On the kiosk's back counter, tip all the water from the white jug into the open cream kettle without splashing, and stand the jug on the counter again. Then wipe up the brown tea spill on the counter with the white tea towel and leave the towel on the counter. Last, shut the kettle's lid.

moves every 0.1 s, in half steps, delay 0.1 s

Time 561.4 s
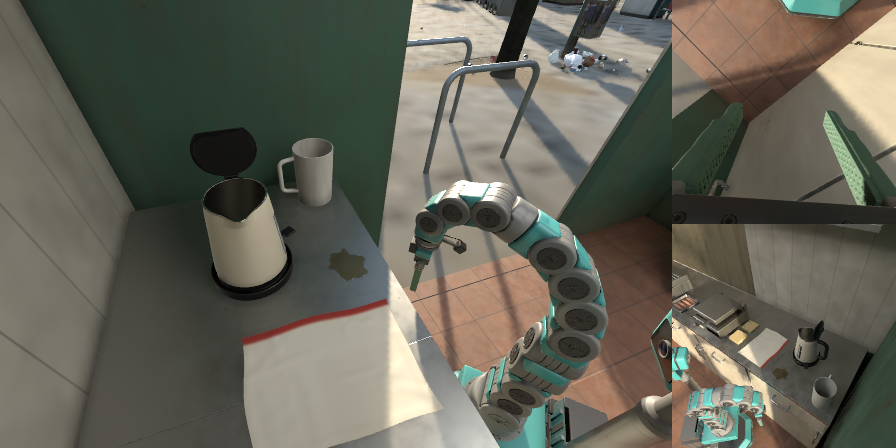C542 R561684394500600500456500410080e610615360

hold
R500496500
R500484500e500484500
R500468500e500466500
R501456502e500456500
R501446502e498454501
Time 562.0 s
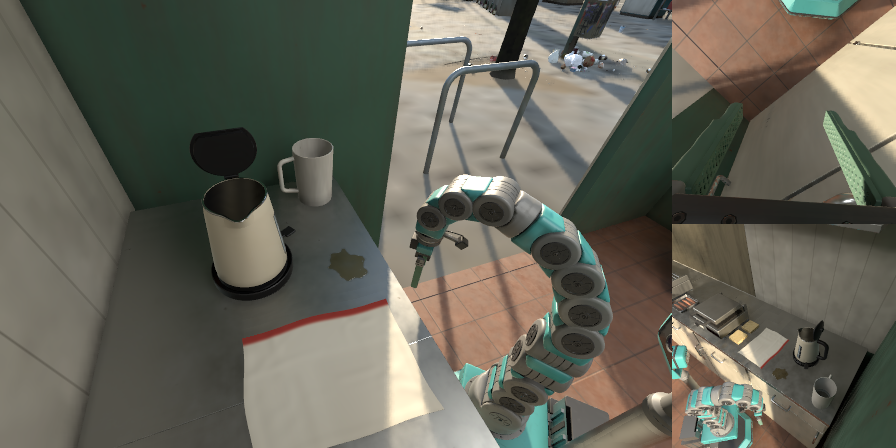C542 R560679394500600500456500410080e610611360

R500448500e500456500
R500456500e500458500
R501460502e500458500
R501458502e500458500
R502458499e500460500
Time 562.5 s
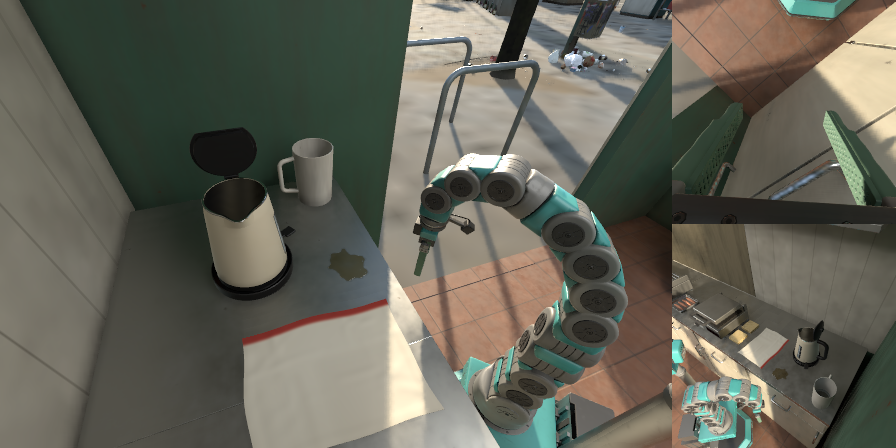C542 R560666394500600500456500410080e609599360

R502464499e500462500
R501476502e501466502
R501490502
R500498500
hold
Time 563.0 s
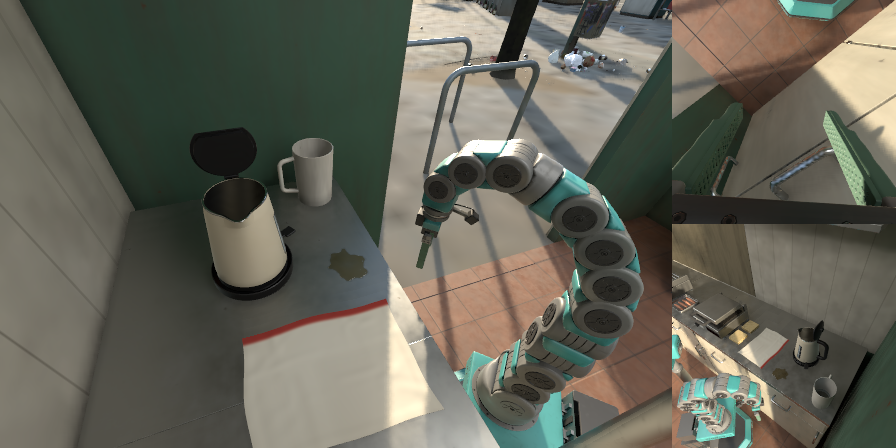C542 R561659394500600500456500410080e610590360

hold
R500496500
R497482502503500508500
R491466504506498515500
R485448506510498522500
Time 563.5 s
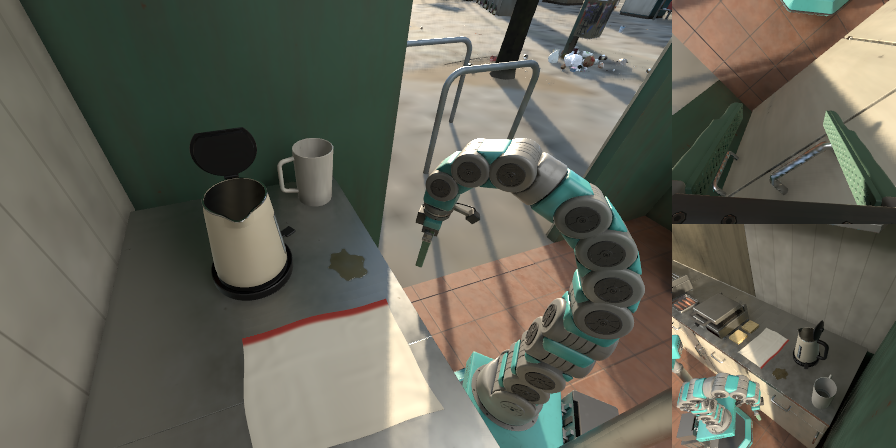C542 R560657394496600502456500410080e611590359

R479434505514498527500
R475426506513498530500
R467426506513498532500
R457430505513498532500
R452434504514496531500
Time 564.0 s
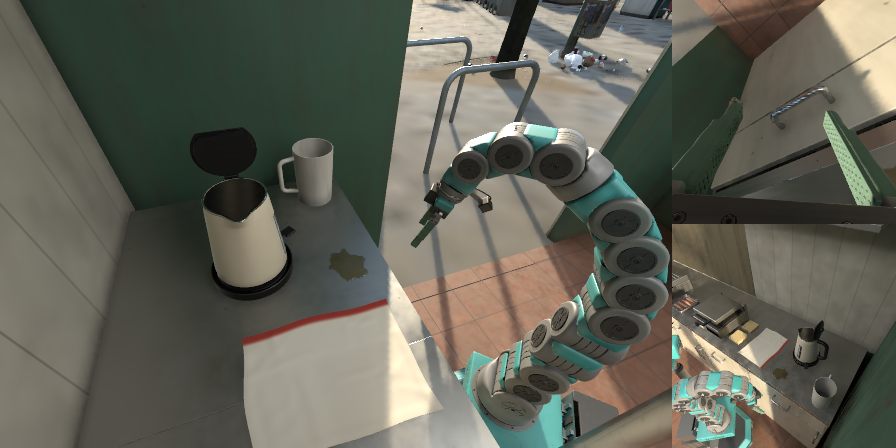C542 R552638396470594513458499409080e621587354

R443436506513496530500
R433436505513496532500
R423440502513496532500
R416440502513496532500
R412444503512496531500
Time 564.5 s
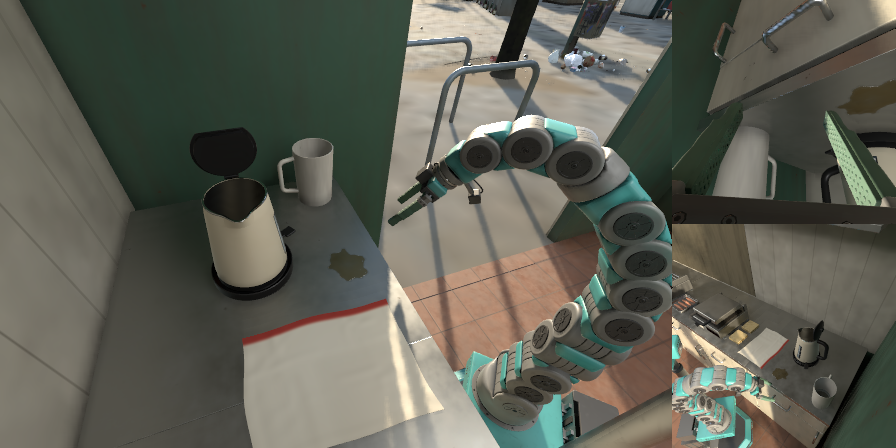C542 R534621396444580523462499407080e623586352

R406448502511494529500
R406452502511494529500
R409454502511496529500
R425458501510496525500
R442466501508496519500
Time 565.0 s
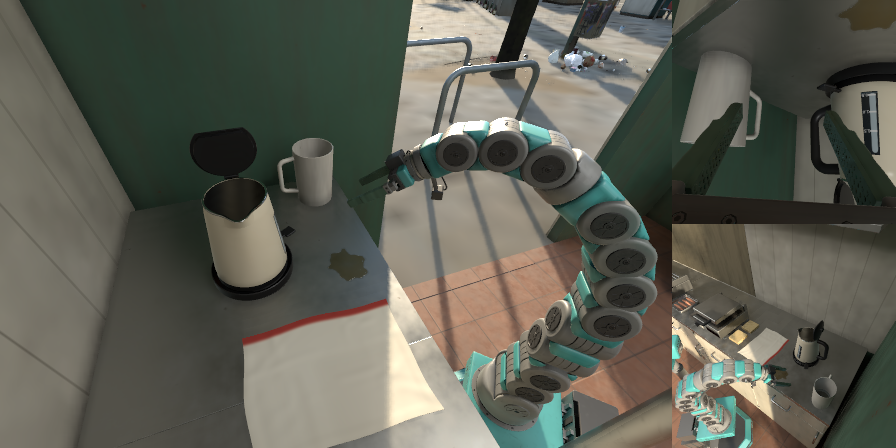C542 R509607397425561526466499406080e614586353

R468480500504498512500
R490494500502500506500
hold
hold
hold
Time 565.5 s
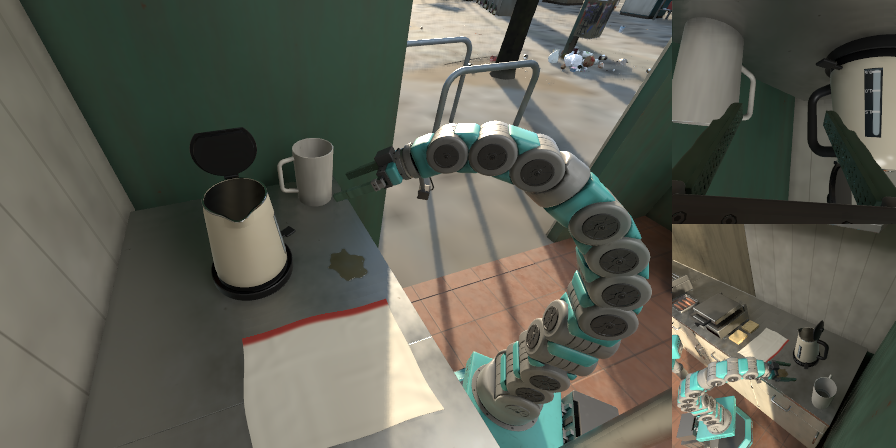C542 R503604397421555527468500405080e611587353

hold
R502498503
hold
hold
hold
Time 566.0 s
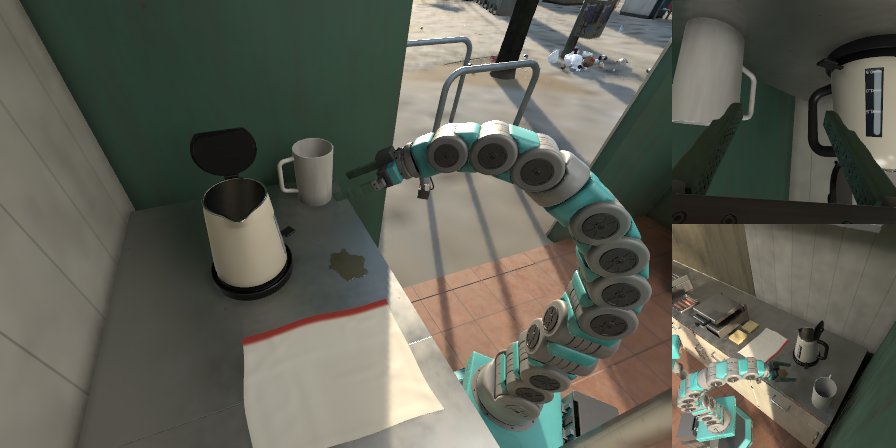C542 R503604397421555527468500405080e611587353

R492502506502506503460
R480504514505514507460
R468508520507520510460
R461510525509524513500
R457510530510526515500
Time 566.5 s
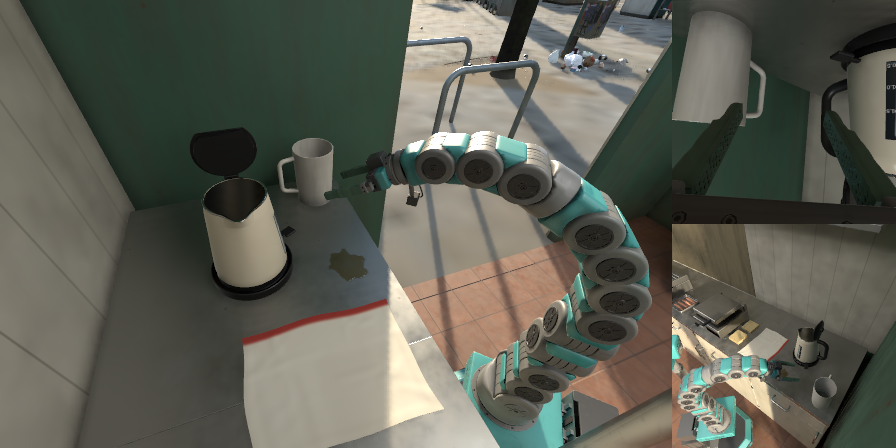C542 R498605400422549538457501410076e607587349

R456510531510528515461
R451514531510528515500
R448514534511528516500
R446514535511528516500
R448512534510526515500
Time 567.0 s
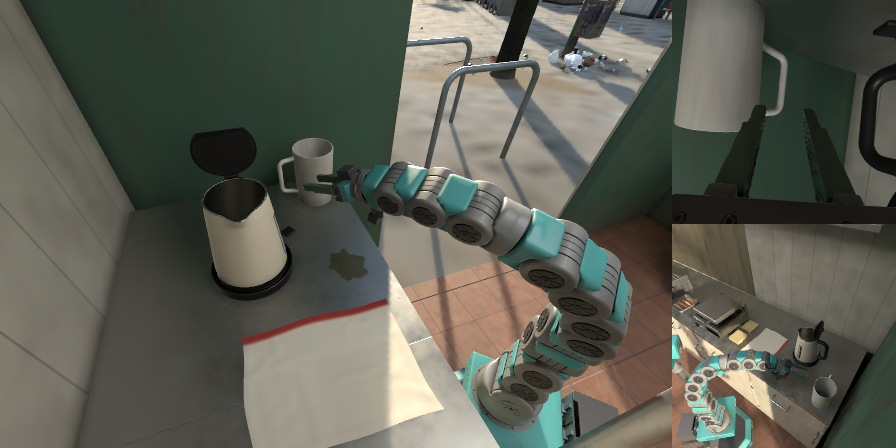C542 R484609409430534563434502425032e588593335

R455510529507522514500
R466510524505518511500
R480504514
R495498503
R504498499501500502500
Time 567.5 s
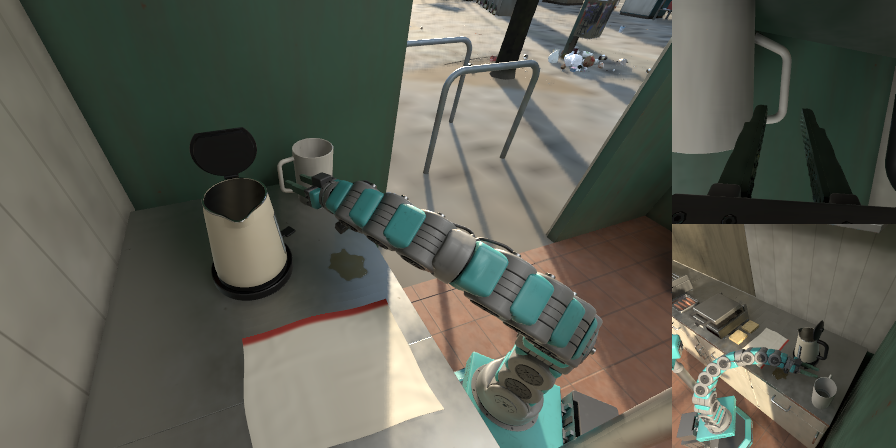C542 R474612415438525575423500436032e568604329

hold
hold
hold
hold
R503496500
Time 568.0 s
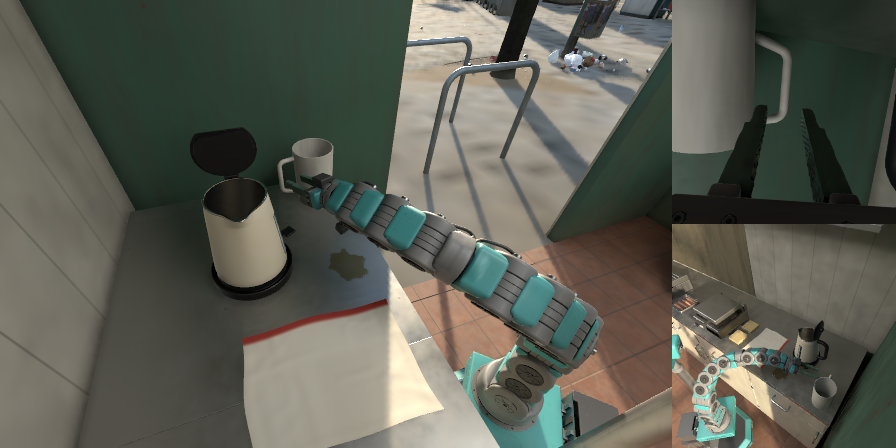C542 R474612414438524575423500436032e568605329

R503494500
hold
hold
hold
R491502516
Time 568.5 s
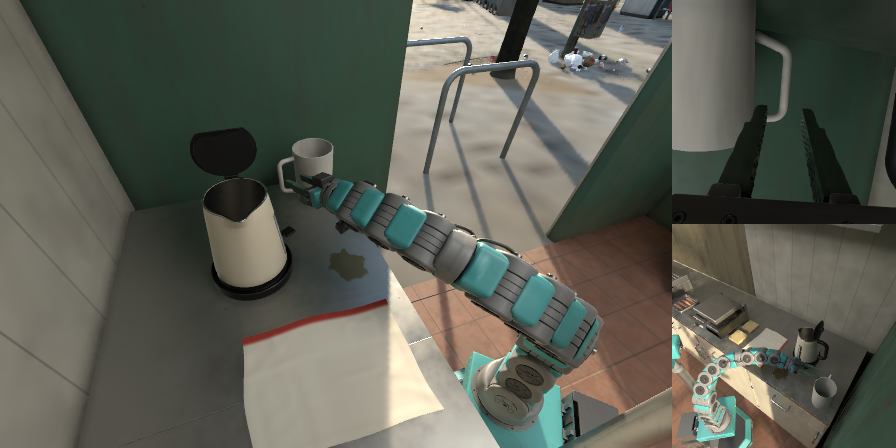C542 R474611414438524575423500436032e568604329

R479508529500498500500
R469514543
R466512546
R463512545
R468510542
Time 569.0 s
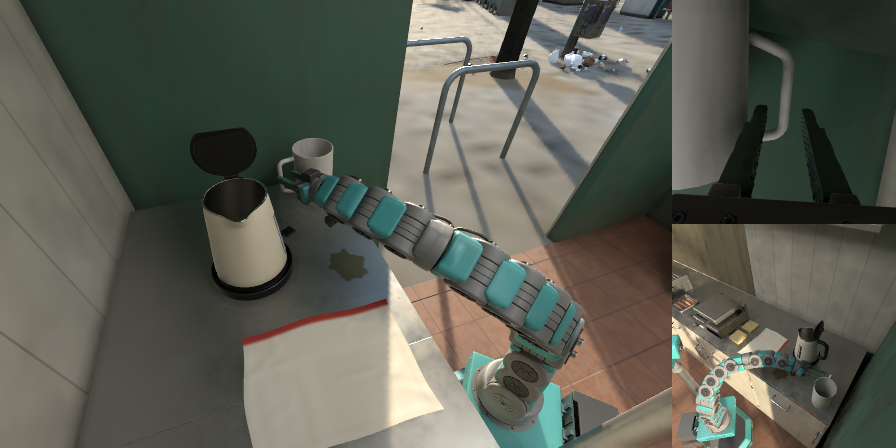C542 R466615424438525574423500436032e562606338

R477508533
R483506524
R492502513
R501498504
hold
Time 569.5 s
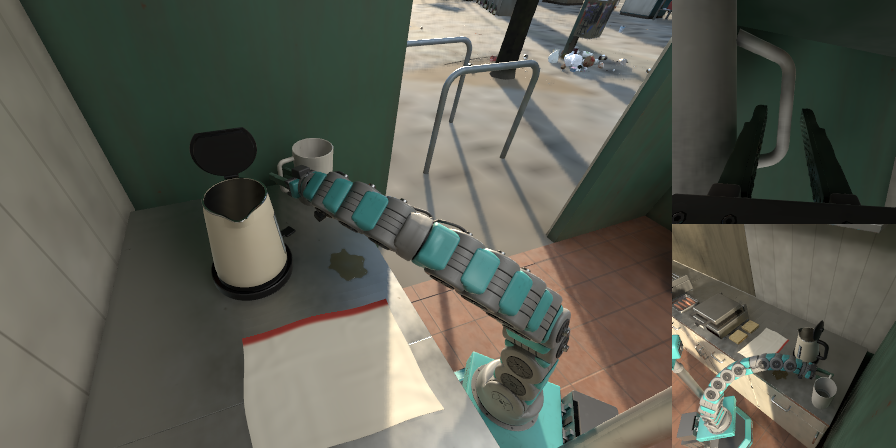C542 R461617431438524574423500436032e556609347

hold
R503498500500500500468
hold
hold
hold
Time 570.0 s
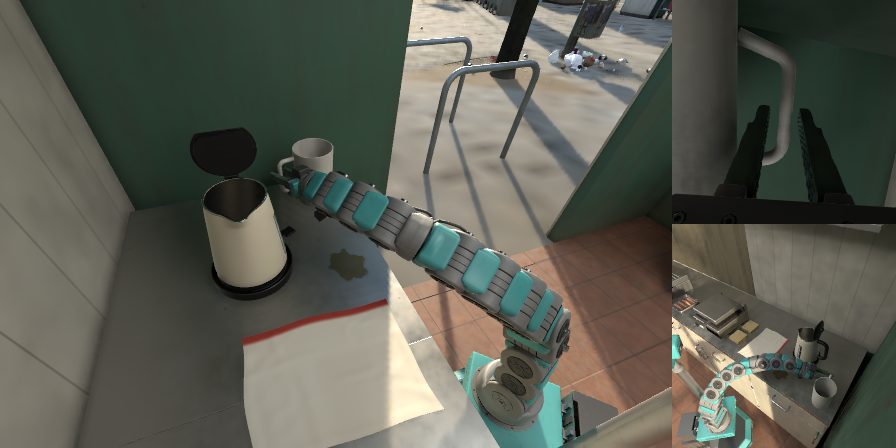C542 R461616430438524574423500436018e556609346

hold
hold
R503496500
R503484498
R506470491500498500500
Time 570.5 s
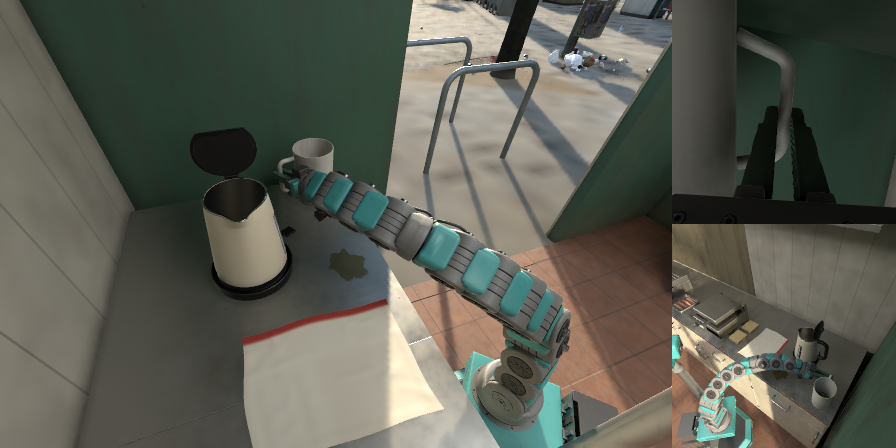C542 R461616430438524574423500436012e556609346

R509458474502492499500
R510456459502488499500
R509464457502488499500
R506476464502488496500
R503488481
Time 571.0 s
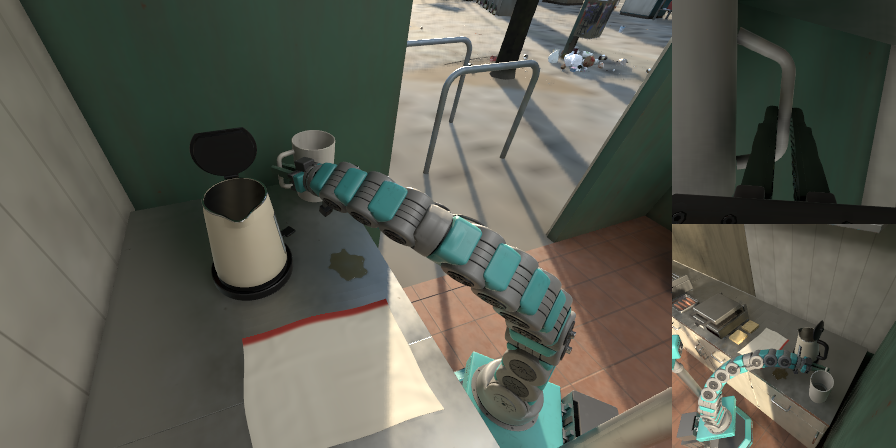C542 R462607421431524569429499429012e562604344

R503494493
hold
R503496500
R504496499502498499500
R510492486502494499500
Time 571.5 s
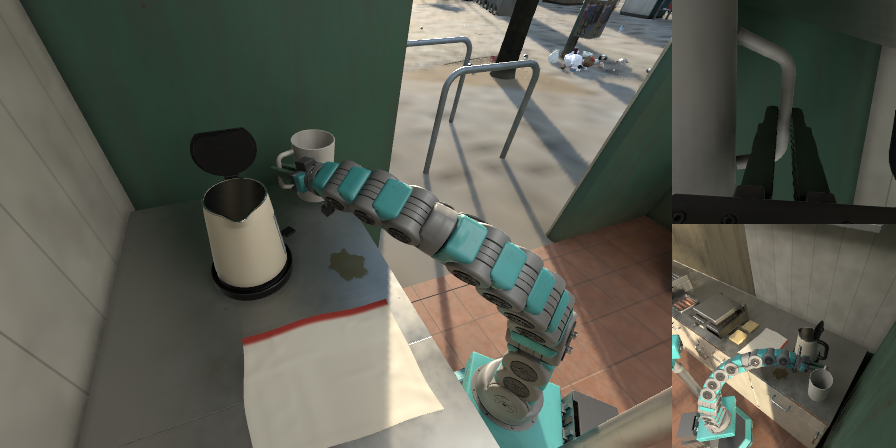C542 R462606420430524567431500428012e563602343

R516488467502488499500
R527480445502480499500
R536480429500474497500
R539476417500468497500
R539478412502466496500
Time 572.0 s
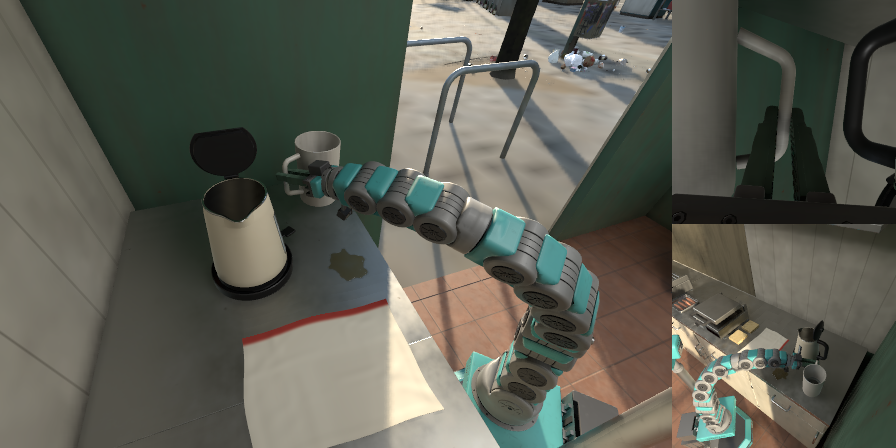C542 R468603406419524554445500417012e576596340

R542476410502466496500
R541478408500466497500
R540472407499464498500
R538472408496464498500
R534470408494466499500
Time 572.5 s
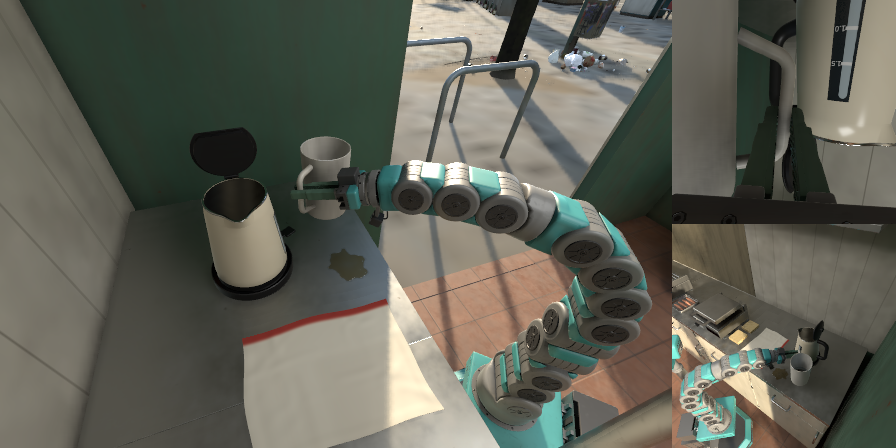C542 R479596380406525524475499403012e601590345

R533464407496466501500
R530462406494466502500
R525462407490466502500
R523460406487466502500
R519456409487468502500
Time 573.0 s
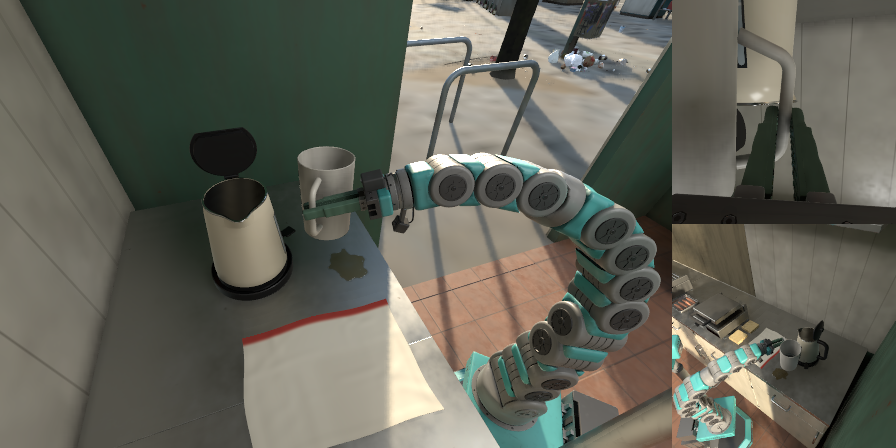C542 R486588353403524491507489401012e612589353

R513452413485470503500
R503454417482472503500
R490452426479476505500
R477452436476478504500
R462454449472480502500
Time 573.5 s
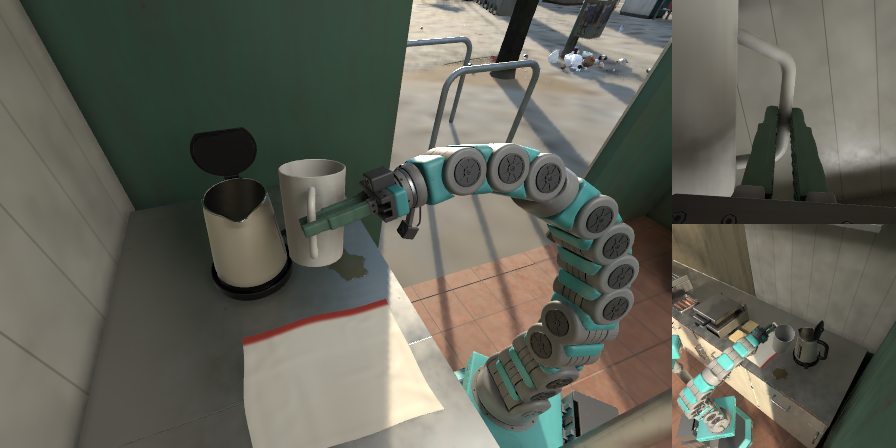C542 R487575330409517462532472410012e608589358

R449452462471486503500
R437456473468490503500
R428454484465492502500
R424458492467496501500
R426462498470498502500
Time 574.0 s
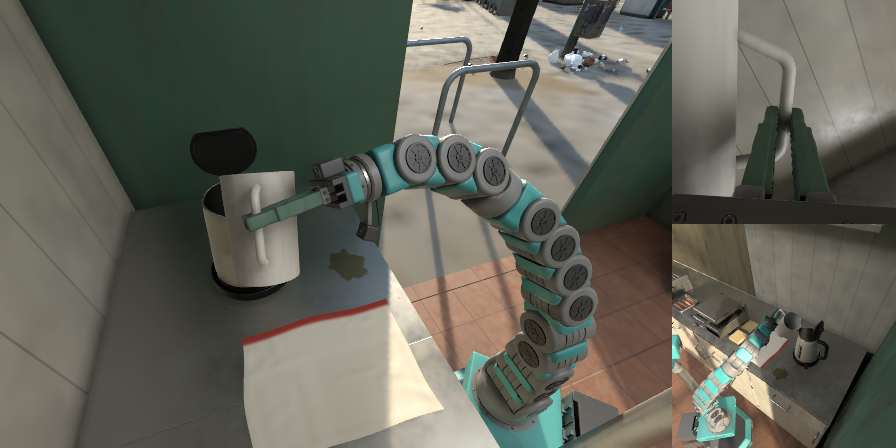C542 R470564321415502448543447427012e585592359

R441468500475498503500
R460476501482500503500
R480486499491500501500
hold
hold
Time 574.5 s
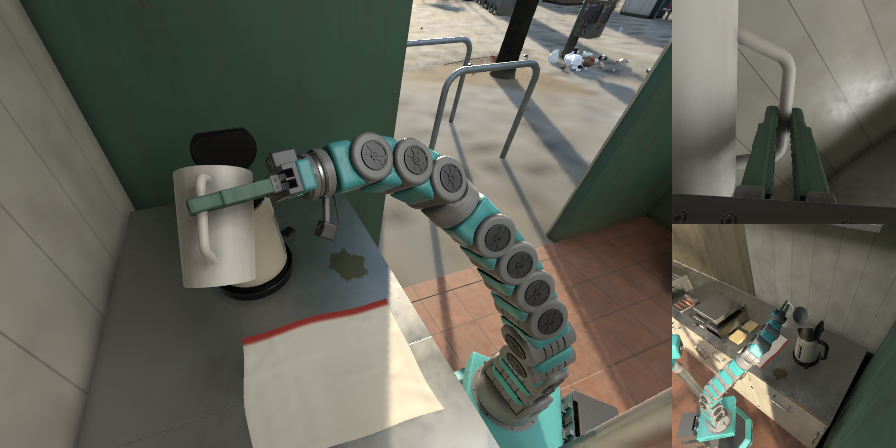C542 R457558321415493447544435438012e567598354

hold
R503498500498500501500
hold
R503492508497500502500
R504484519491500501500
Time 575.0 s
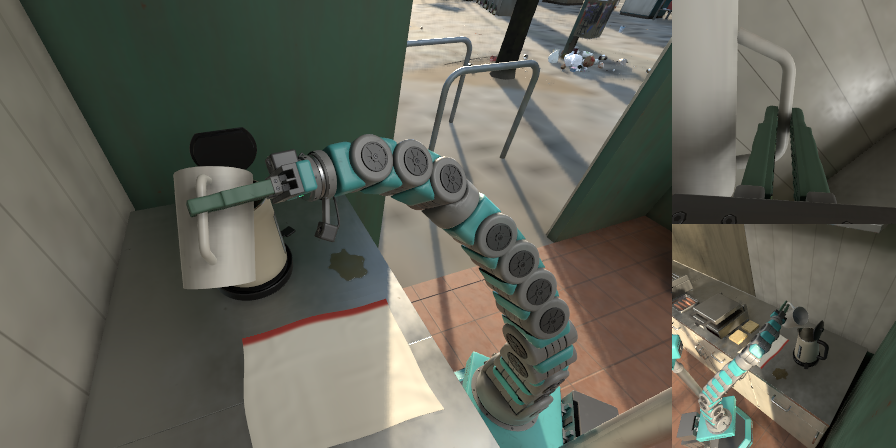C542 R457558321415492447544434439012e567598354

R502478528484500501500
R502476530480498502500
R502476530478498500500
R501474533478500500500
R500476532480500502500
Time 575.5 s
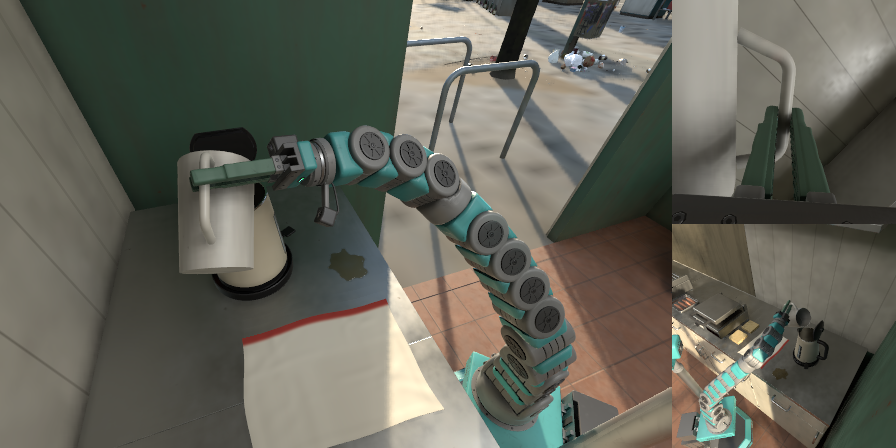C542 R457553328416483449545425451012e565600357

R501482529481500501500
R502486523483500500500
R502486520486500500500
R501488519486500500500
R501490519486500500500
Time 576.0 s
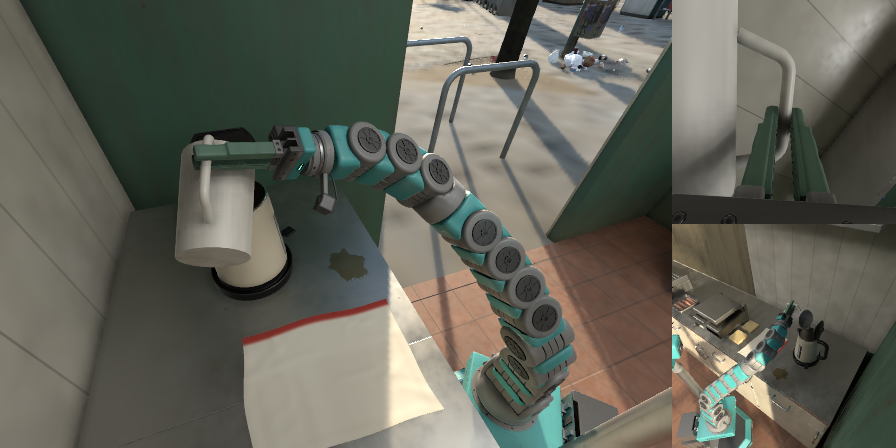C542 R456549335416475452544418465012e564602360

R503490518486500500500
R501492516487500499500
R503494515489500498500
R502494513490502500500
R502494513490502500500
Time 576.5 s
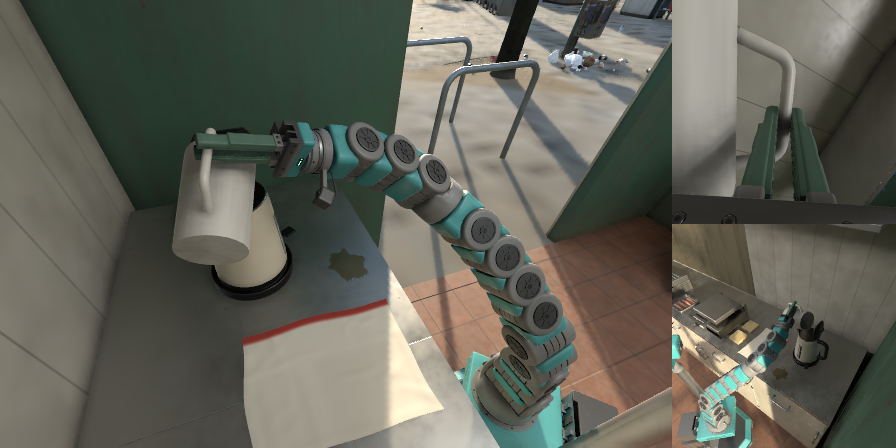C542 R456548339416471455543414475012e565603361

R502494510490500500500
R504492512490500500500
R502494510491500501500
R504494509491500501500
R502494510490500500500
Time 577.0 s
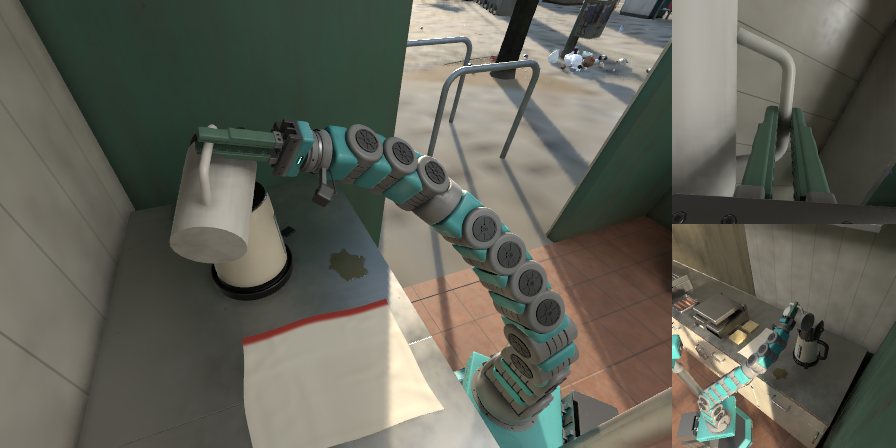C542 R455548342415467458543411482012e566603363

R504492512492500499500
R502494513492500499500
R504494512491500501500
R502494510491500501500
R501494512490500500500
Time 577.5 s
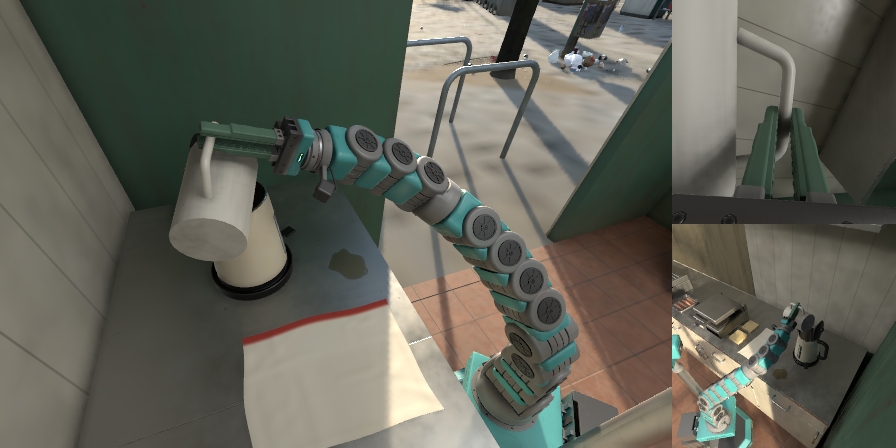C542 R455547345415465461542410490011e566604364

R501494512490500500500
R502494510490500500500
R502496510490500500500
R501496512492500499500
R501496512492500499500
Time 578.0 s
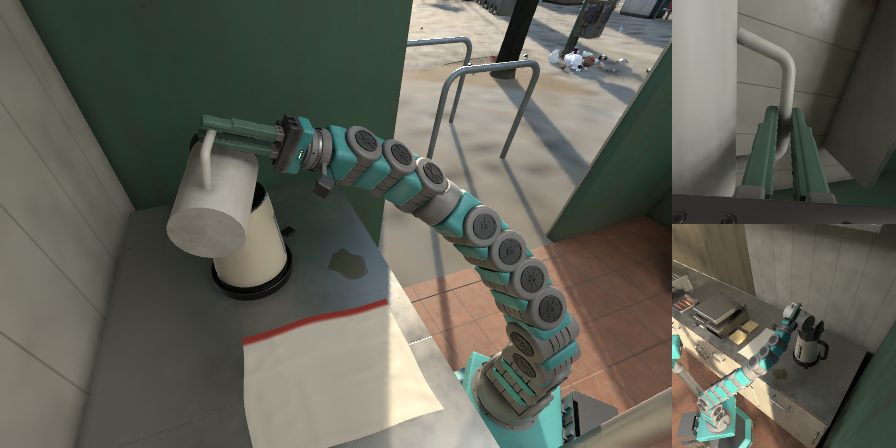C542 R455546348415462464541409498011e566604364

R501496512490500500500
R502494513487500499500
R501494519486500500500
R500494522484502499500
R499494523483502497500
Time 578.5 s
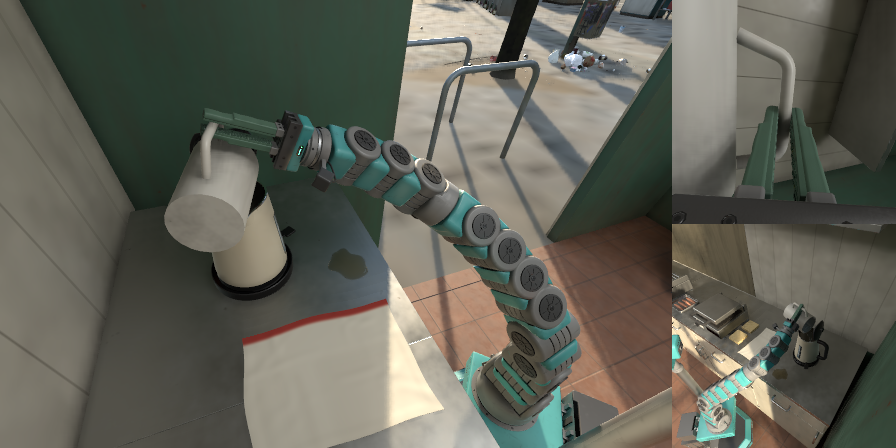C542 R454545352414459468540409508011e566605365

R500492522483500500500
R502492523483500500500
R502492523482500498500
R502492523482500498500
R500494522484500499500
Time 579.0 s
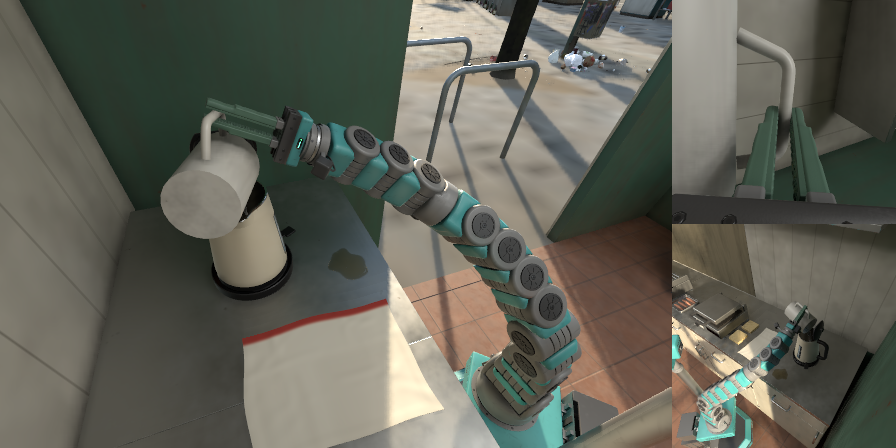C542 R454544358413456475538411523011e567605366

R501494516490500500500
hold
R503498500497500500500
hold
hold
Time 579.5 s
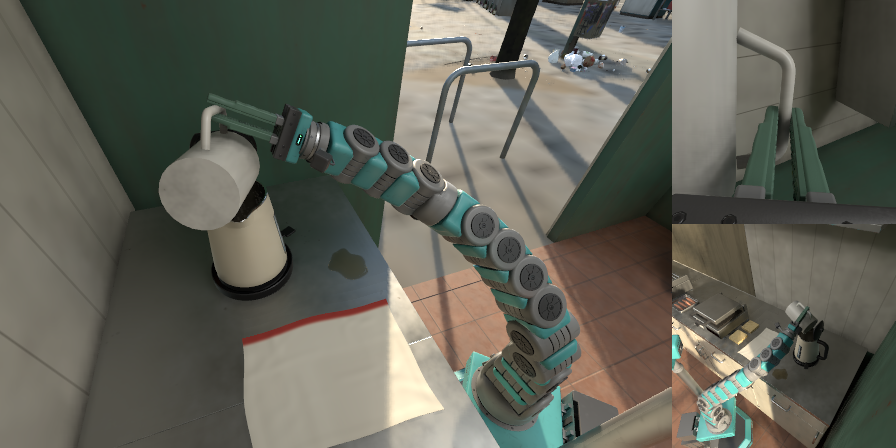C542 R453544361413456478538412529011e567605366

R504498485508500501500
R505498469518500502500
R507500454527500501500
R507502444533500502500
R507502439536498502500
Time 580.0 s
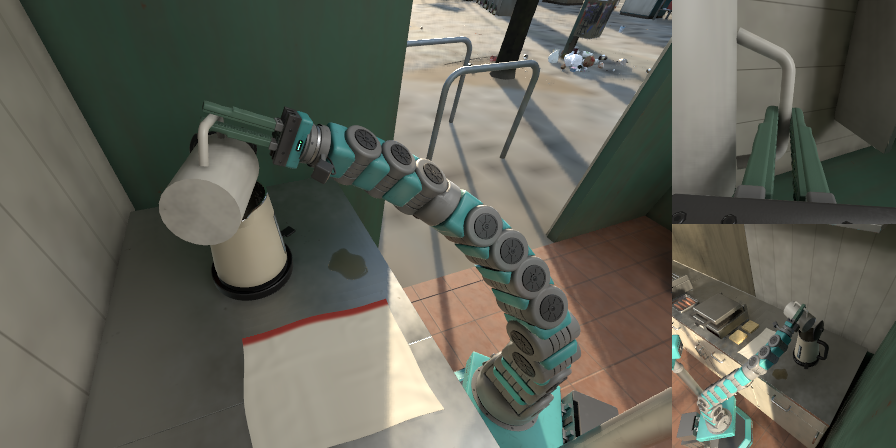C542 R454544352413459472538409514011e567604364

R507500437537498501500
R508504438537500501500
R509506443536500502500
R512512443536498502500
R510520444536500502500
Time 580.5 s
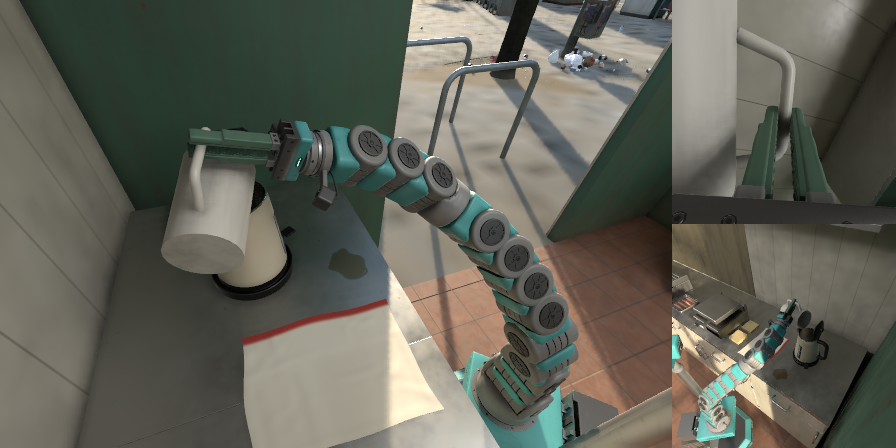C542 R455546335414471459539410482011e567600359

R509522447535500505500
R509526447535500505500
R511528449537500504500
R517526454537500504500
R533530470536500502500
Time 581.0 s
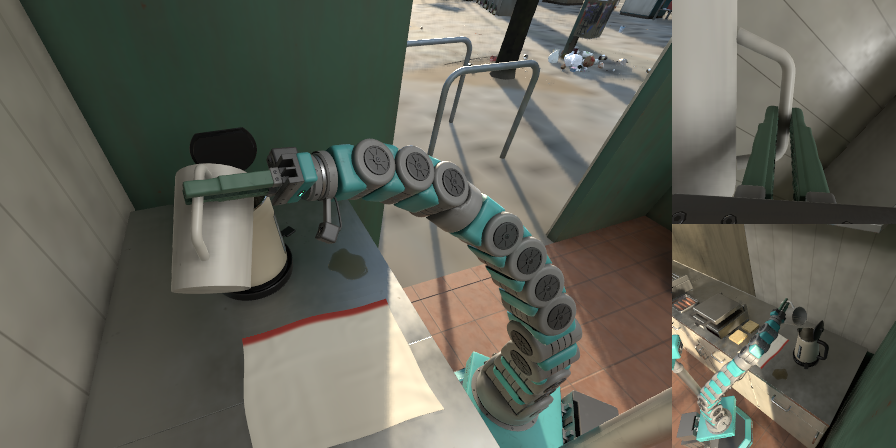C542 R457554320414483451542423452011e570597355

R551534486536500502500
R575536509534500500500
R591536529533502499500
R592538541533504499500
R585542545532506497500
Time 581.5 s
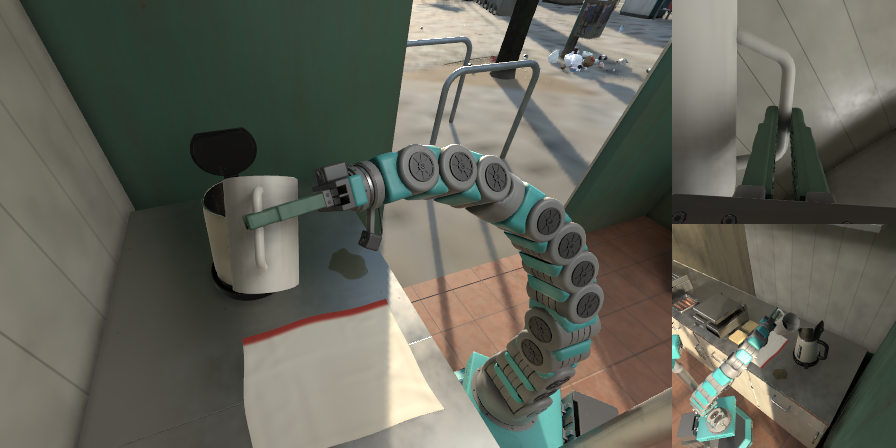C542 R475565321413498450542443430011e588593359

R572544557532510497500
R554548567534514496500
R533548575531516495500
R512548580531520495500
R499544583529524497500
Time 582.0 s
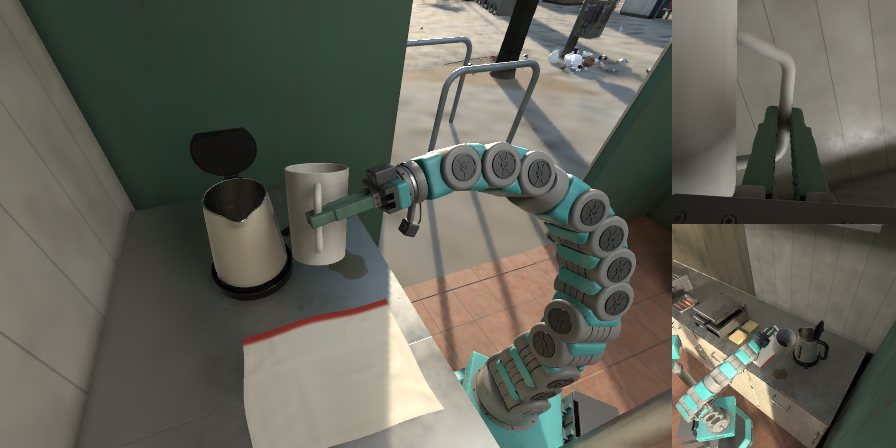C542 R490579341407514465529469410011e611592365

R492544583527526496500
R487546587527526496500
R481546591525528494500
R476540599522530497500
R473538602518532497500
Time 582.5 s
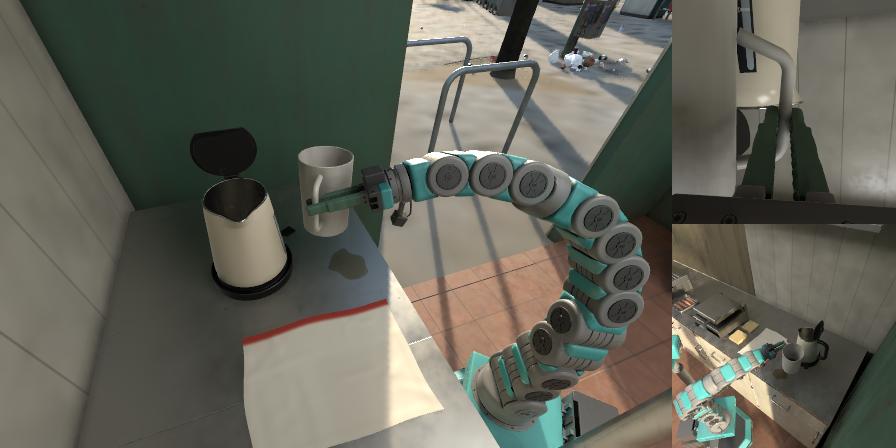C542 R486591363403523491507489401011e613592362

R469536602513532498500
R464534603510532498500
R460532603506534498500
R459526602503534500500
R458524600501532502500
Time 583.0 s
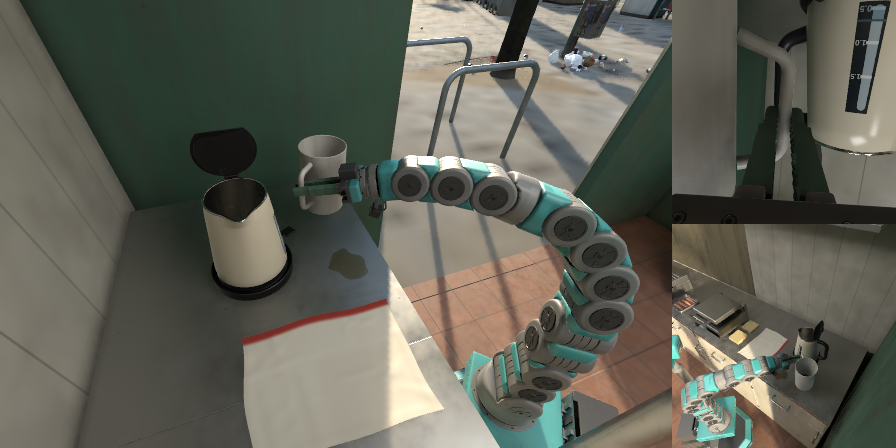C542 R477601391406525522477499403011e602592358

R458524600501532502500
R459522602501534502500
R460524596501532502500
R469534575500524503500
R478544552500516503500
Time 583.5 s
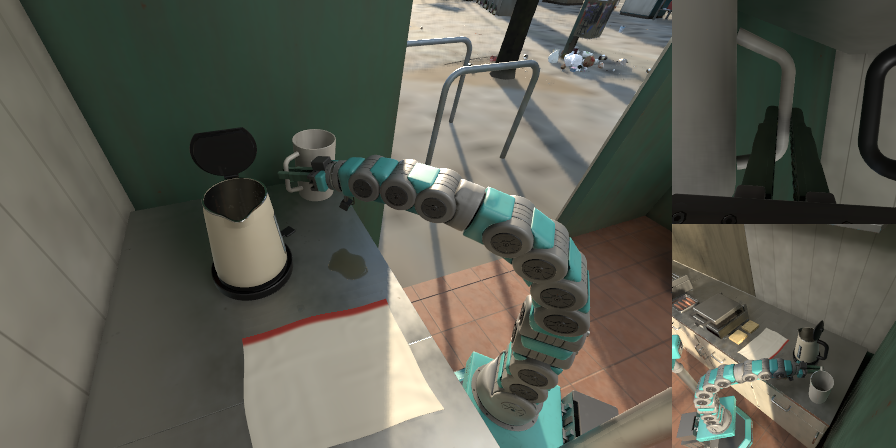C542 R465609418416525548450500413011e580596355

R491534528501508502500
R499528508
R503514500
hold
hold
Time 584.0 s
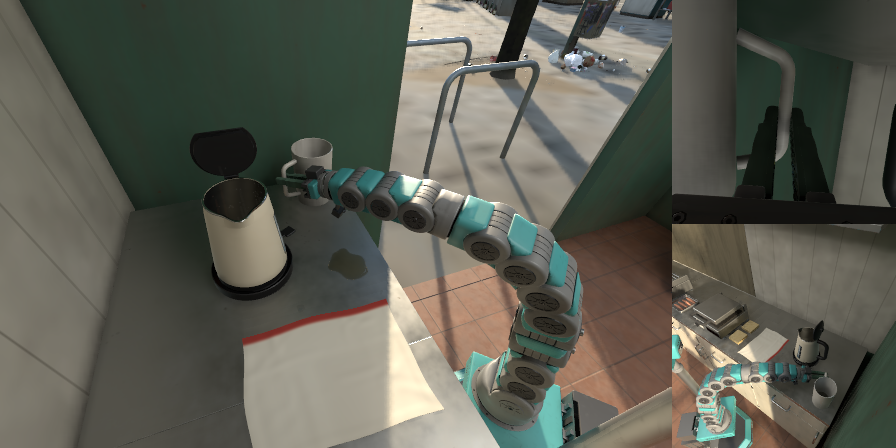C542 R463616423418524553446500416011e573600355

R501498502500500500521
hold
hold
hold
hold
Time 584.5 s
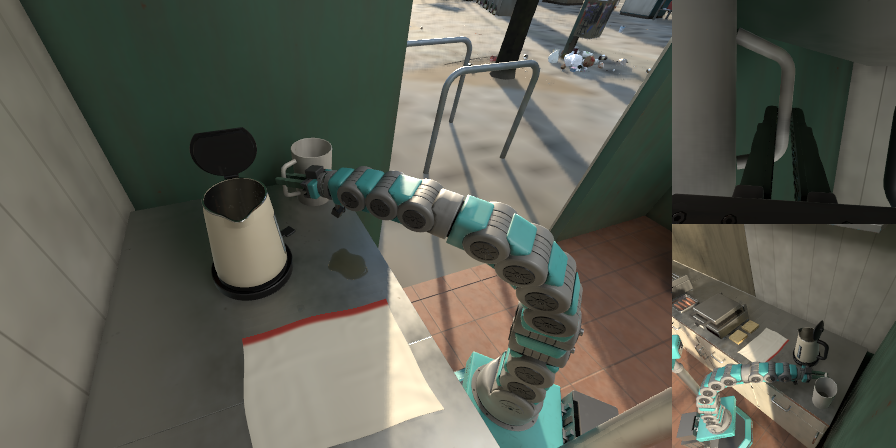C542 R463616424419524553446500416022e573600355

hold
hold
hold
R506498498
R521494488
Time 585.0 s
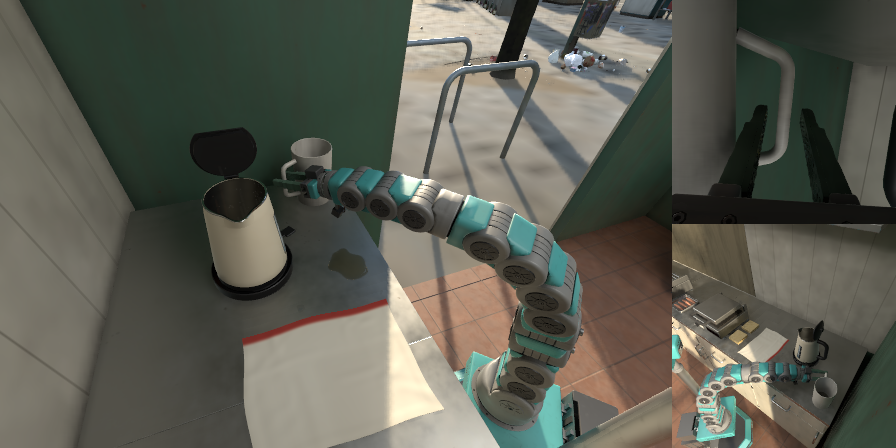C542 R463616423419524553446500416032e573600355

R539486475
R558480457
R568484443498496497500
R562494428496490488500
R550502414496484481500
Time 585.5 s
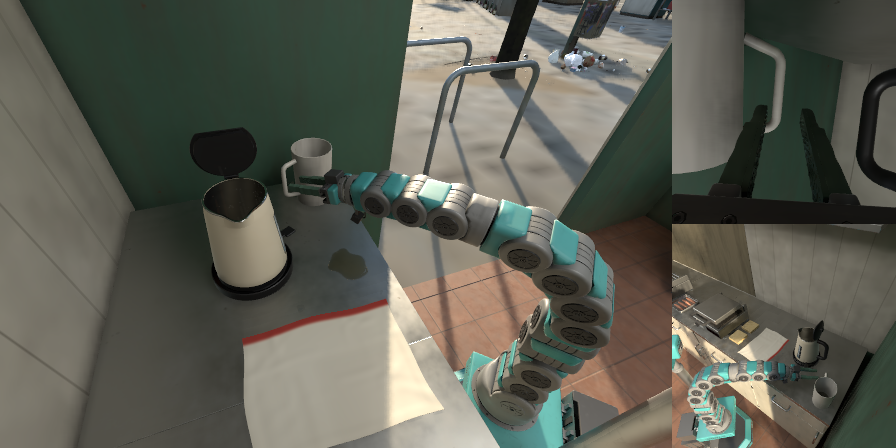C542 R476613412418526551448501415032e585596347

R541510405494480477500
R540512404494478477500
R537516403494478475500
R537512403494478475500
R539512402494478477500
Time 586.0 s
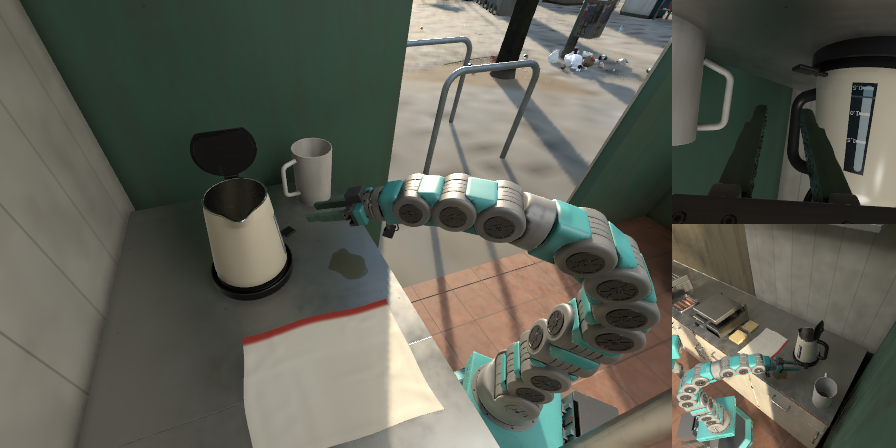C542 R487616386417544534465506406032e601591341

R540512404494478477500
R540514404494476475500
R539512402494476475500
R540510404493478476500e517488496
R540512404494478477500
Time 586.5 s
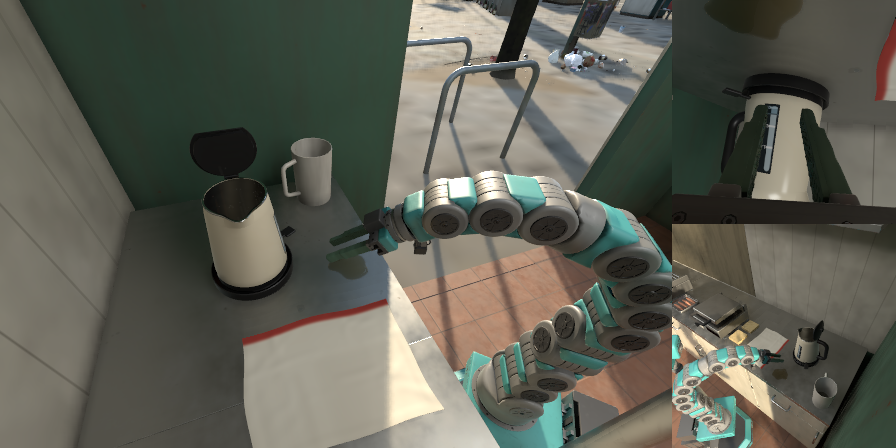C542 R498619358423562515487507401032e610588336

R542512403496478476500
R542512403494478475500
R542510403493476476500
R540512407494478477500
R534508420496482481500
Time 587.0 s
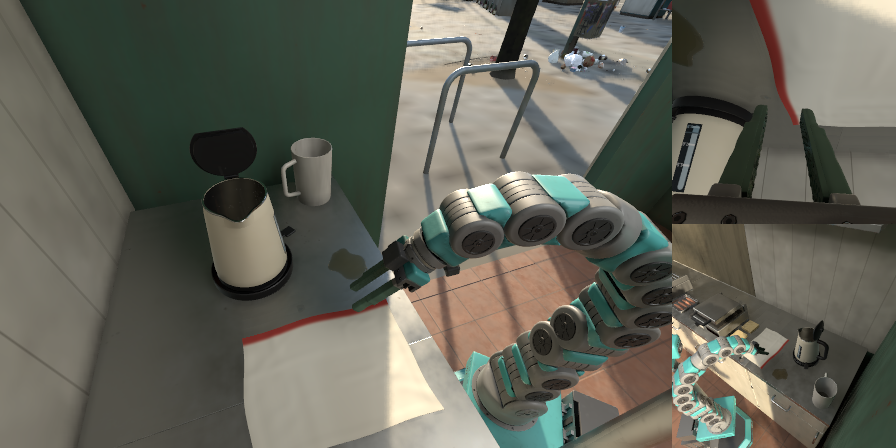C542 R509623332436577497508503400032e613586333

R528506439496484483500
R516504467
hold
hold
hold
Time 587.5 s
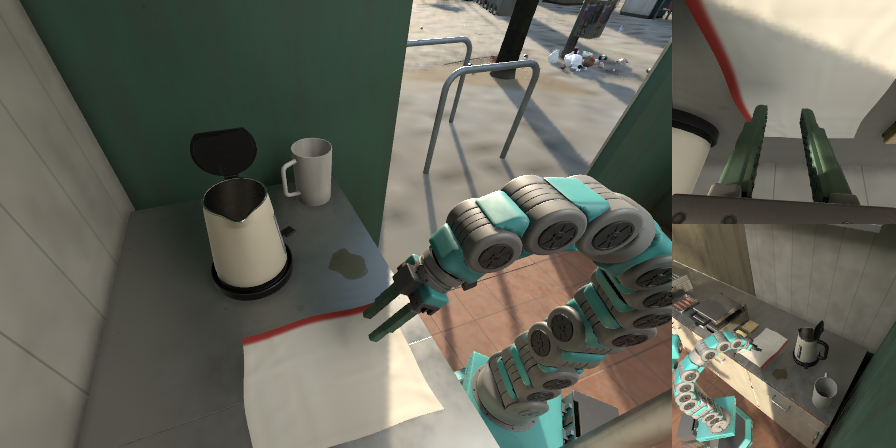C542 R514624320444582491517500401032e612585330

hold
hold
R497500502
hold
R500500503
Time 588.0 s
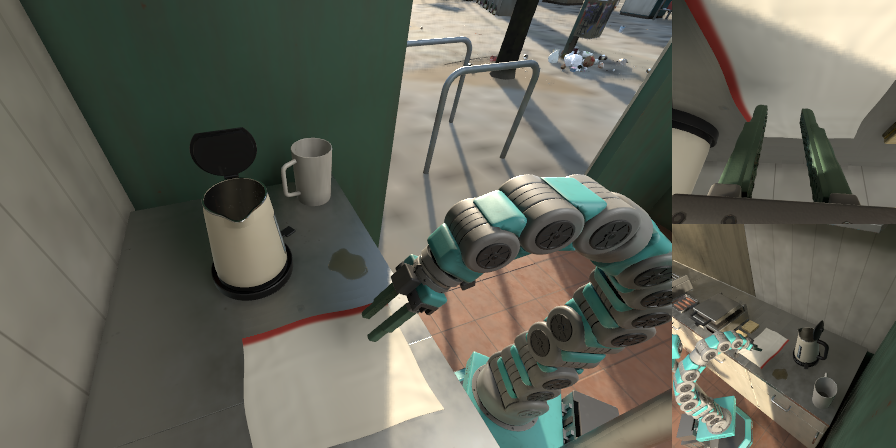C542 R514624321444582490517500401032e611585330

hold
hold
R501516502501500494540
R501532502502500489540
R500540503502500486540
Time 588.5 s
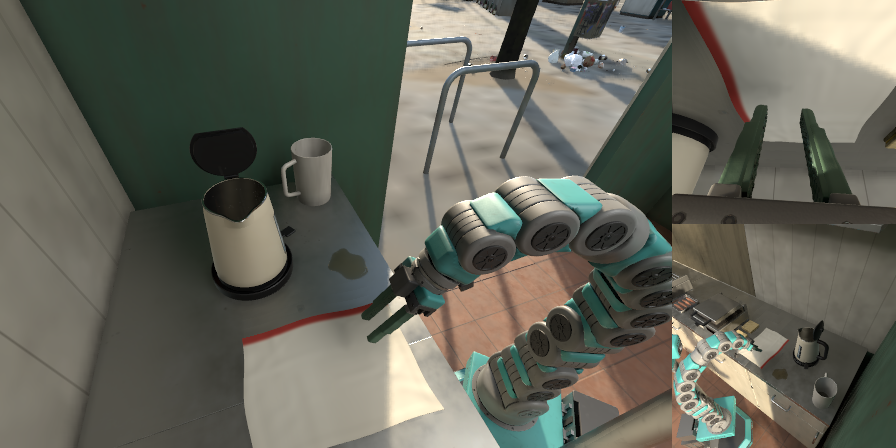C542 R514627321446584491517500401032e610585330

R501540502502500486540
R503536500502500489539
R503530500501500492500
R501522502501500494500
R501516502
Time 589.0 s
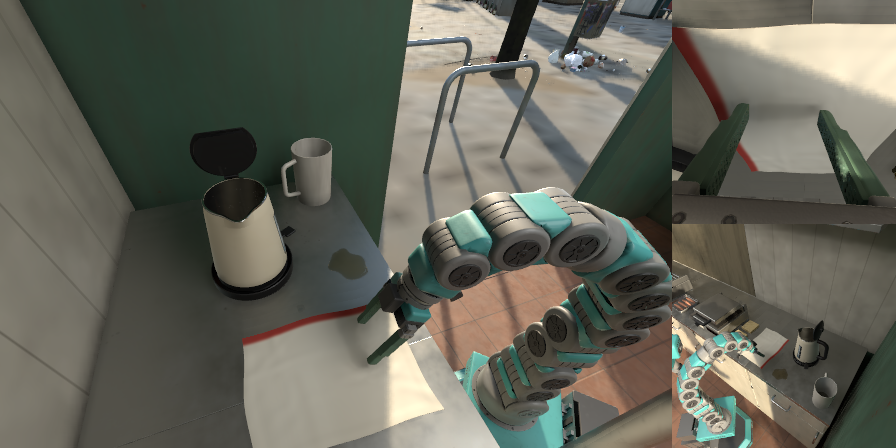C542 R514637321455589493517500401072e605587329

R501514502499500498500
R501510502
R501504502
R501500502
hold
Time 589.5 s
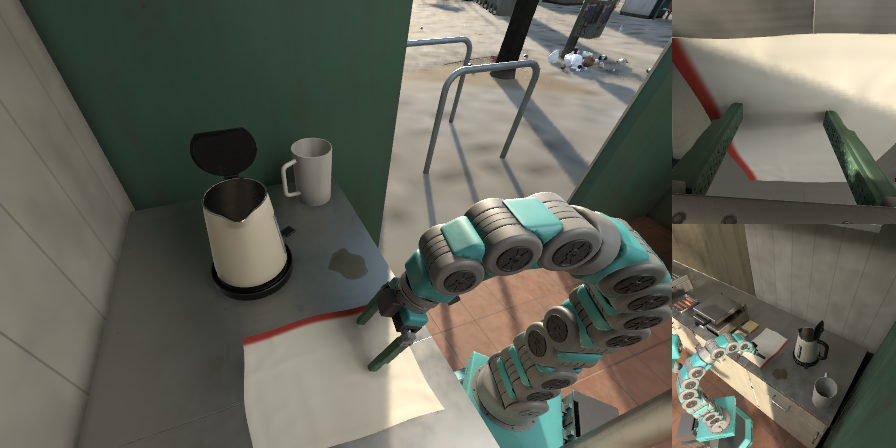C542 R514640321456590493517500401080e604587329

hold
R501504502
hold
R498506501
hold
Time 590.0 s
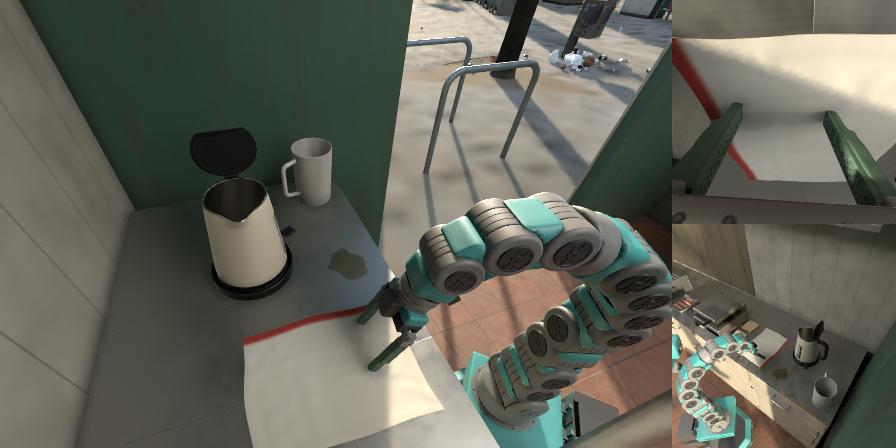C542 R514640321456589492517500401080e605587329

hold
R500506503500500497490
R500506503500500497490
R498506501500500500490
hold
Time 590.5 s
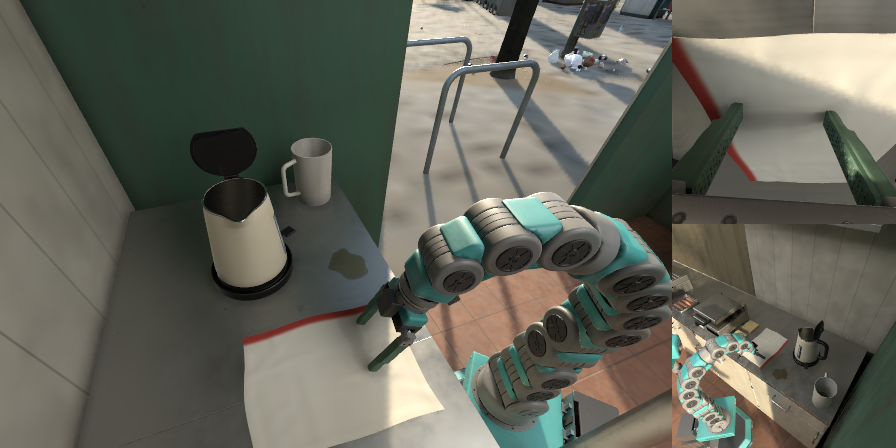C542 R514640321457590493517500401080e604587329

hold
R500506503500500500490
R500506503500500500490
R500506503500500497490
R500506503500500497490
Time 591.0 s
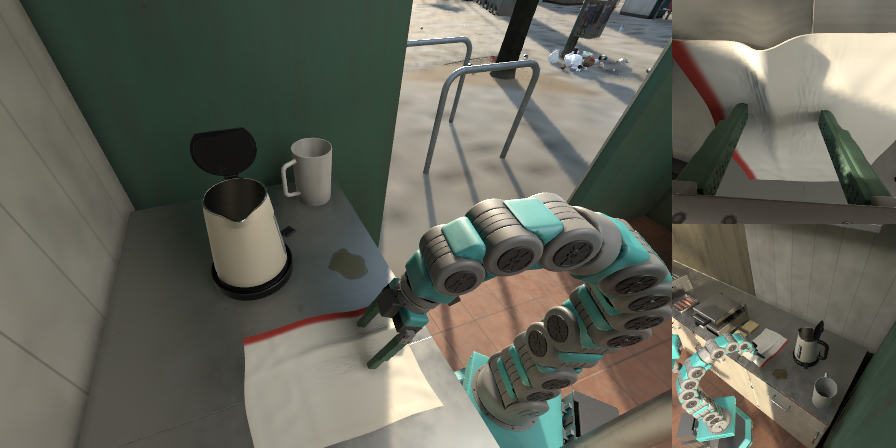C542 R514640320456590492517500401070e604587329

hold
R500506503500500500490
R500506503500500500490
R500506503500500500490
R500506503500500500490
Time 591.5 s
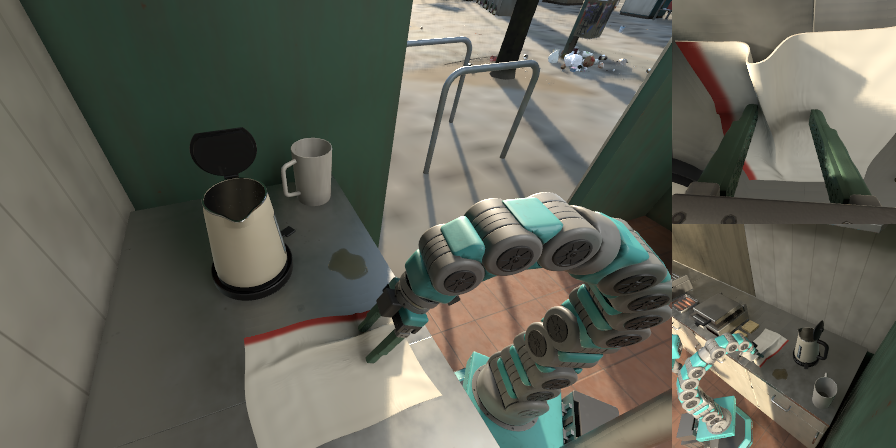C542 R514640321456590492517500401046e604587329

R500506503500500500490
R498506501500500497490
R498506501500500497490
R500506503500500500490
R501506502500500500490
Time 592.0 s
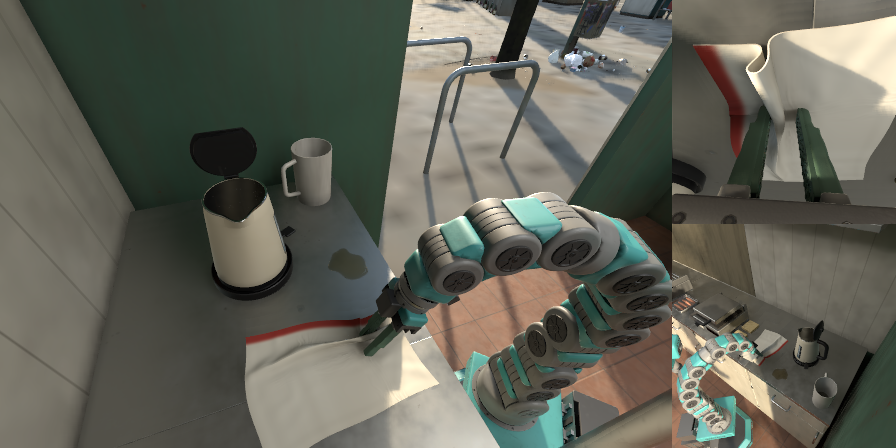C542 R514640321457590492517500401021e604587329

R501506502500500500490
R500506503500500500493
R500506503499500498494
hold
hold
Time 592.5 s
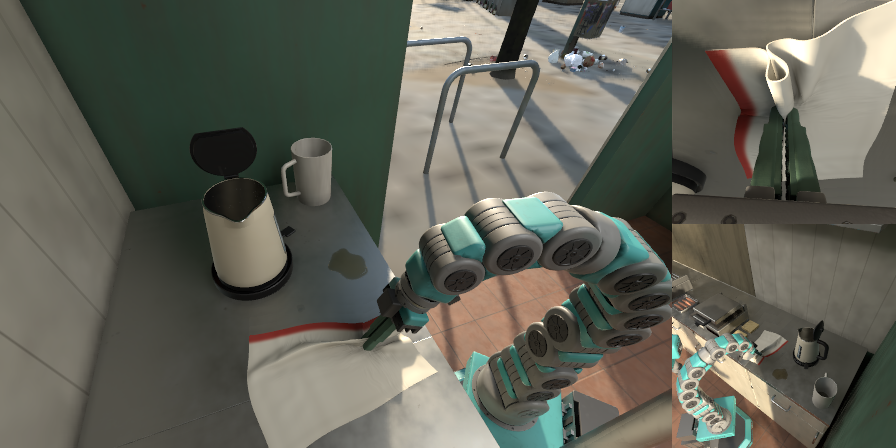C542 R514640321456590492517500402003e604587329

hold
hold
hold
hold
hold
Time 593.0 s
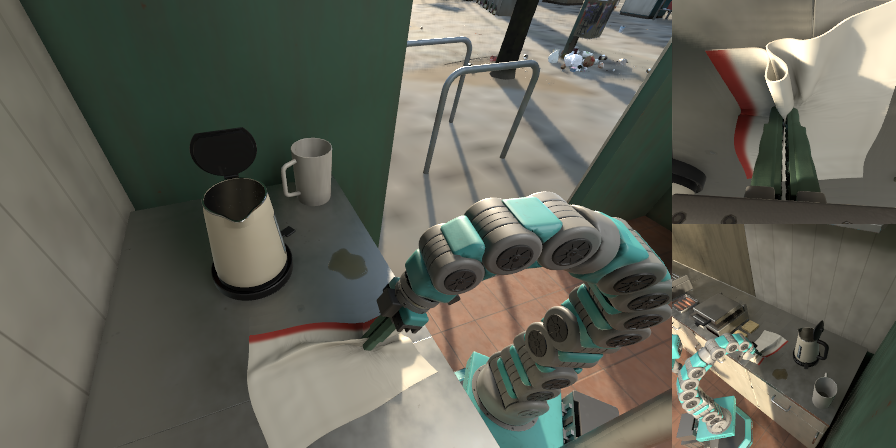C542 R514640321456590492517500402003e604587329

hold
hold
hold
hold
hold
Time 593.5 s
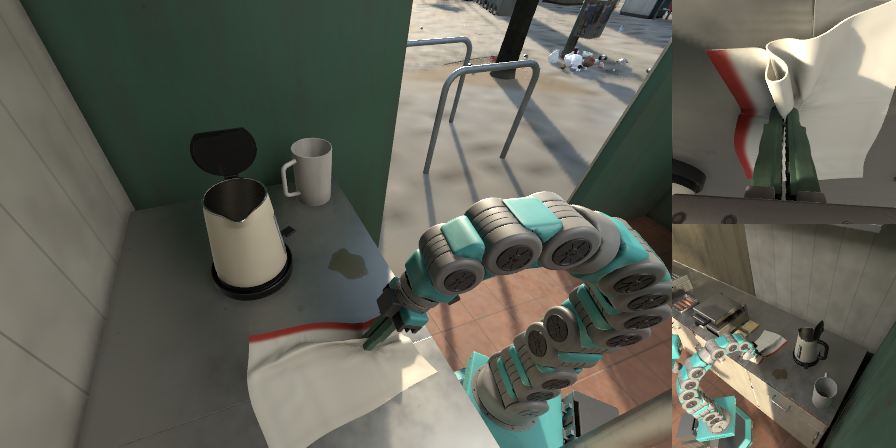C542 R514640321456590492517500402003e604587329

hold
hold
hold
hold
hold
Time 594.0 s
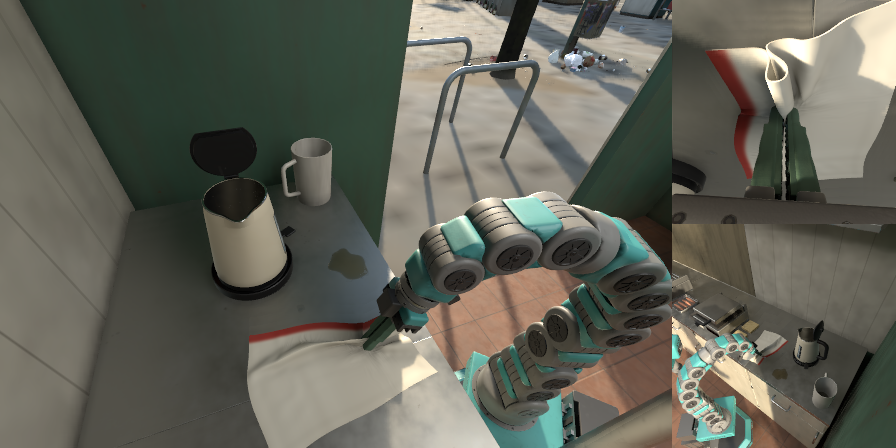C542 R514640321456590492517500402003e604587329

hold
hold
hold
hold
hold
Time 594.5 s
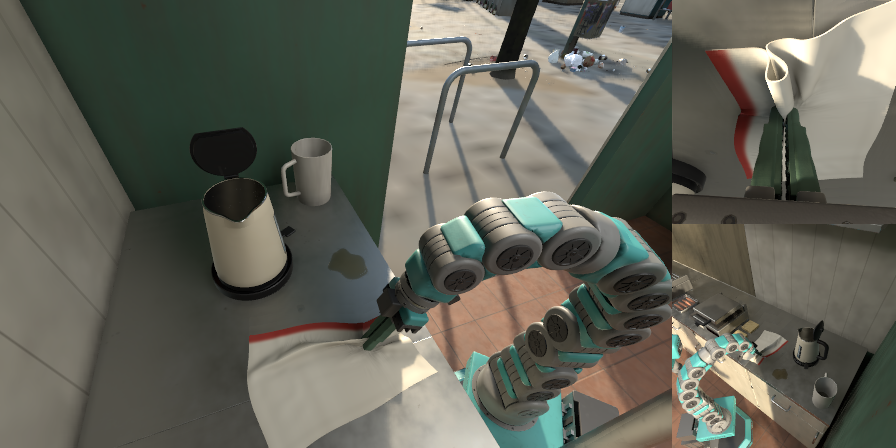C542 R514640321456590492517500402003e604587329

hold
hold
hold
hold
hold
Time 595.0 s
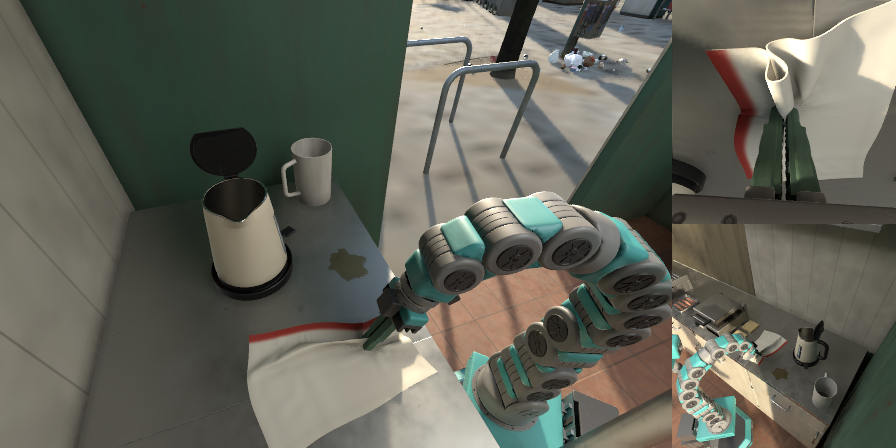C542 R514640321456590492517500402003e604587329

hold
R498496504
R497478507501502502500
R497462517499504506500
R499460530499506508500
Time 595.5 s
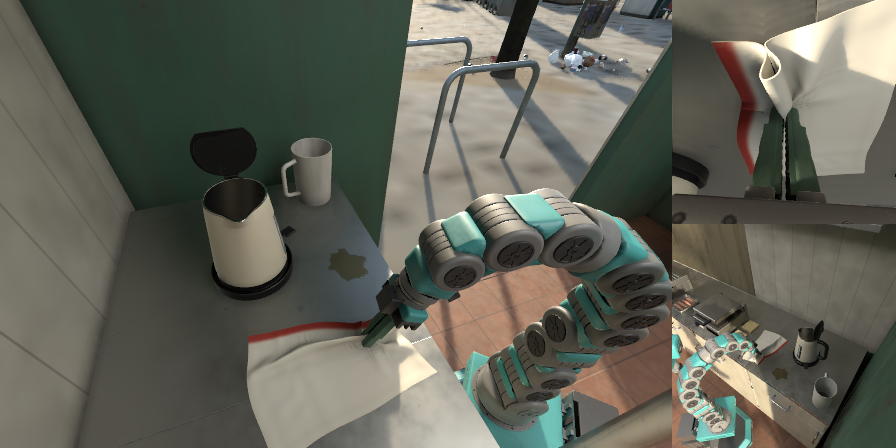C542 R513637322455589493516500401003e604587329

R498474533499506508500
R500488517
hold
hold
hold
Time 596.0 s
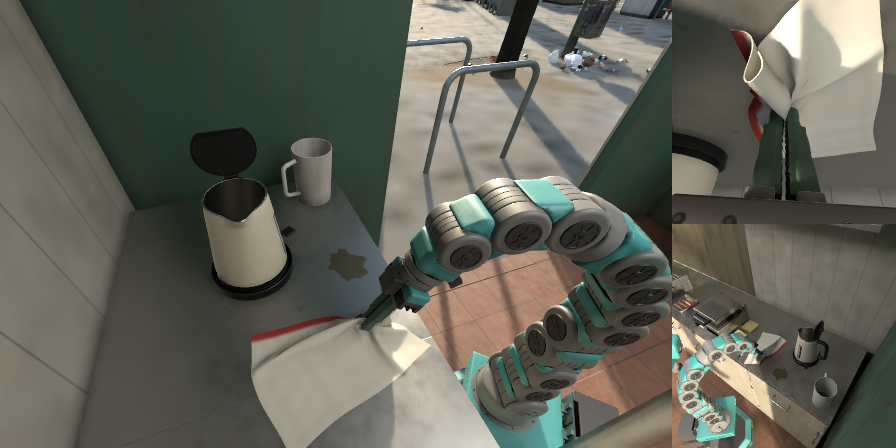C542 R513632326451587493513500401003e606586332

hold
R496506525500504497500
R489512551499508496500
R482518576501512494500
R479522593501514494500
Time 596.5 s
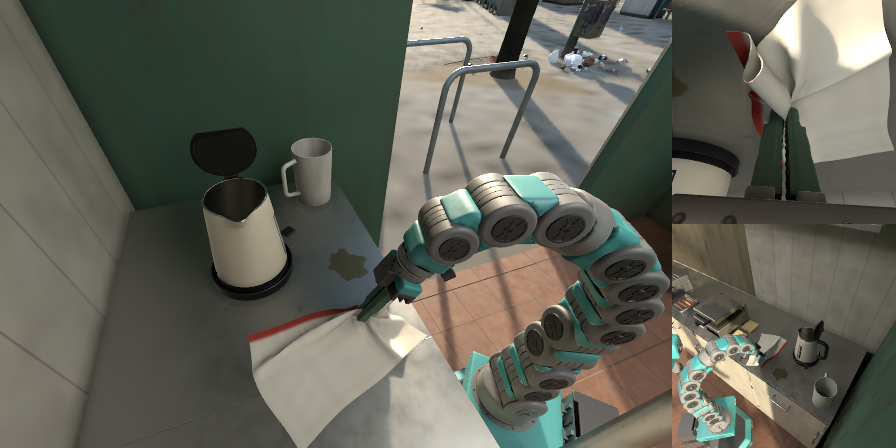C542 R511634333453588495509499400003e604586334

R477526589501510494500
R479524578500506497500
R479518571502504499500
R477510572
R475504576
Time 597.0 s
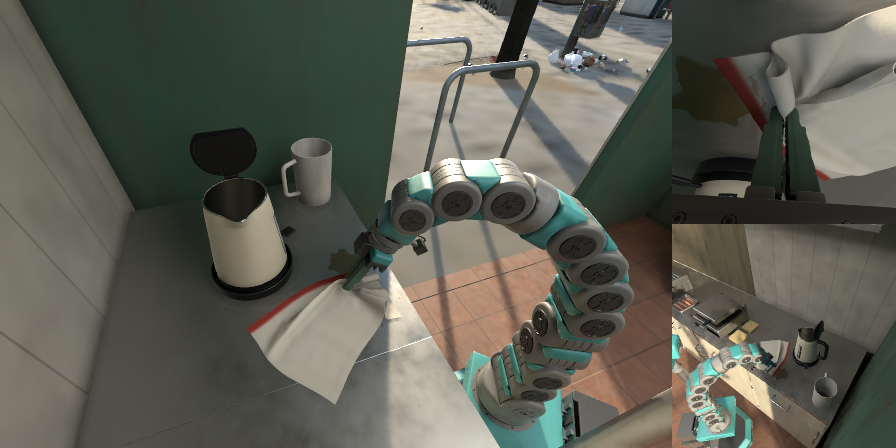C542 R505640356456590499502500400003e595588345

R474502579
R474502579
R474502582
R477502579
R491502575
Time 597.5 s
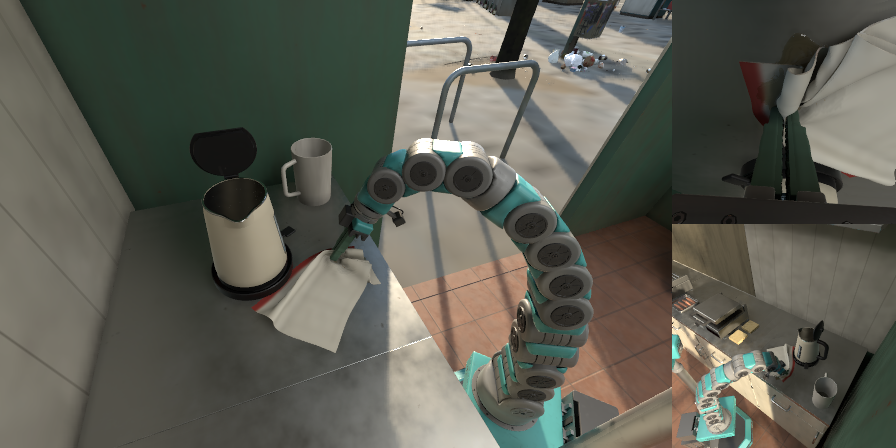C542 R498640377456590499502500400003e585591358

R519502555
R545502530
R557502497
R554502470
R543502443
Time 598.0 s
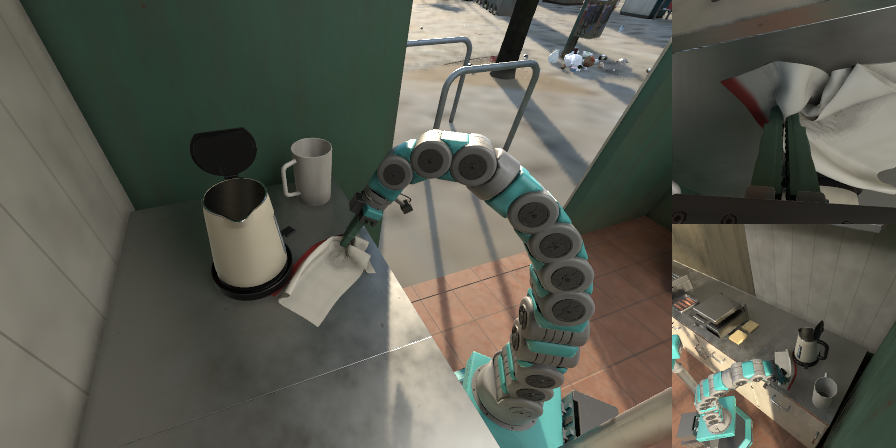C542 R506640386455590499502500400003e590591364

R533502426499500498500
R529502416
R529502416
R526502418
R517502427
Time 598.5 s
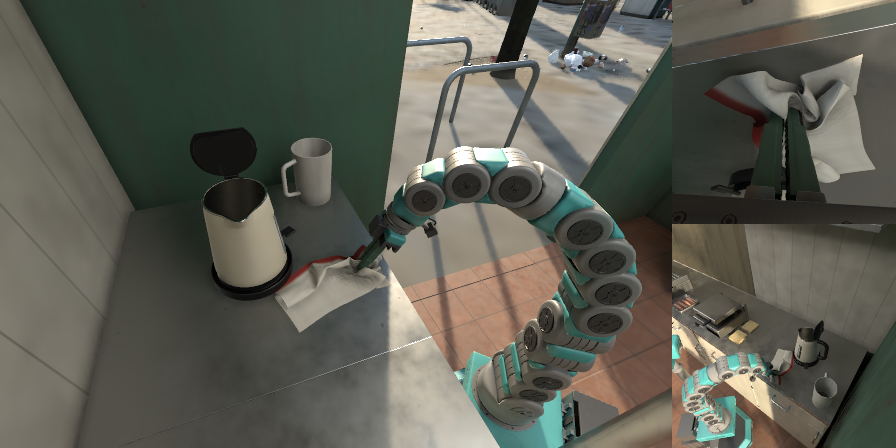C542 R515640365455590500502501400003e602588352

R492502464
R467502508
R460502547
R464502571
R471502581
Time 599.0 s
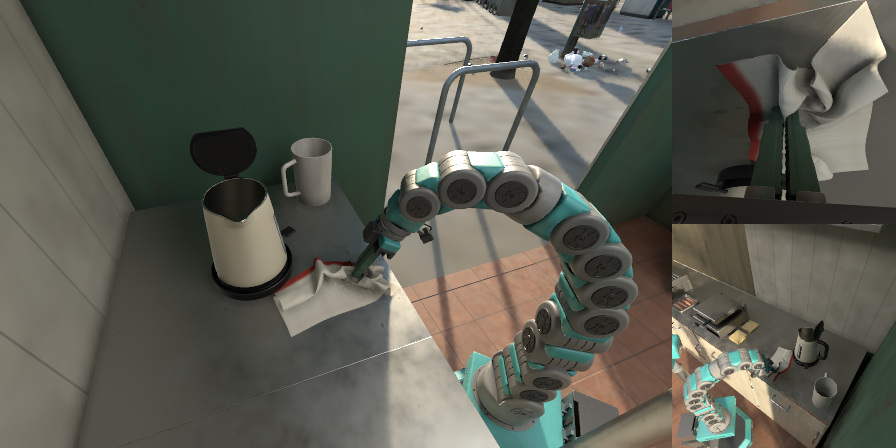C542 R510640365456590499502500400003e599588350

R472502583
R472502583
R470502577
R470502533
R477502484
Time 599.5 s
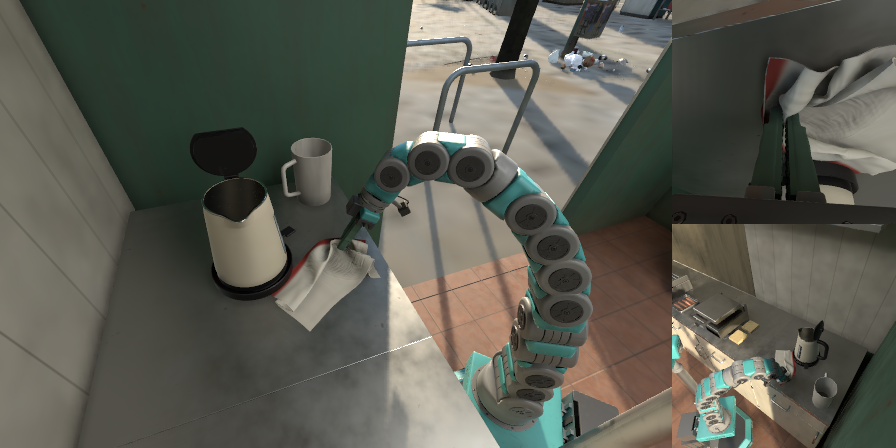C542 R502640385456590498502499400003e588591363

R498502448
R517502427
R528502417
R529502419
R529502419
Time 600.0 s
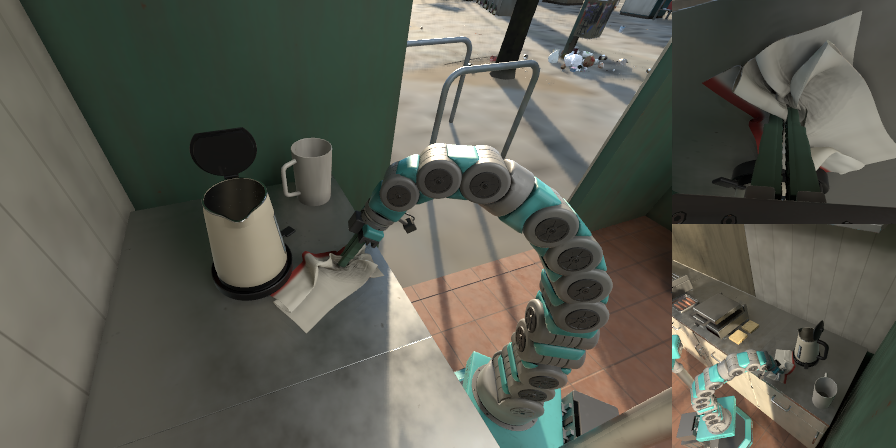C542 R504640368456590500502501400003e591589354

R531500418
R532490412
R534480408498498501500
R533480407498494501500
R526484408498490501500
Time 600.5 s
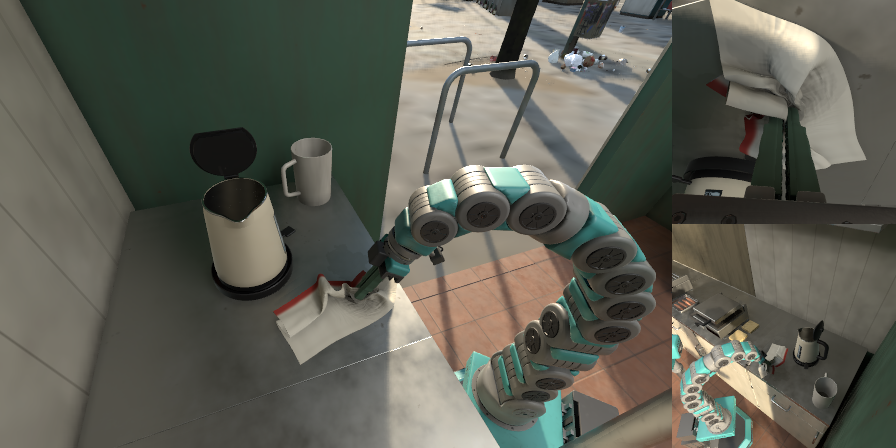C542 R512637344455589500503501400003e602587339

R520492410498486501500
R516498411499482498500
R514500412499480498500
R512502416499480498500
R511502429499482498500
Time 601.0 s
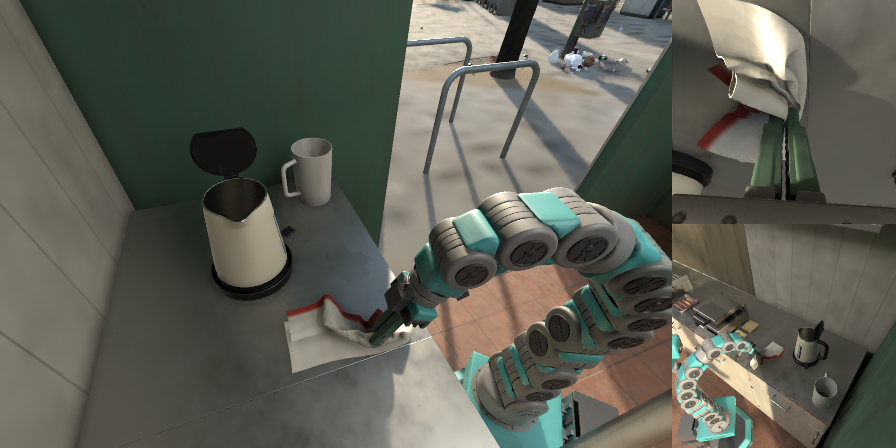C542 R517637319456589493517501402003e607586328

R507502447499486498500
R505500472
R503500493497498500500
hold
hold
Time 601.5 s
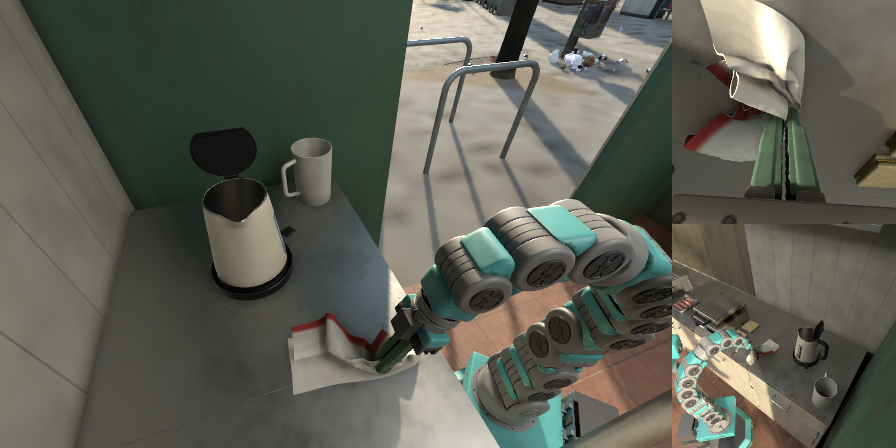C542 R519637310458590489525500403003e607587324

hold
hold
R501498502500500500537
hold
hold
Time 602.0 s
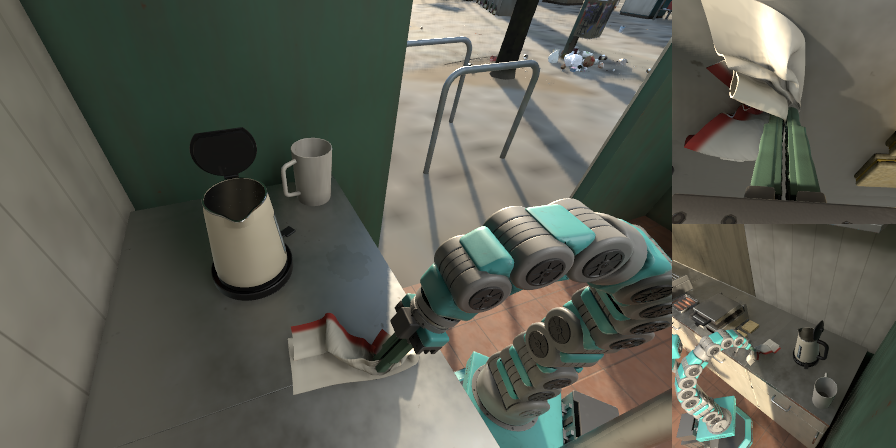C542 R519637310458590489525500403003e607587325

hold
hold
hold
hold
hold
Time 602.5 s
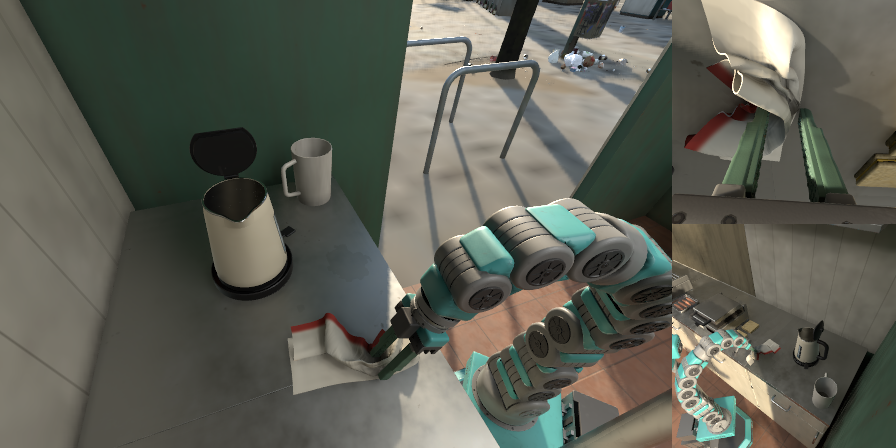C542 R519637310458590489525500403033e607587325

hold
hold
R500494503500500503500
R500478503499500508500
R500458507494500516500
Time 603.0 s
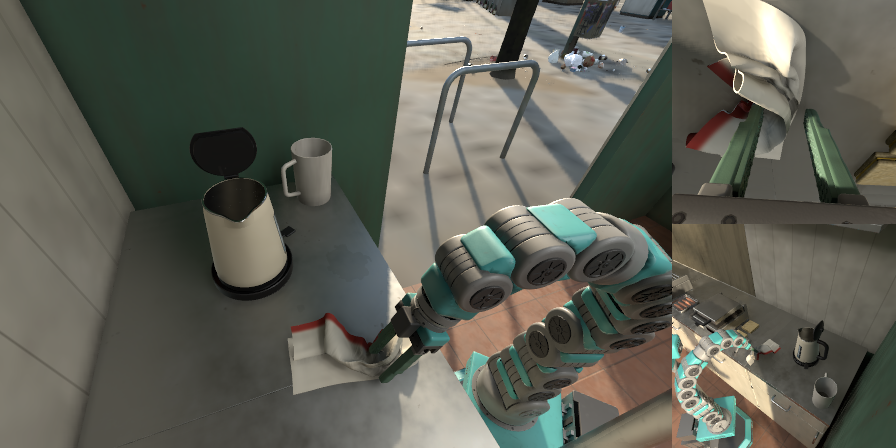C542 R518636310456589489525500403040e607587325

R497436517493500525500
R491424528493502532500
R478424549493504532500
R470432569495506528500
R463438580496506525500
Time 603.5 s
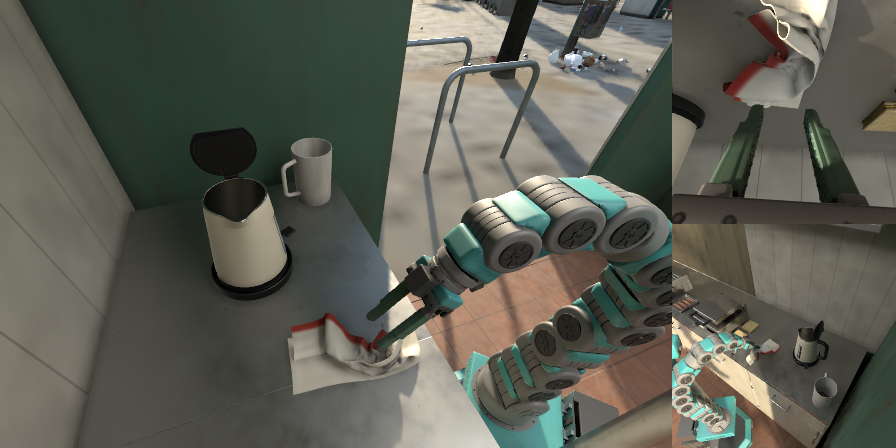C542 R515618318436575485524500403040e617585331

R463442584497506524500
R463442584497506524500
R463442584496508525500
R463446584494508523500
R462448585497508524500
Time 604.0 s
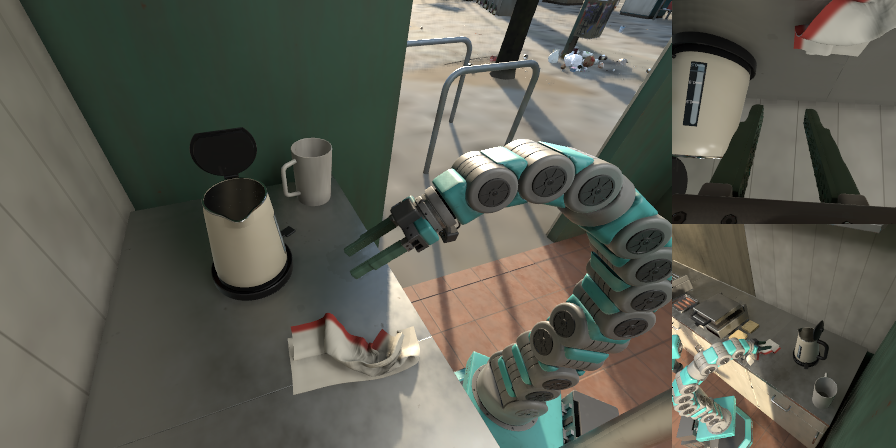C542 R505602341420558486518501402040e617585345

R456446584498508526500
R453448584497508527500
R451452583497510527500
R449454584498510528500
R447454581499510530500
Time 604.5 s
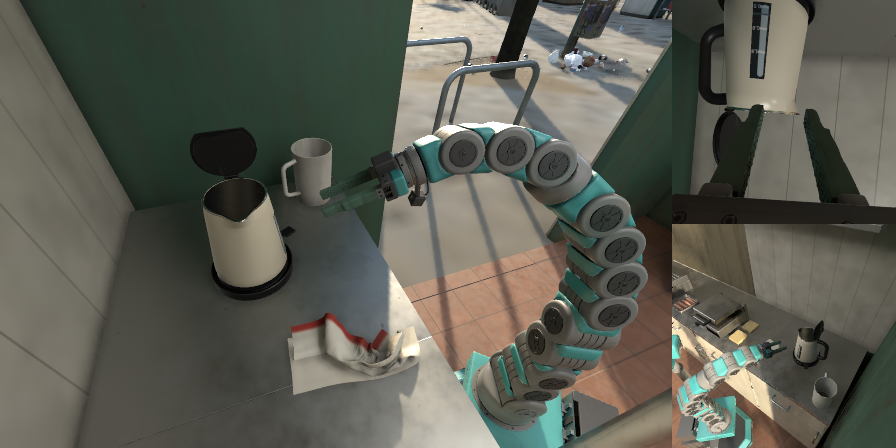C542 R492588364408538491511501401040e611587357

R444456580499510530500
R441460580497510531500
R438464579497512531500
R436464576498512533500
R438464572500512532500
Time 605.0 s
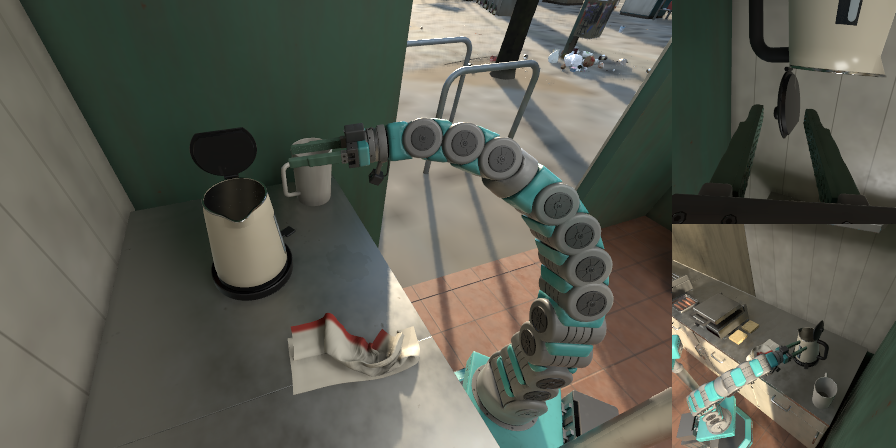C542 R476576386401511499501501400040e600592370

R446472562499510527500
R460482545499508520500
R482488523499504513500
R496494505
R502496499501502502500
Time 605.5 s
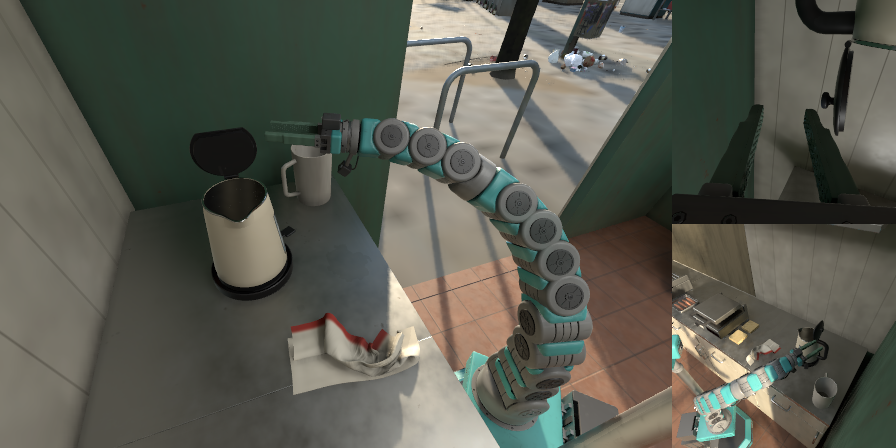C542 R465571399400494504496499400040e588599377

hold
hold
hold
hold
R503496498
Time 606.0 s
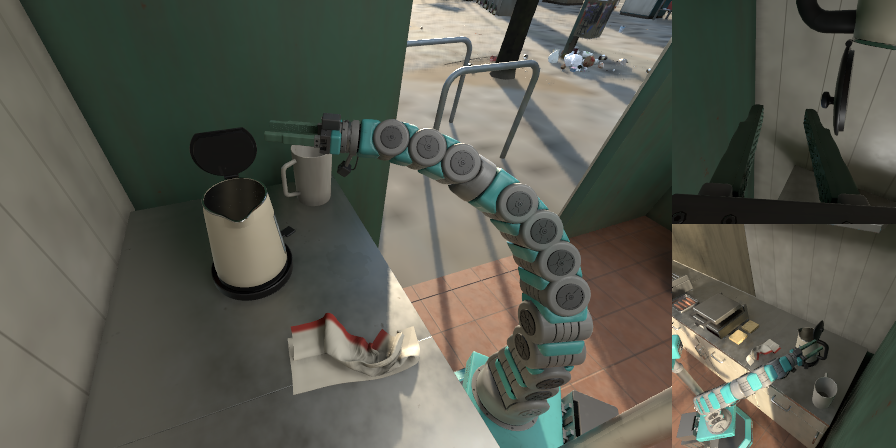C542 R465571399400493505495500400040e588599377

R505496497
hold
hold
R498498501500500500460
R483496500
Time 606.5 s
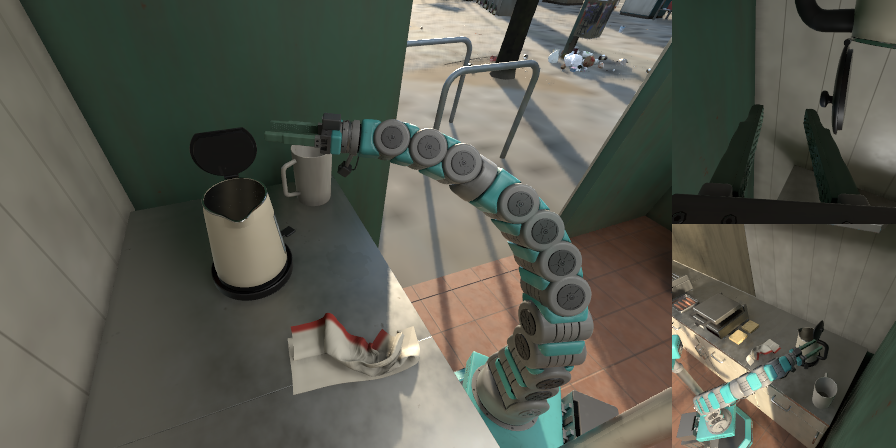C542 R465571398400493505495500400040e589599377

R466494497
R452494494500498503500
R446496496
R447492498
R447492493500500500500
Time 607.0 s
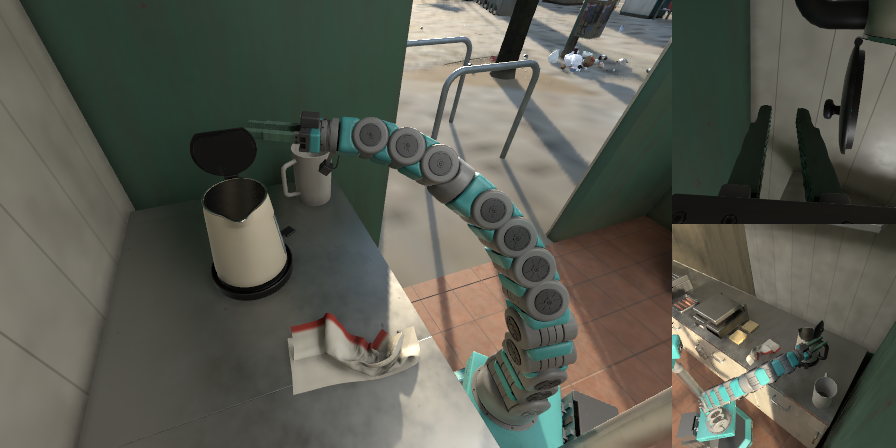C542 R453570398400493504496500400019e576601375

R453490489
R458494478501498502500
R482494464500496503500
R505496451498494501500
R522494444500494500500
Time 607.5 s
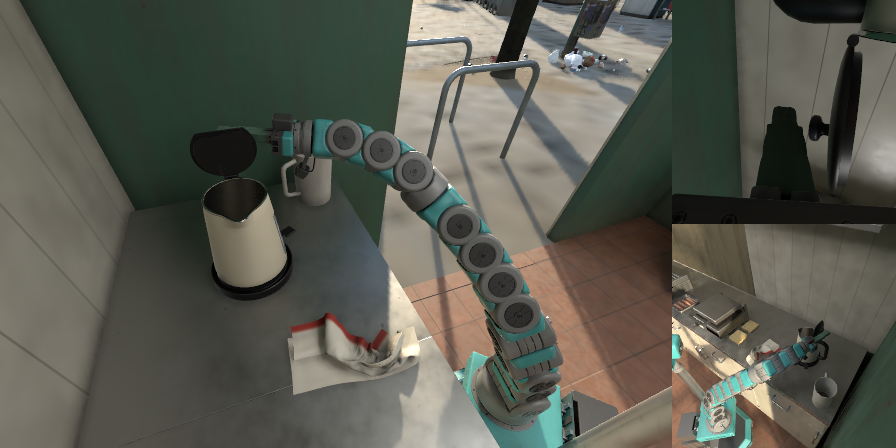C542 R443569391400493502498500400000e560605369

R522498444500494497500
R522502441500494493500
R524506440499494488500
R524510440501494484500
R523516442502494482500
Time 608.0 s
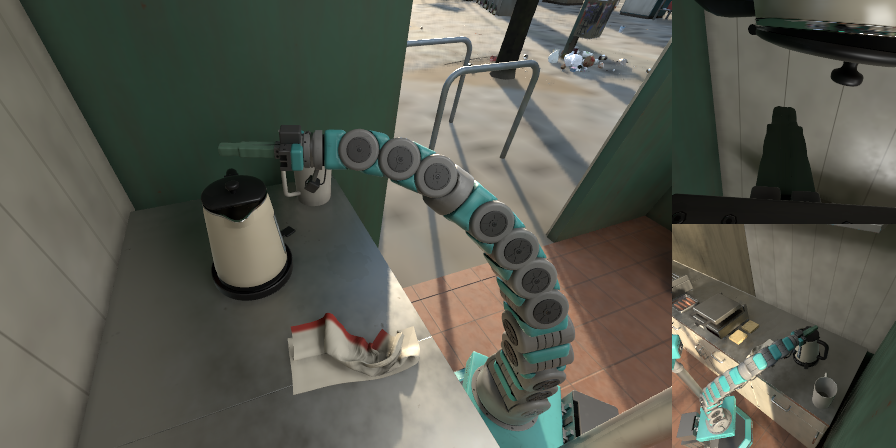C542 R449569374400499497503500400000e571598364

R518526453501494480500
R513530469501496480500
R507528485501498487500
R502522496
R501518502
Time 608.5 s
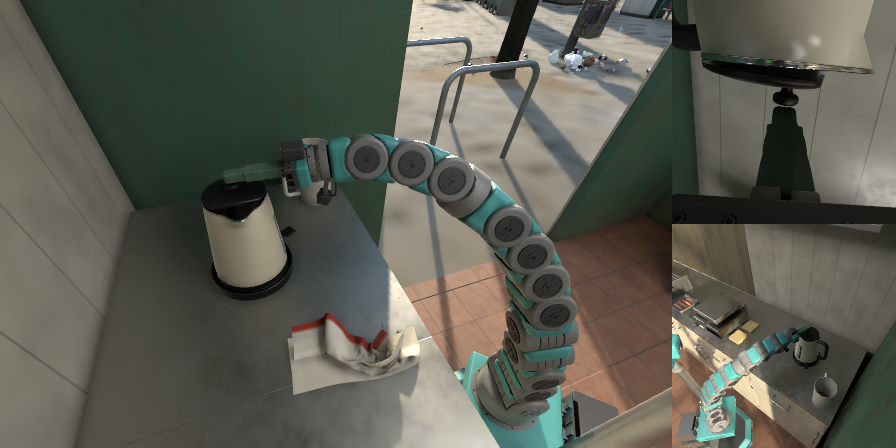C542 R451577365401514494506500400000e575594358

R503518500
R500524500
R498524501
R497510500
R497494500
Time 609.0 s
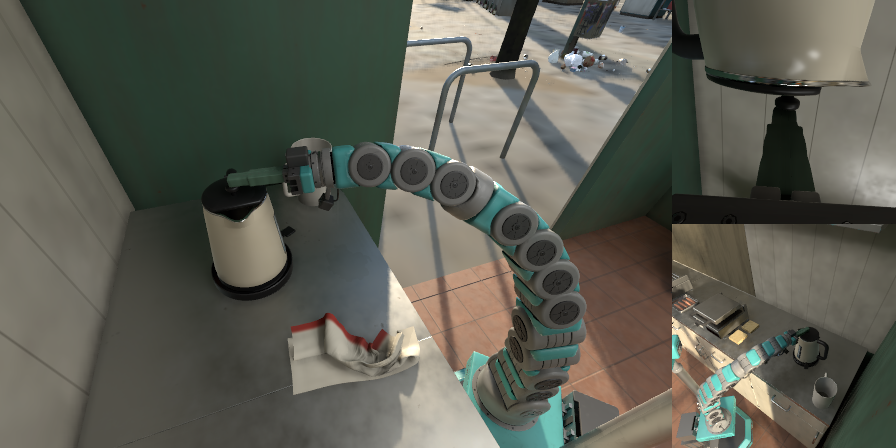C542 R453579365401511494506500400000e577595360

R498476501
R506462501
R508470501
hold
hold
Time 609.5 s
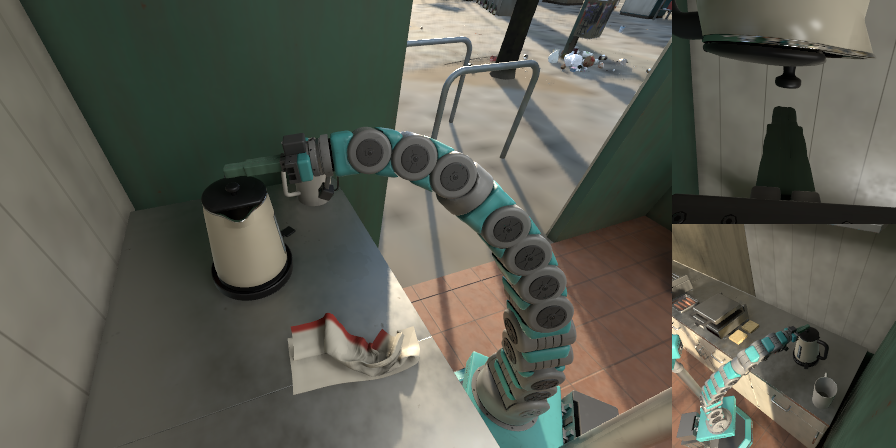C542 R452573365401514494507500400000e574594358

hold
hold
hold
hold
R502496503
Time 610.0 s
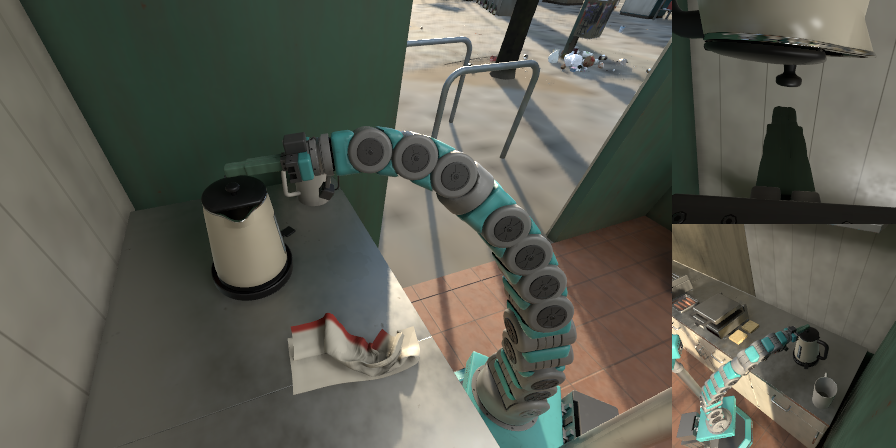C542 R453573365401514493507500400000e574594358

hold
hold
hold
R523492501500500500540
R547484501500500500540
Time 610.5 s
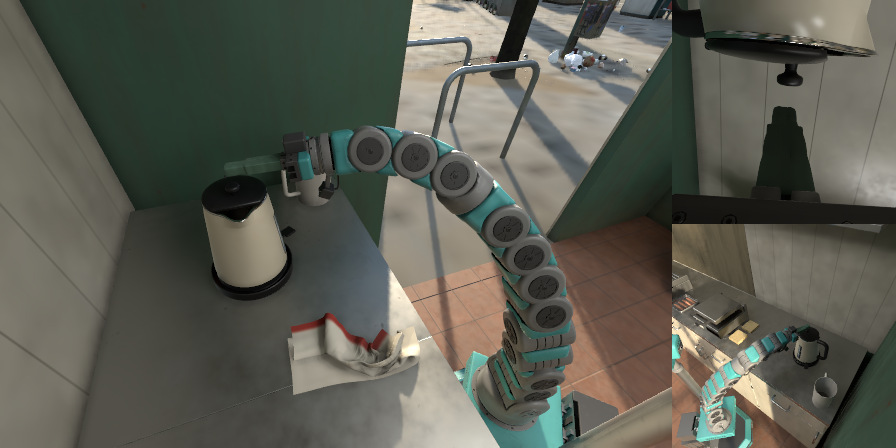C542 R453573365401514493507500400000e574594358

R573478500500502500540
R585484497499502496540
R593486494500502493540
R594492488500502490540
R595496485502504489540
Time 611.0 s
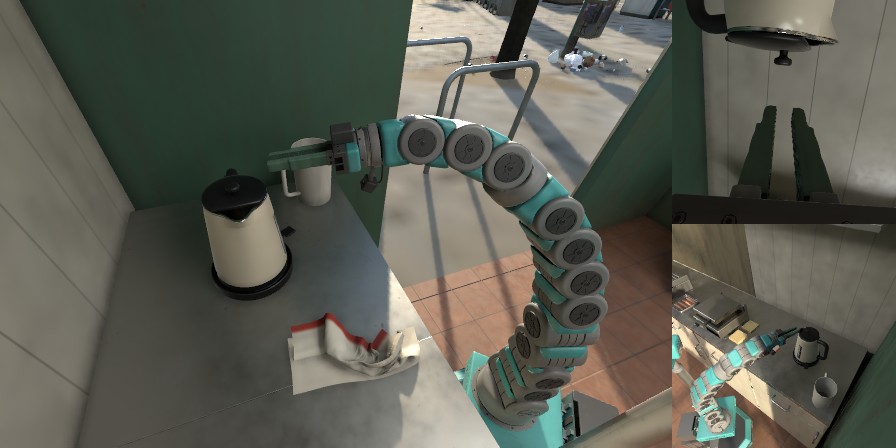C542 R474569364402517495505500400019e593588357

R590494489500504490540
R572496491499502491540
R548500496500500493538
R523500498501500494500
hold
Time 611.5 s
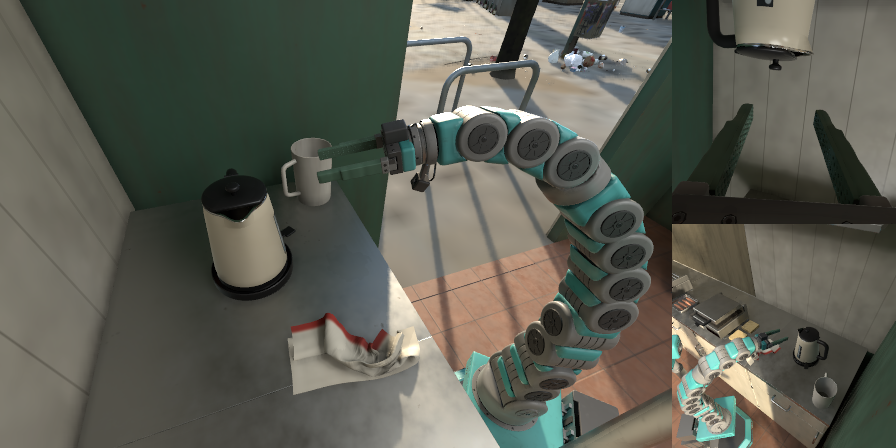C542 R493568361403523498502500400064e611585353

hold
hold
hold
hold
R501502502
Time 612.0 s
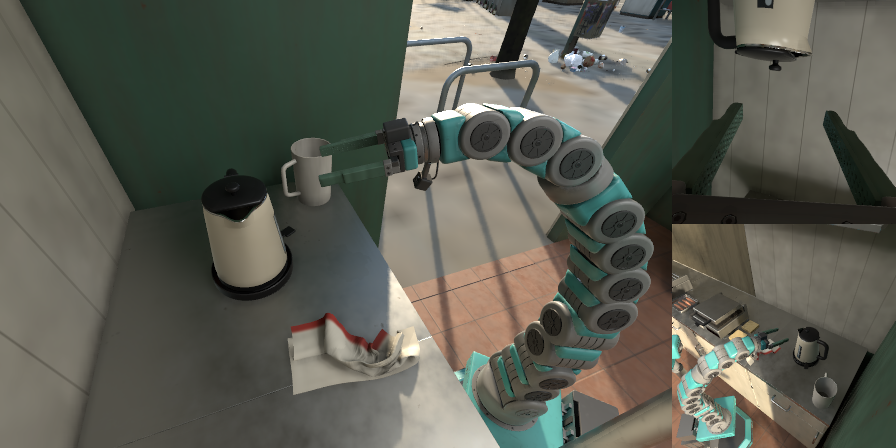C542 R493568361403524498502500400080e612584352

hold
R501500502
hold
hold
hold
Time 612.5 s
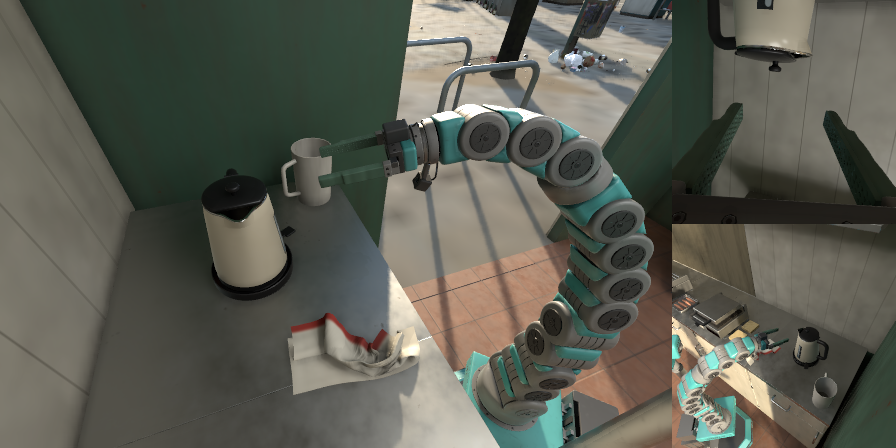C542 R493569361403524498502500400080e612584352

hold
hold
hold
hold
hold
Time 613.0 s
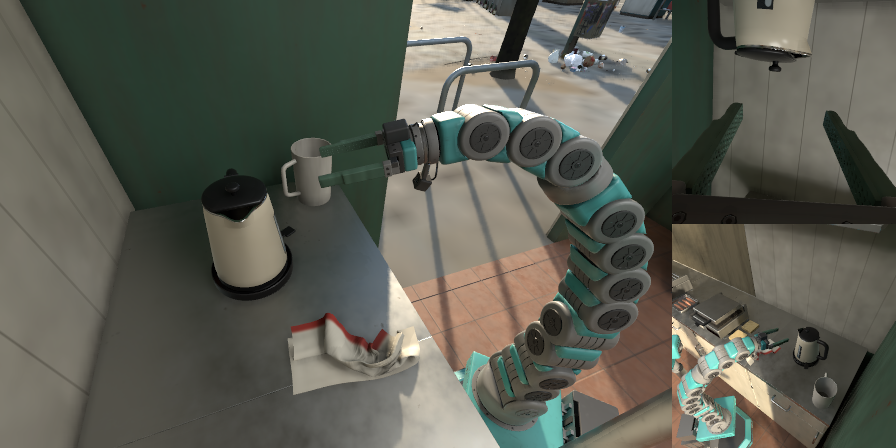C542 R493569361403524498502500400080e612584352

hold
hold
hold
hold
hold
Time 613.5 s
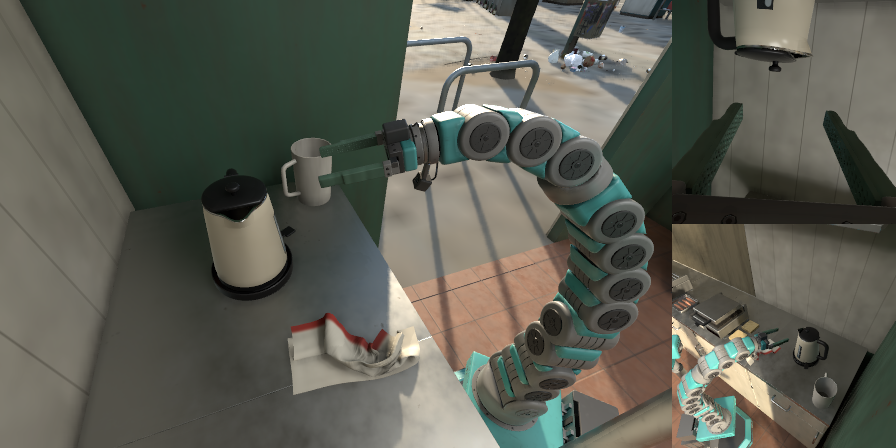C542 R493569361403524498502500400080e612584352

hold
hold
hold
hold
hold
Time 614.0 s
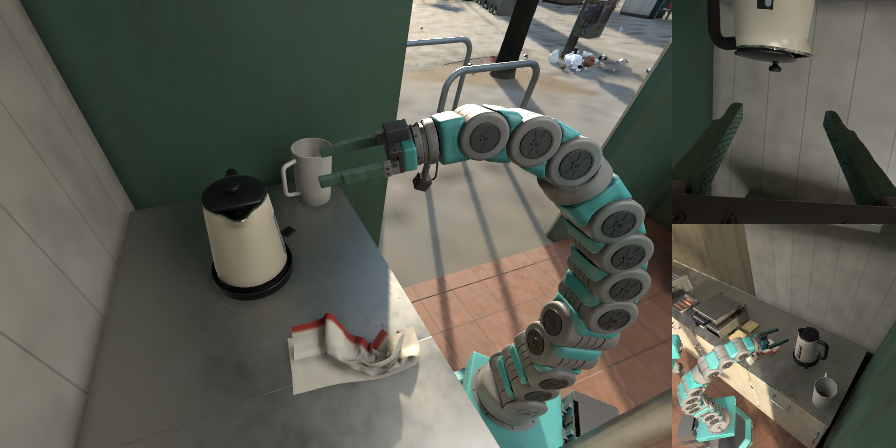C542 R493569361403524498502500400080e612584352

done
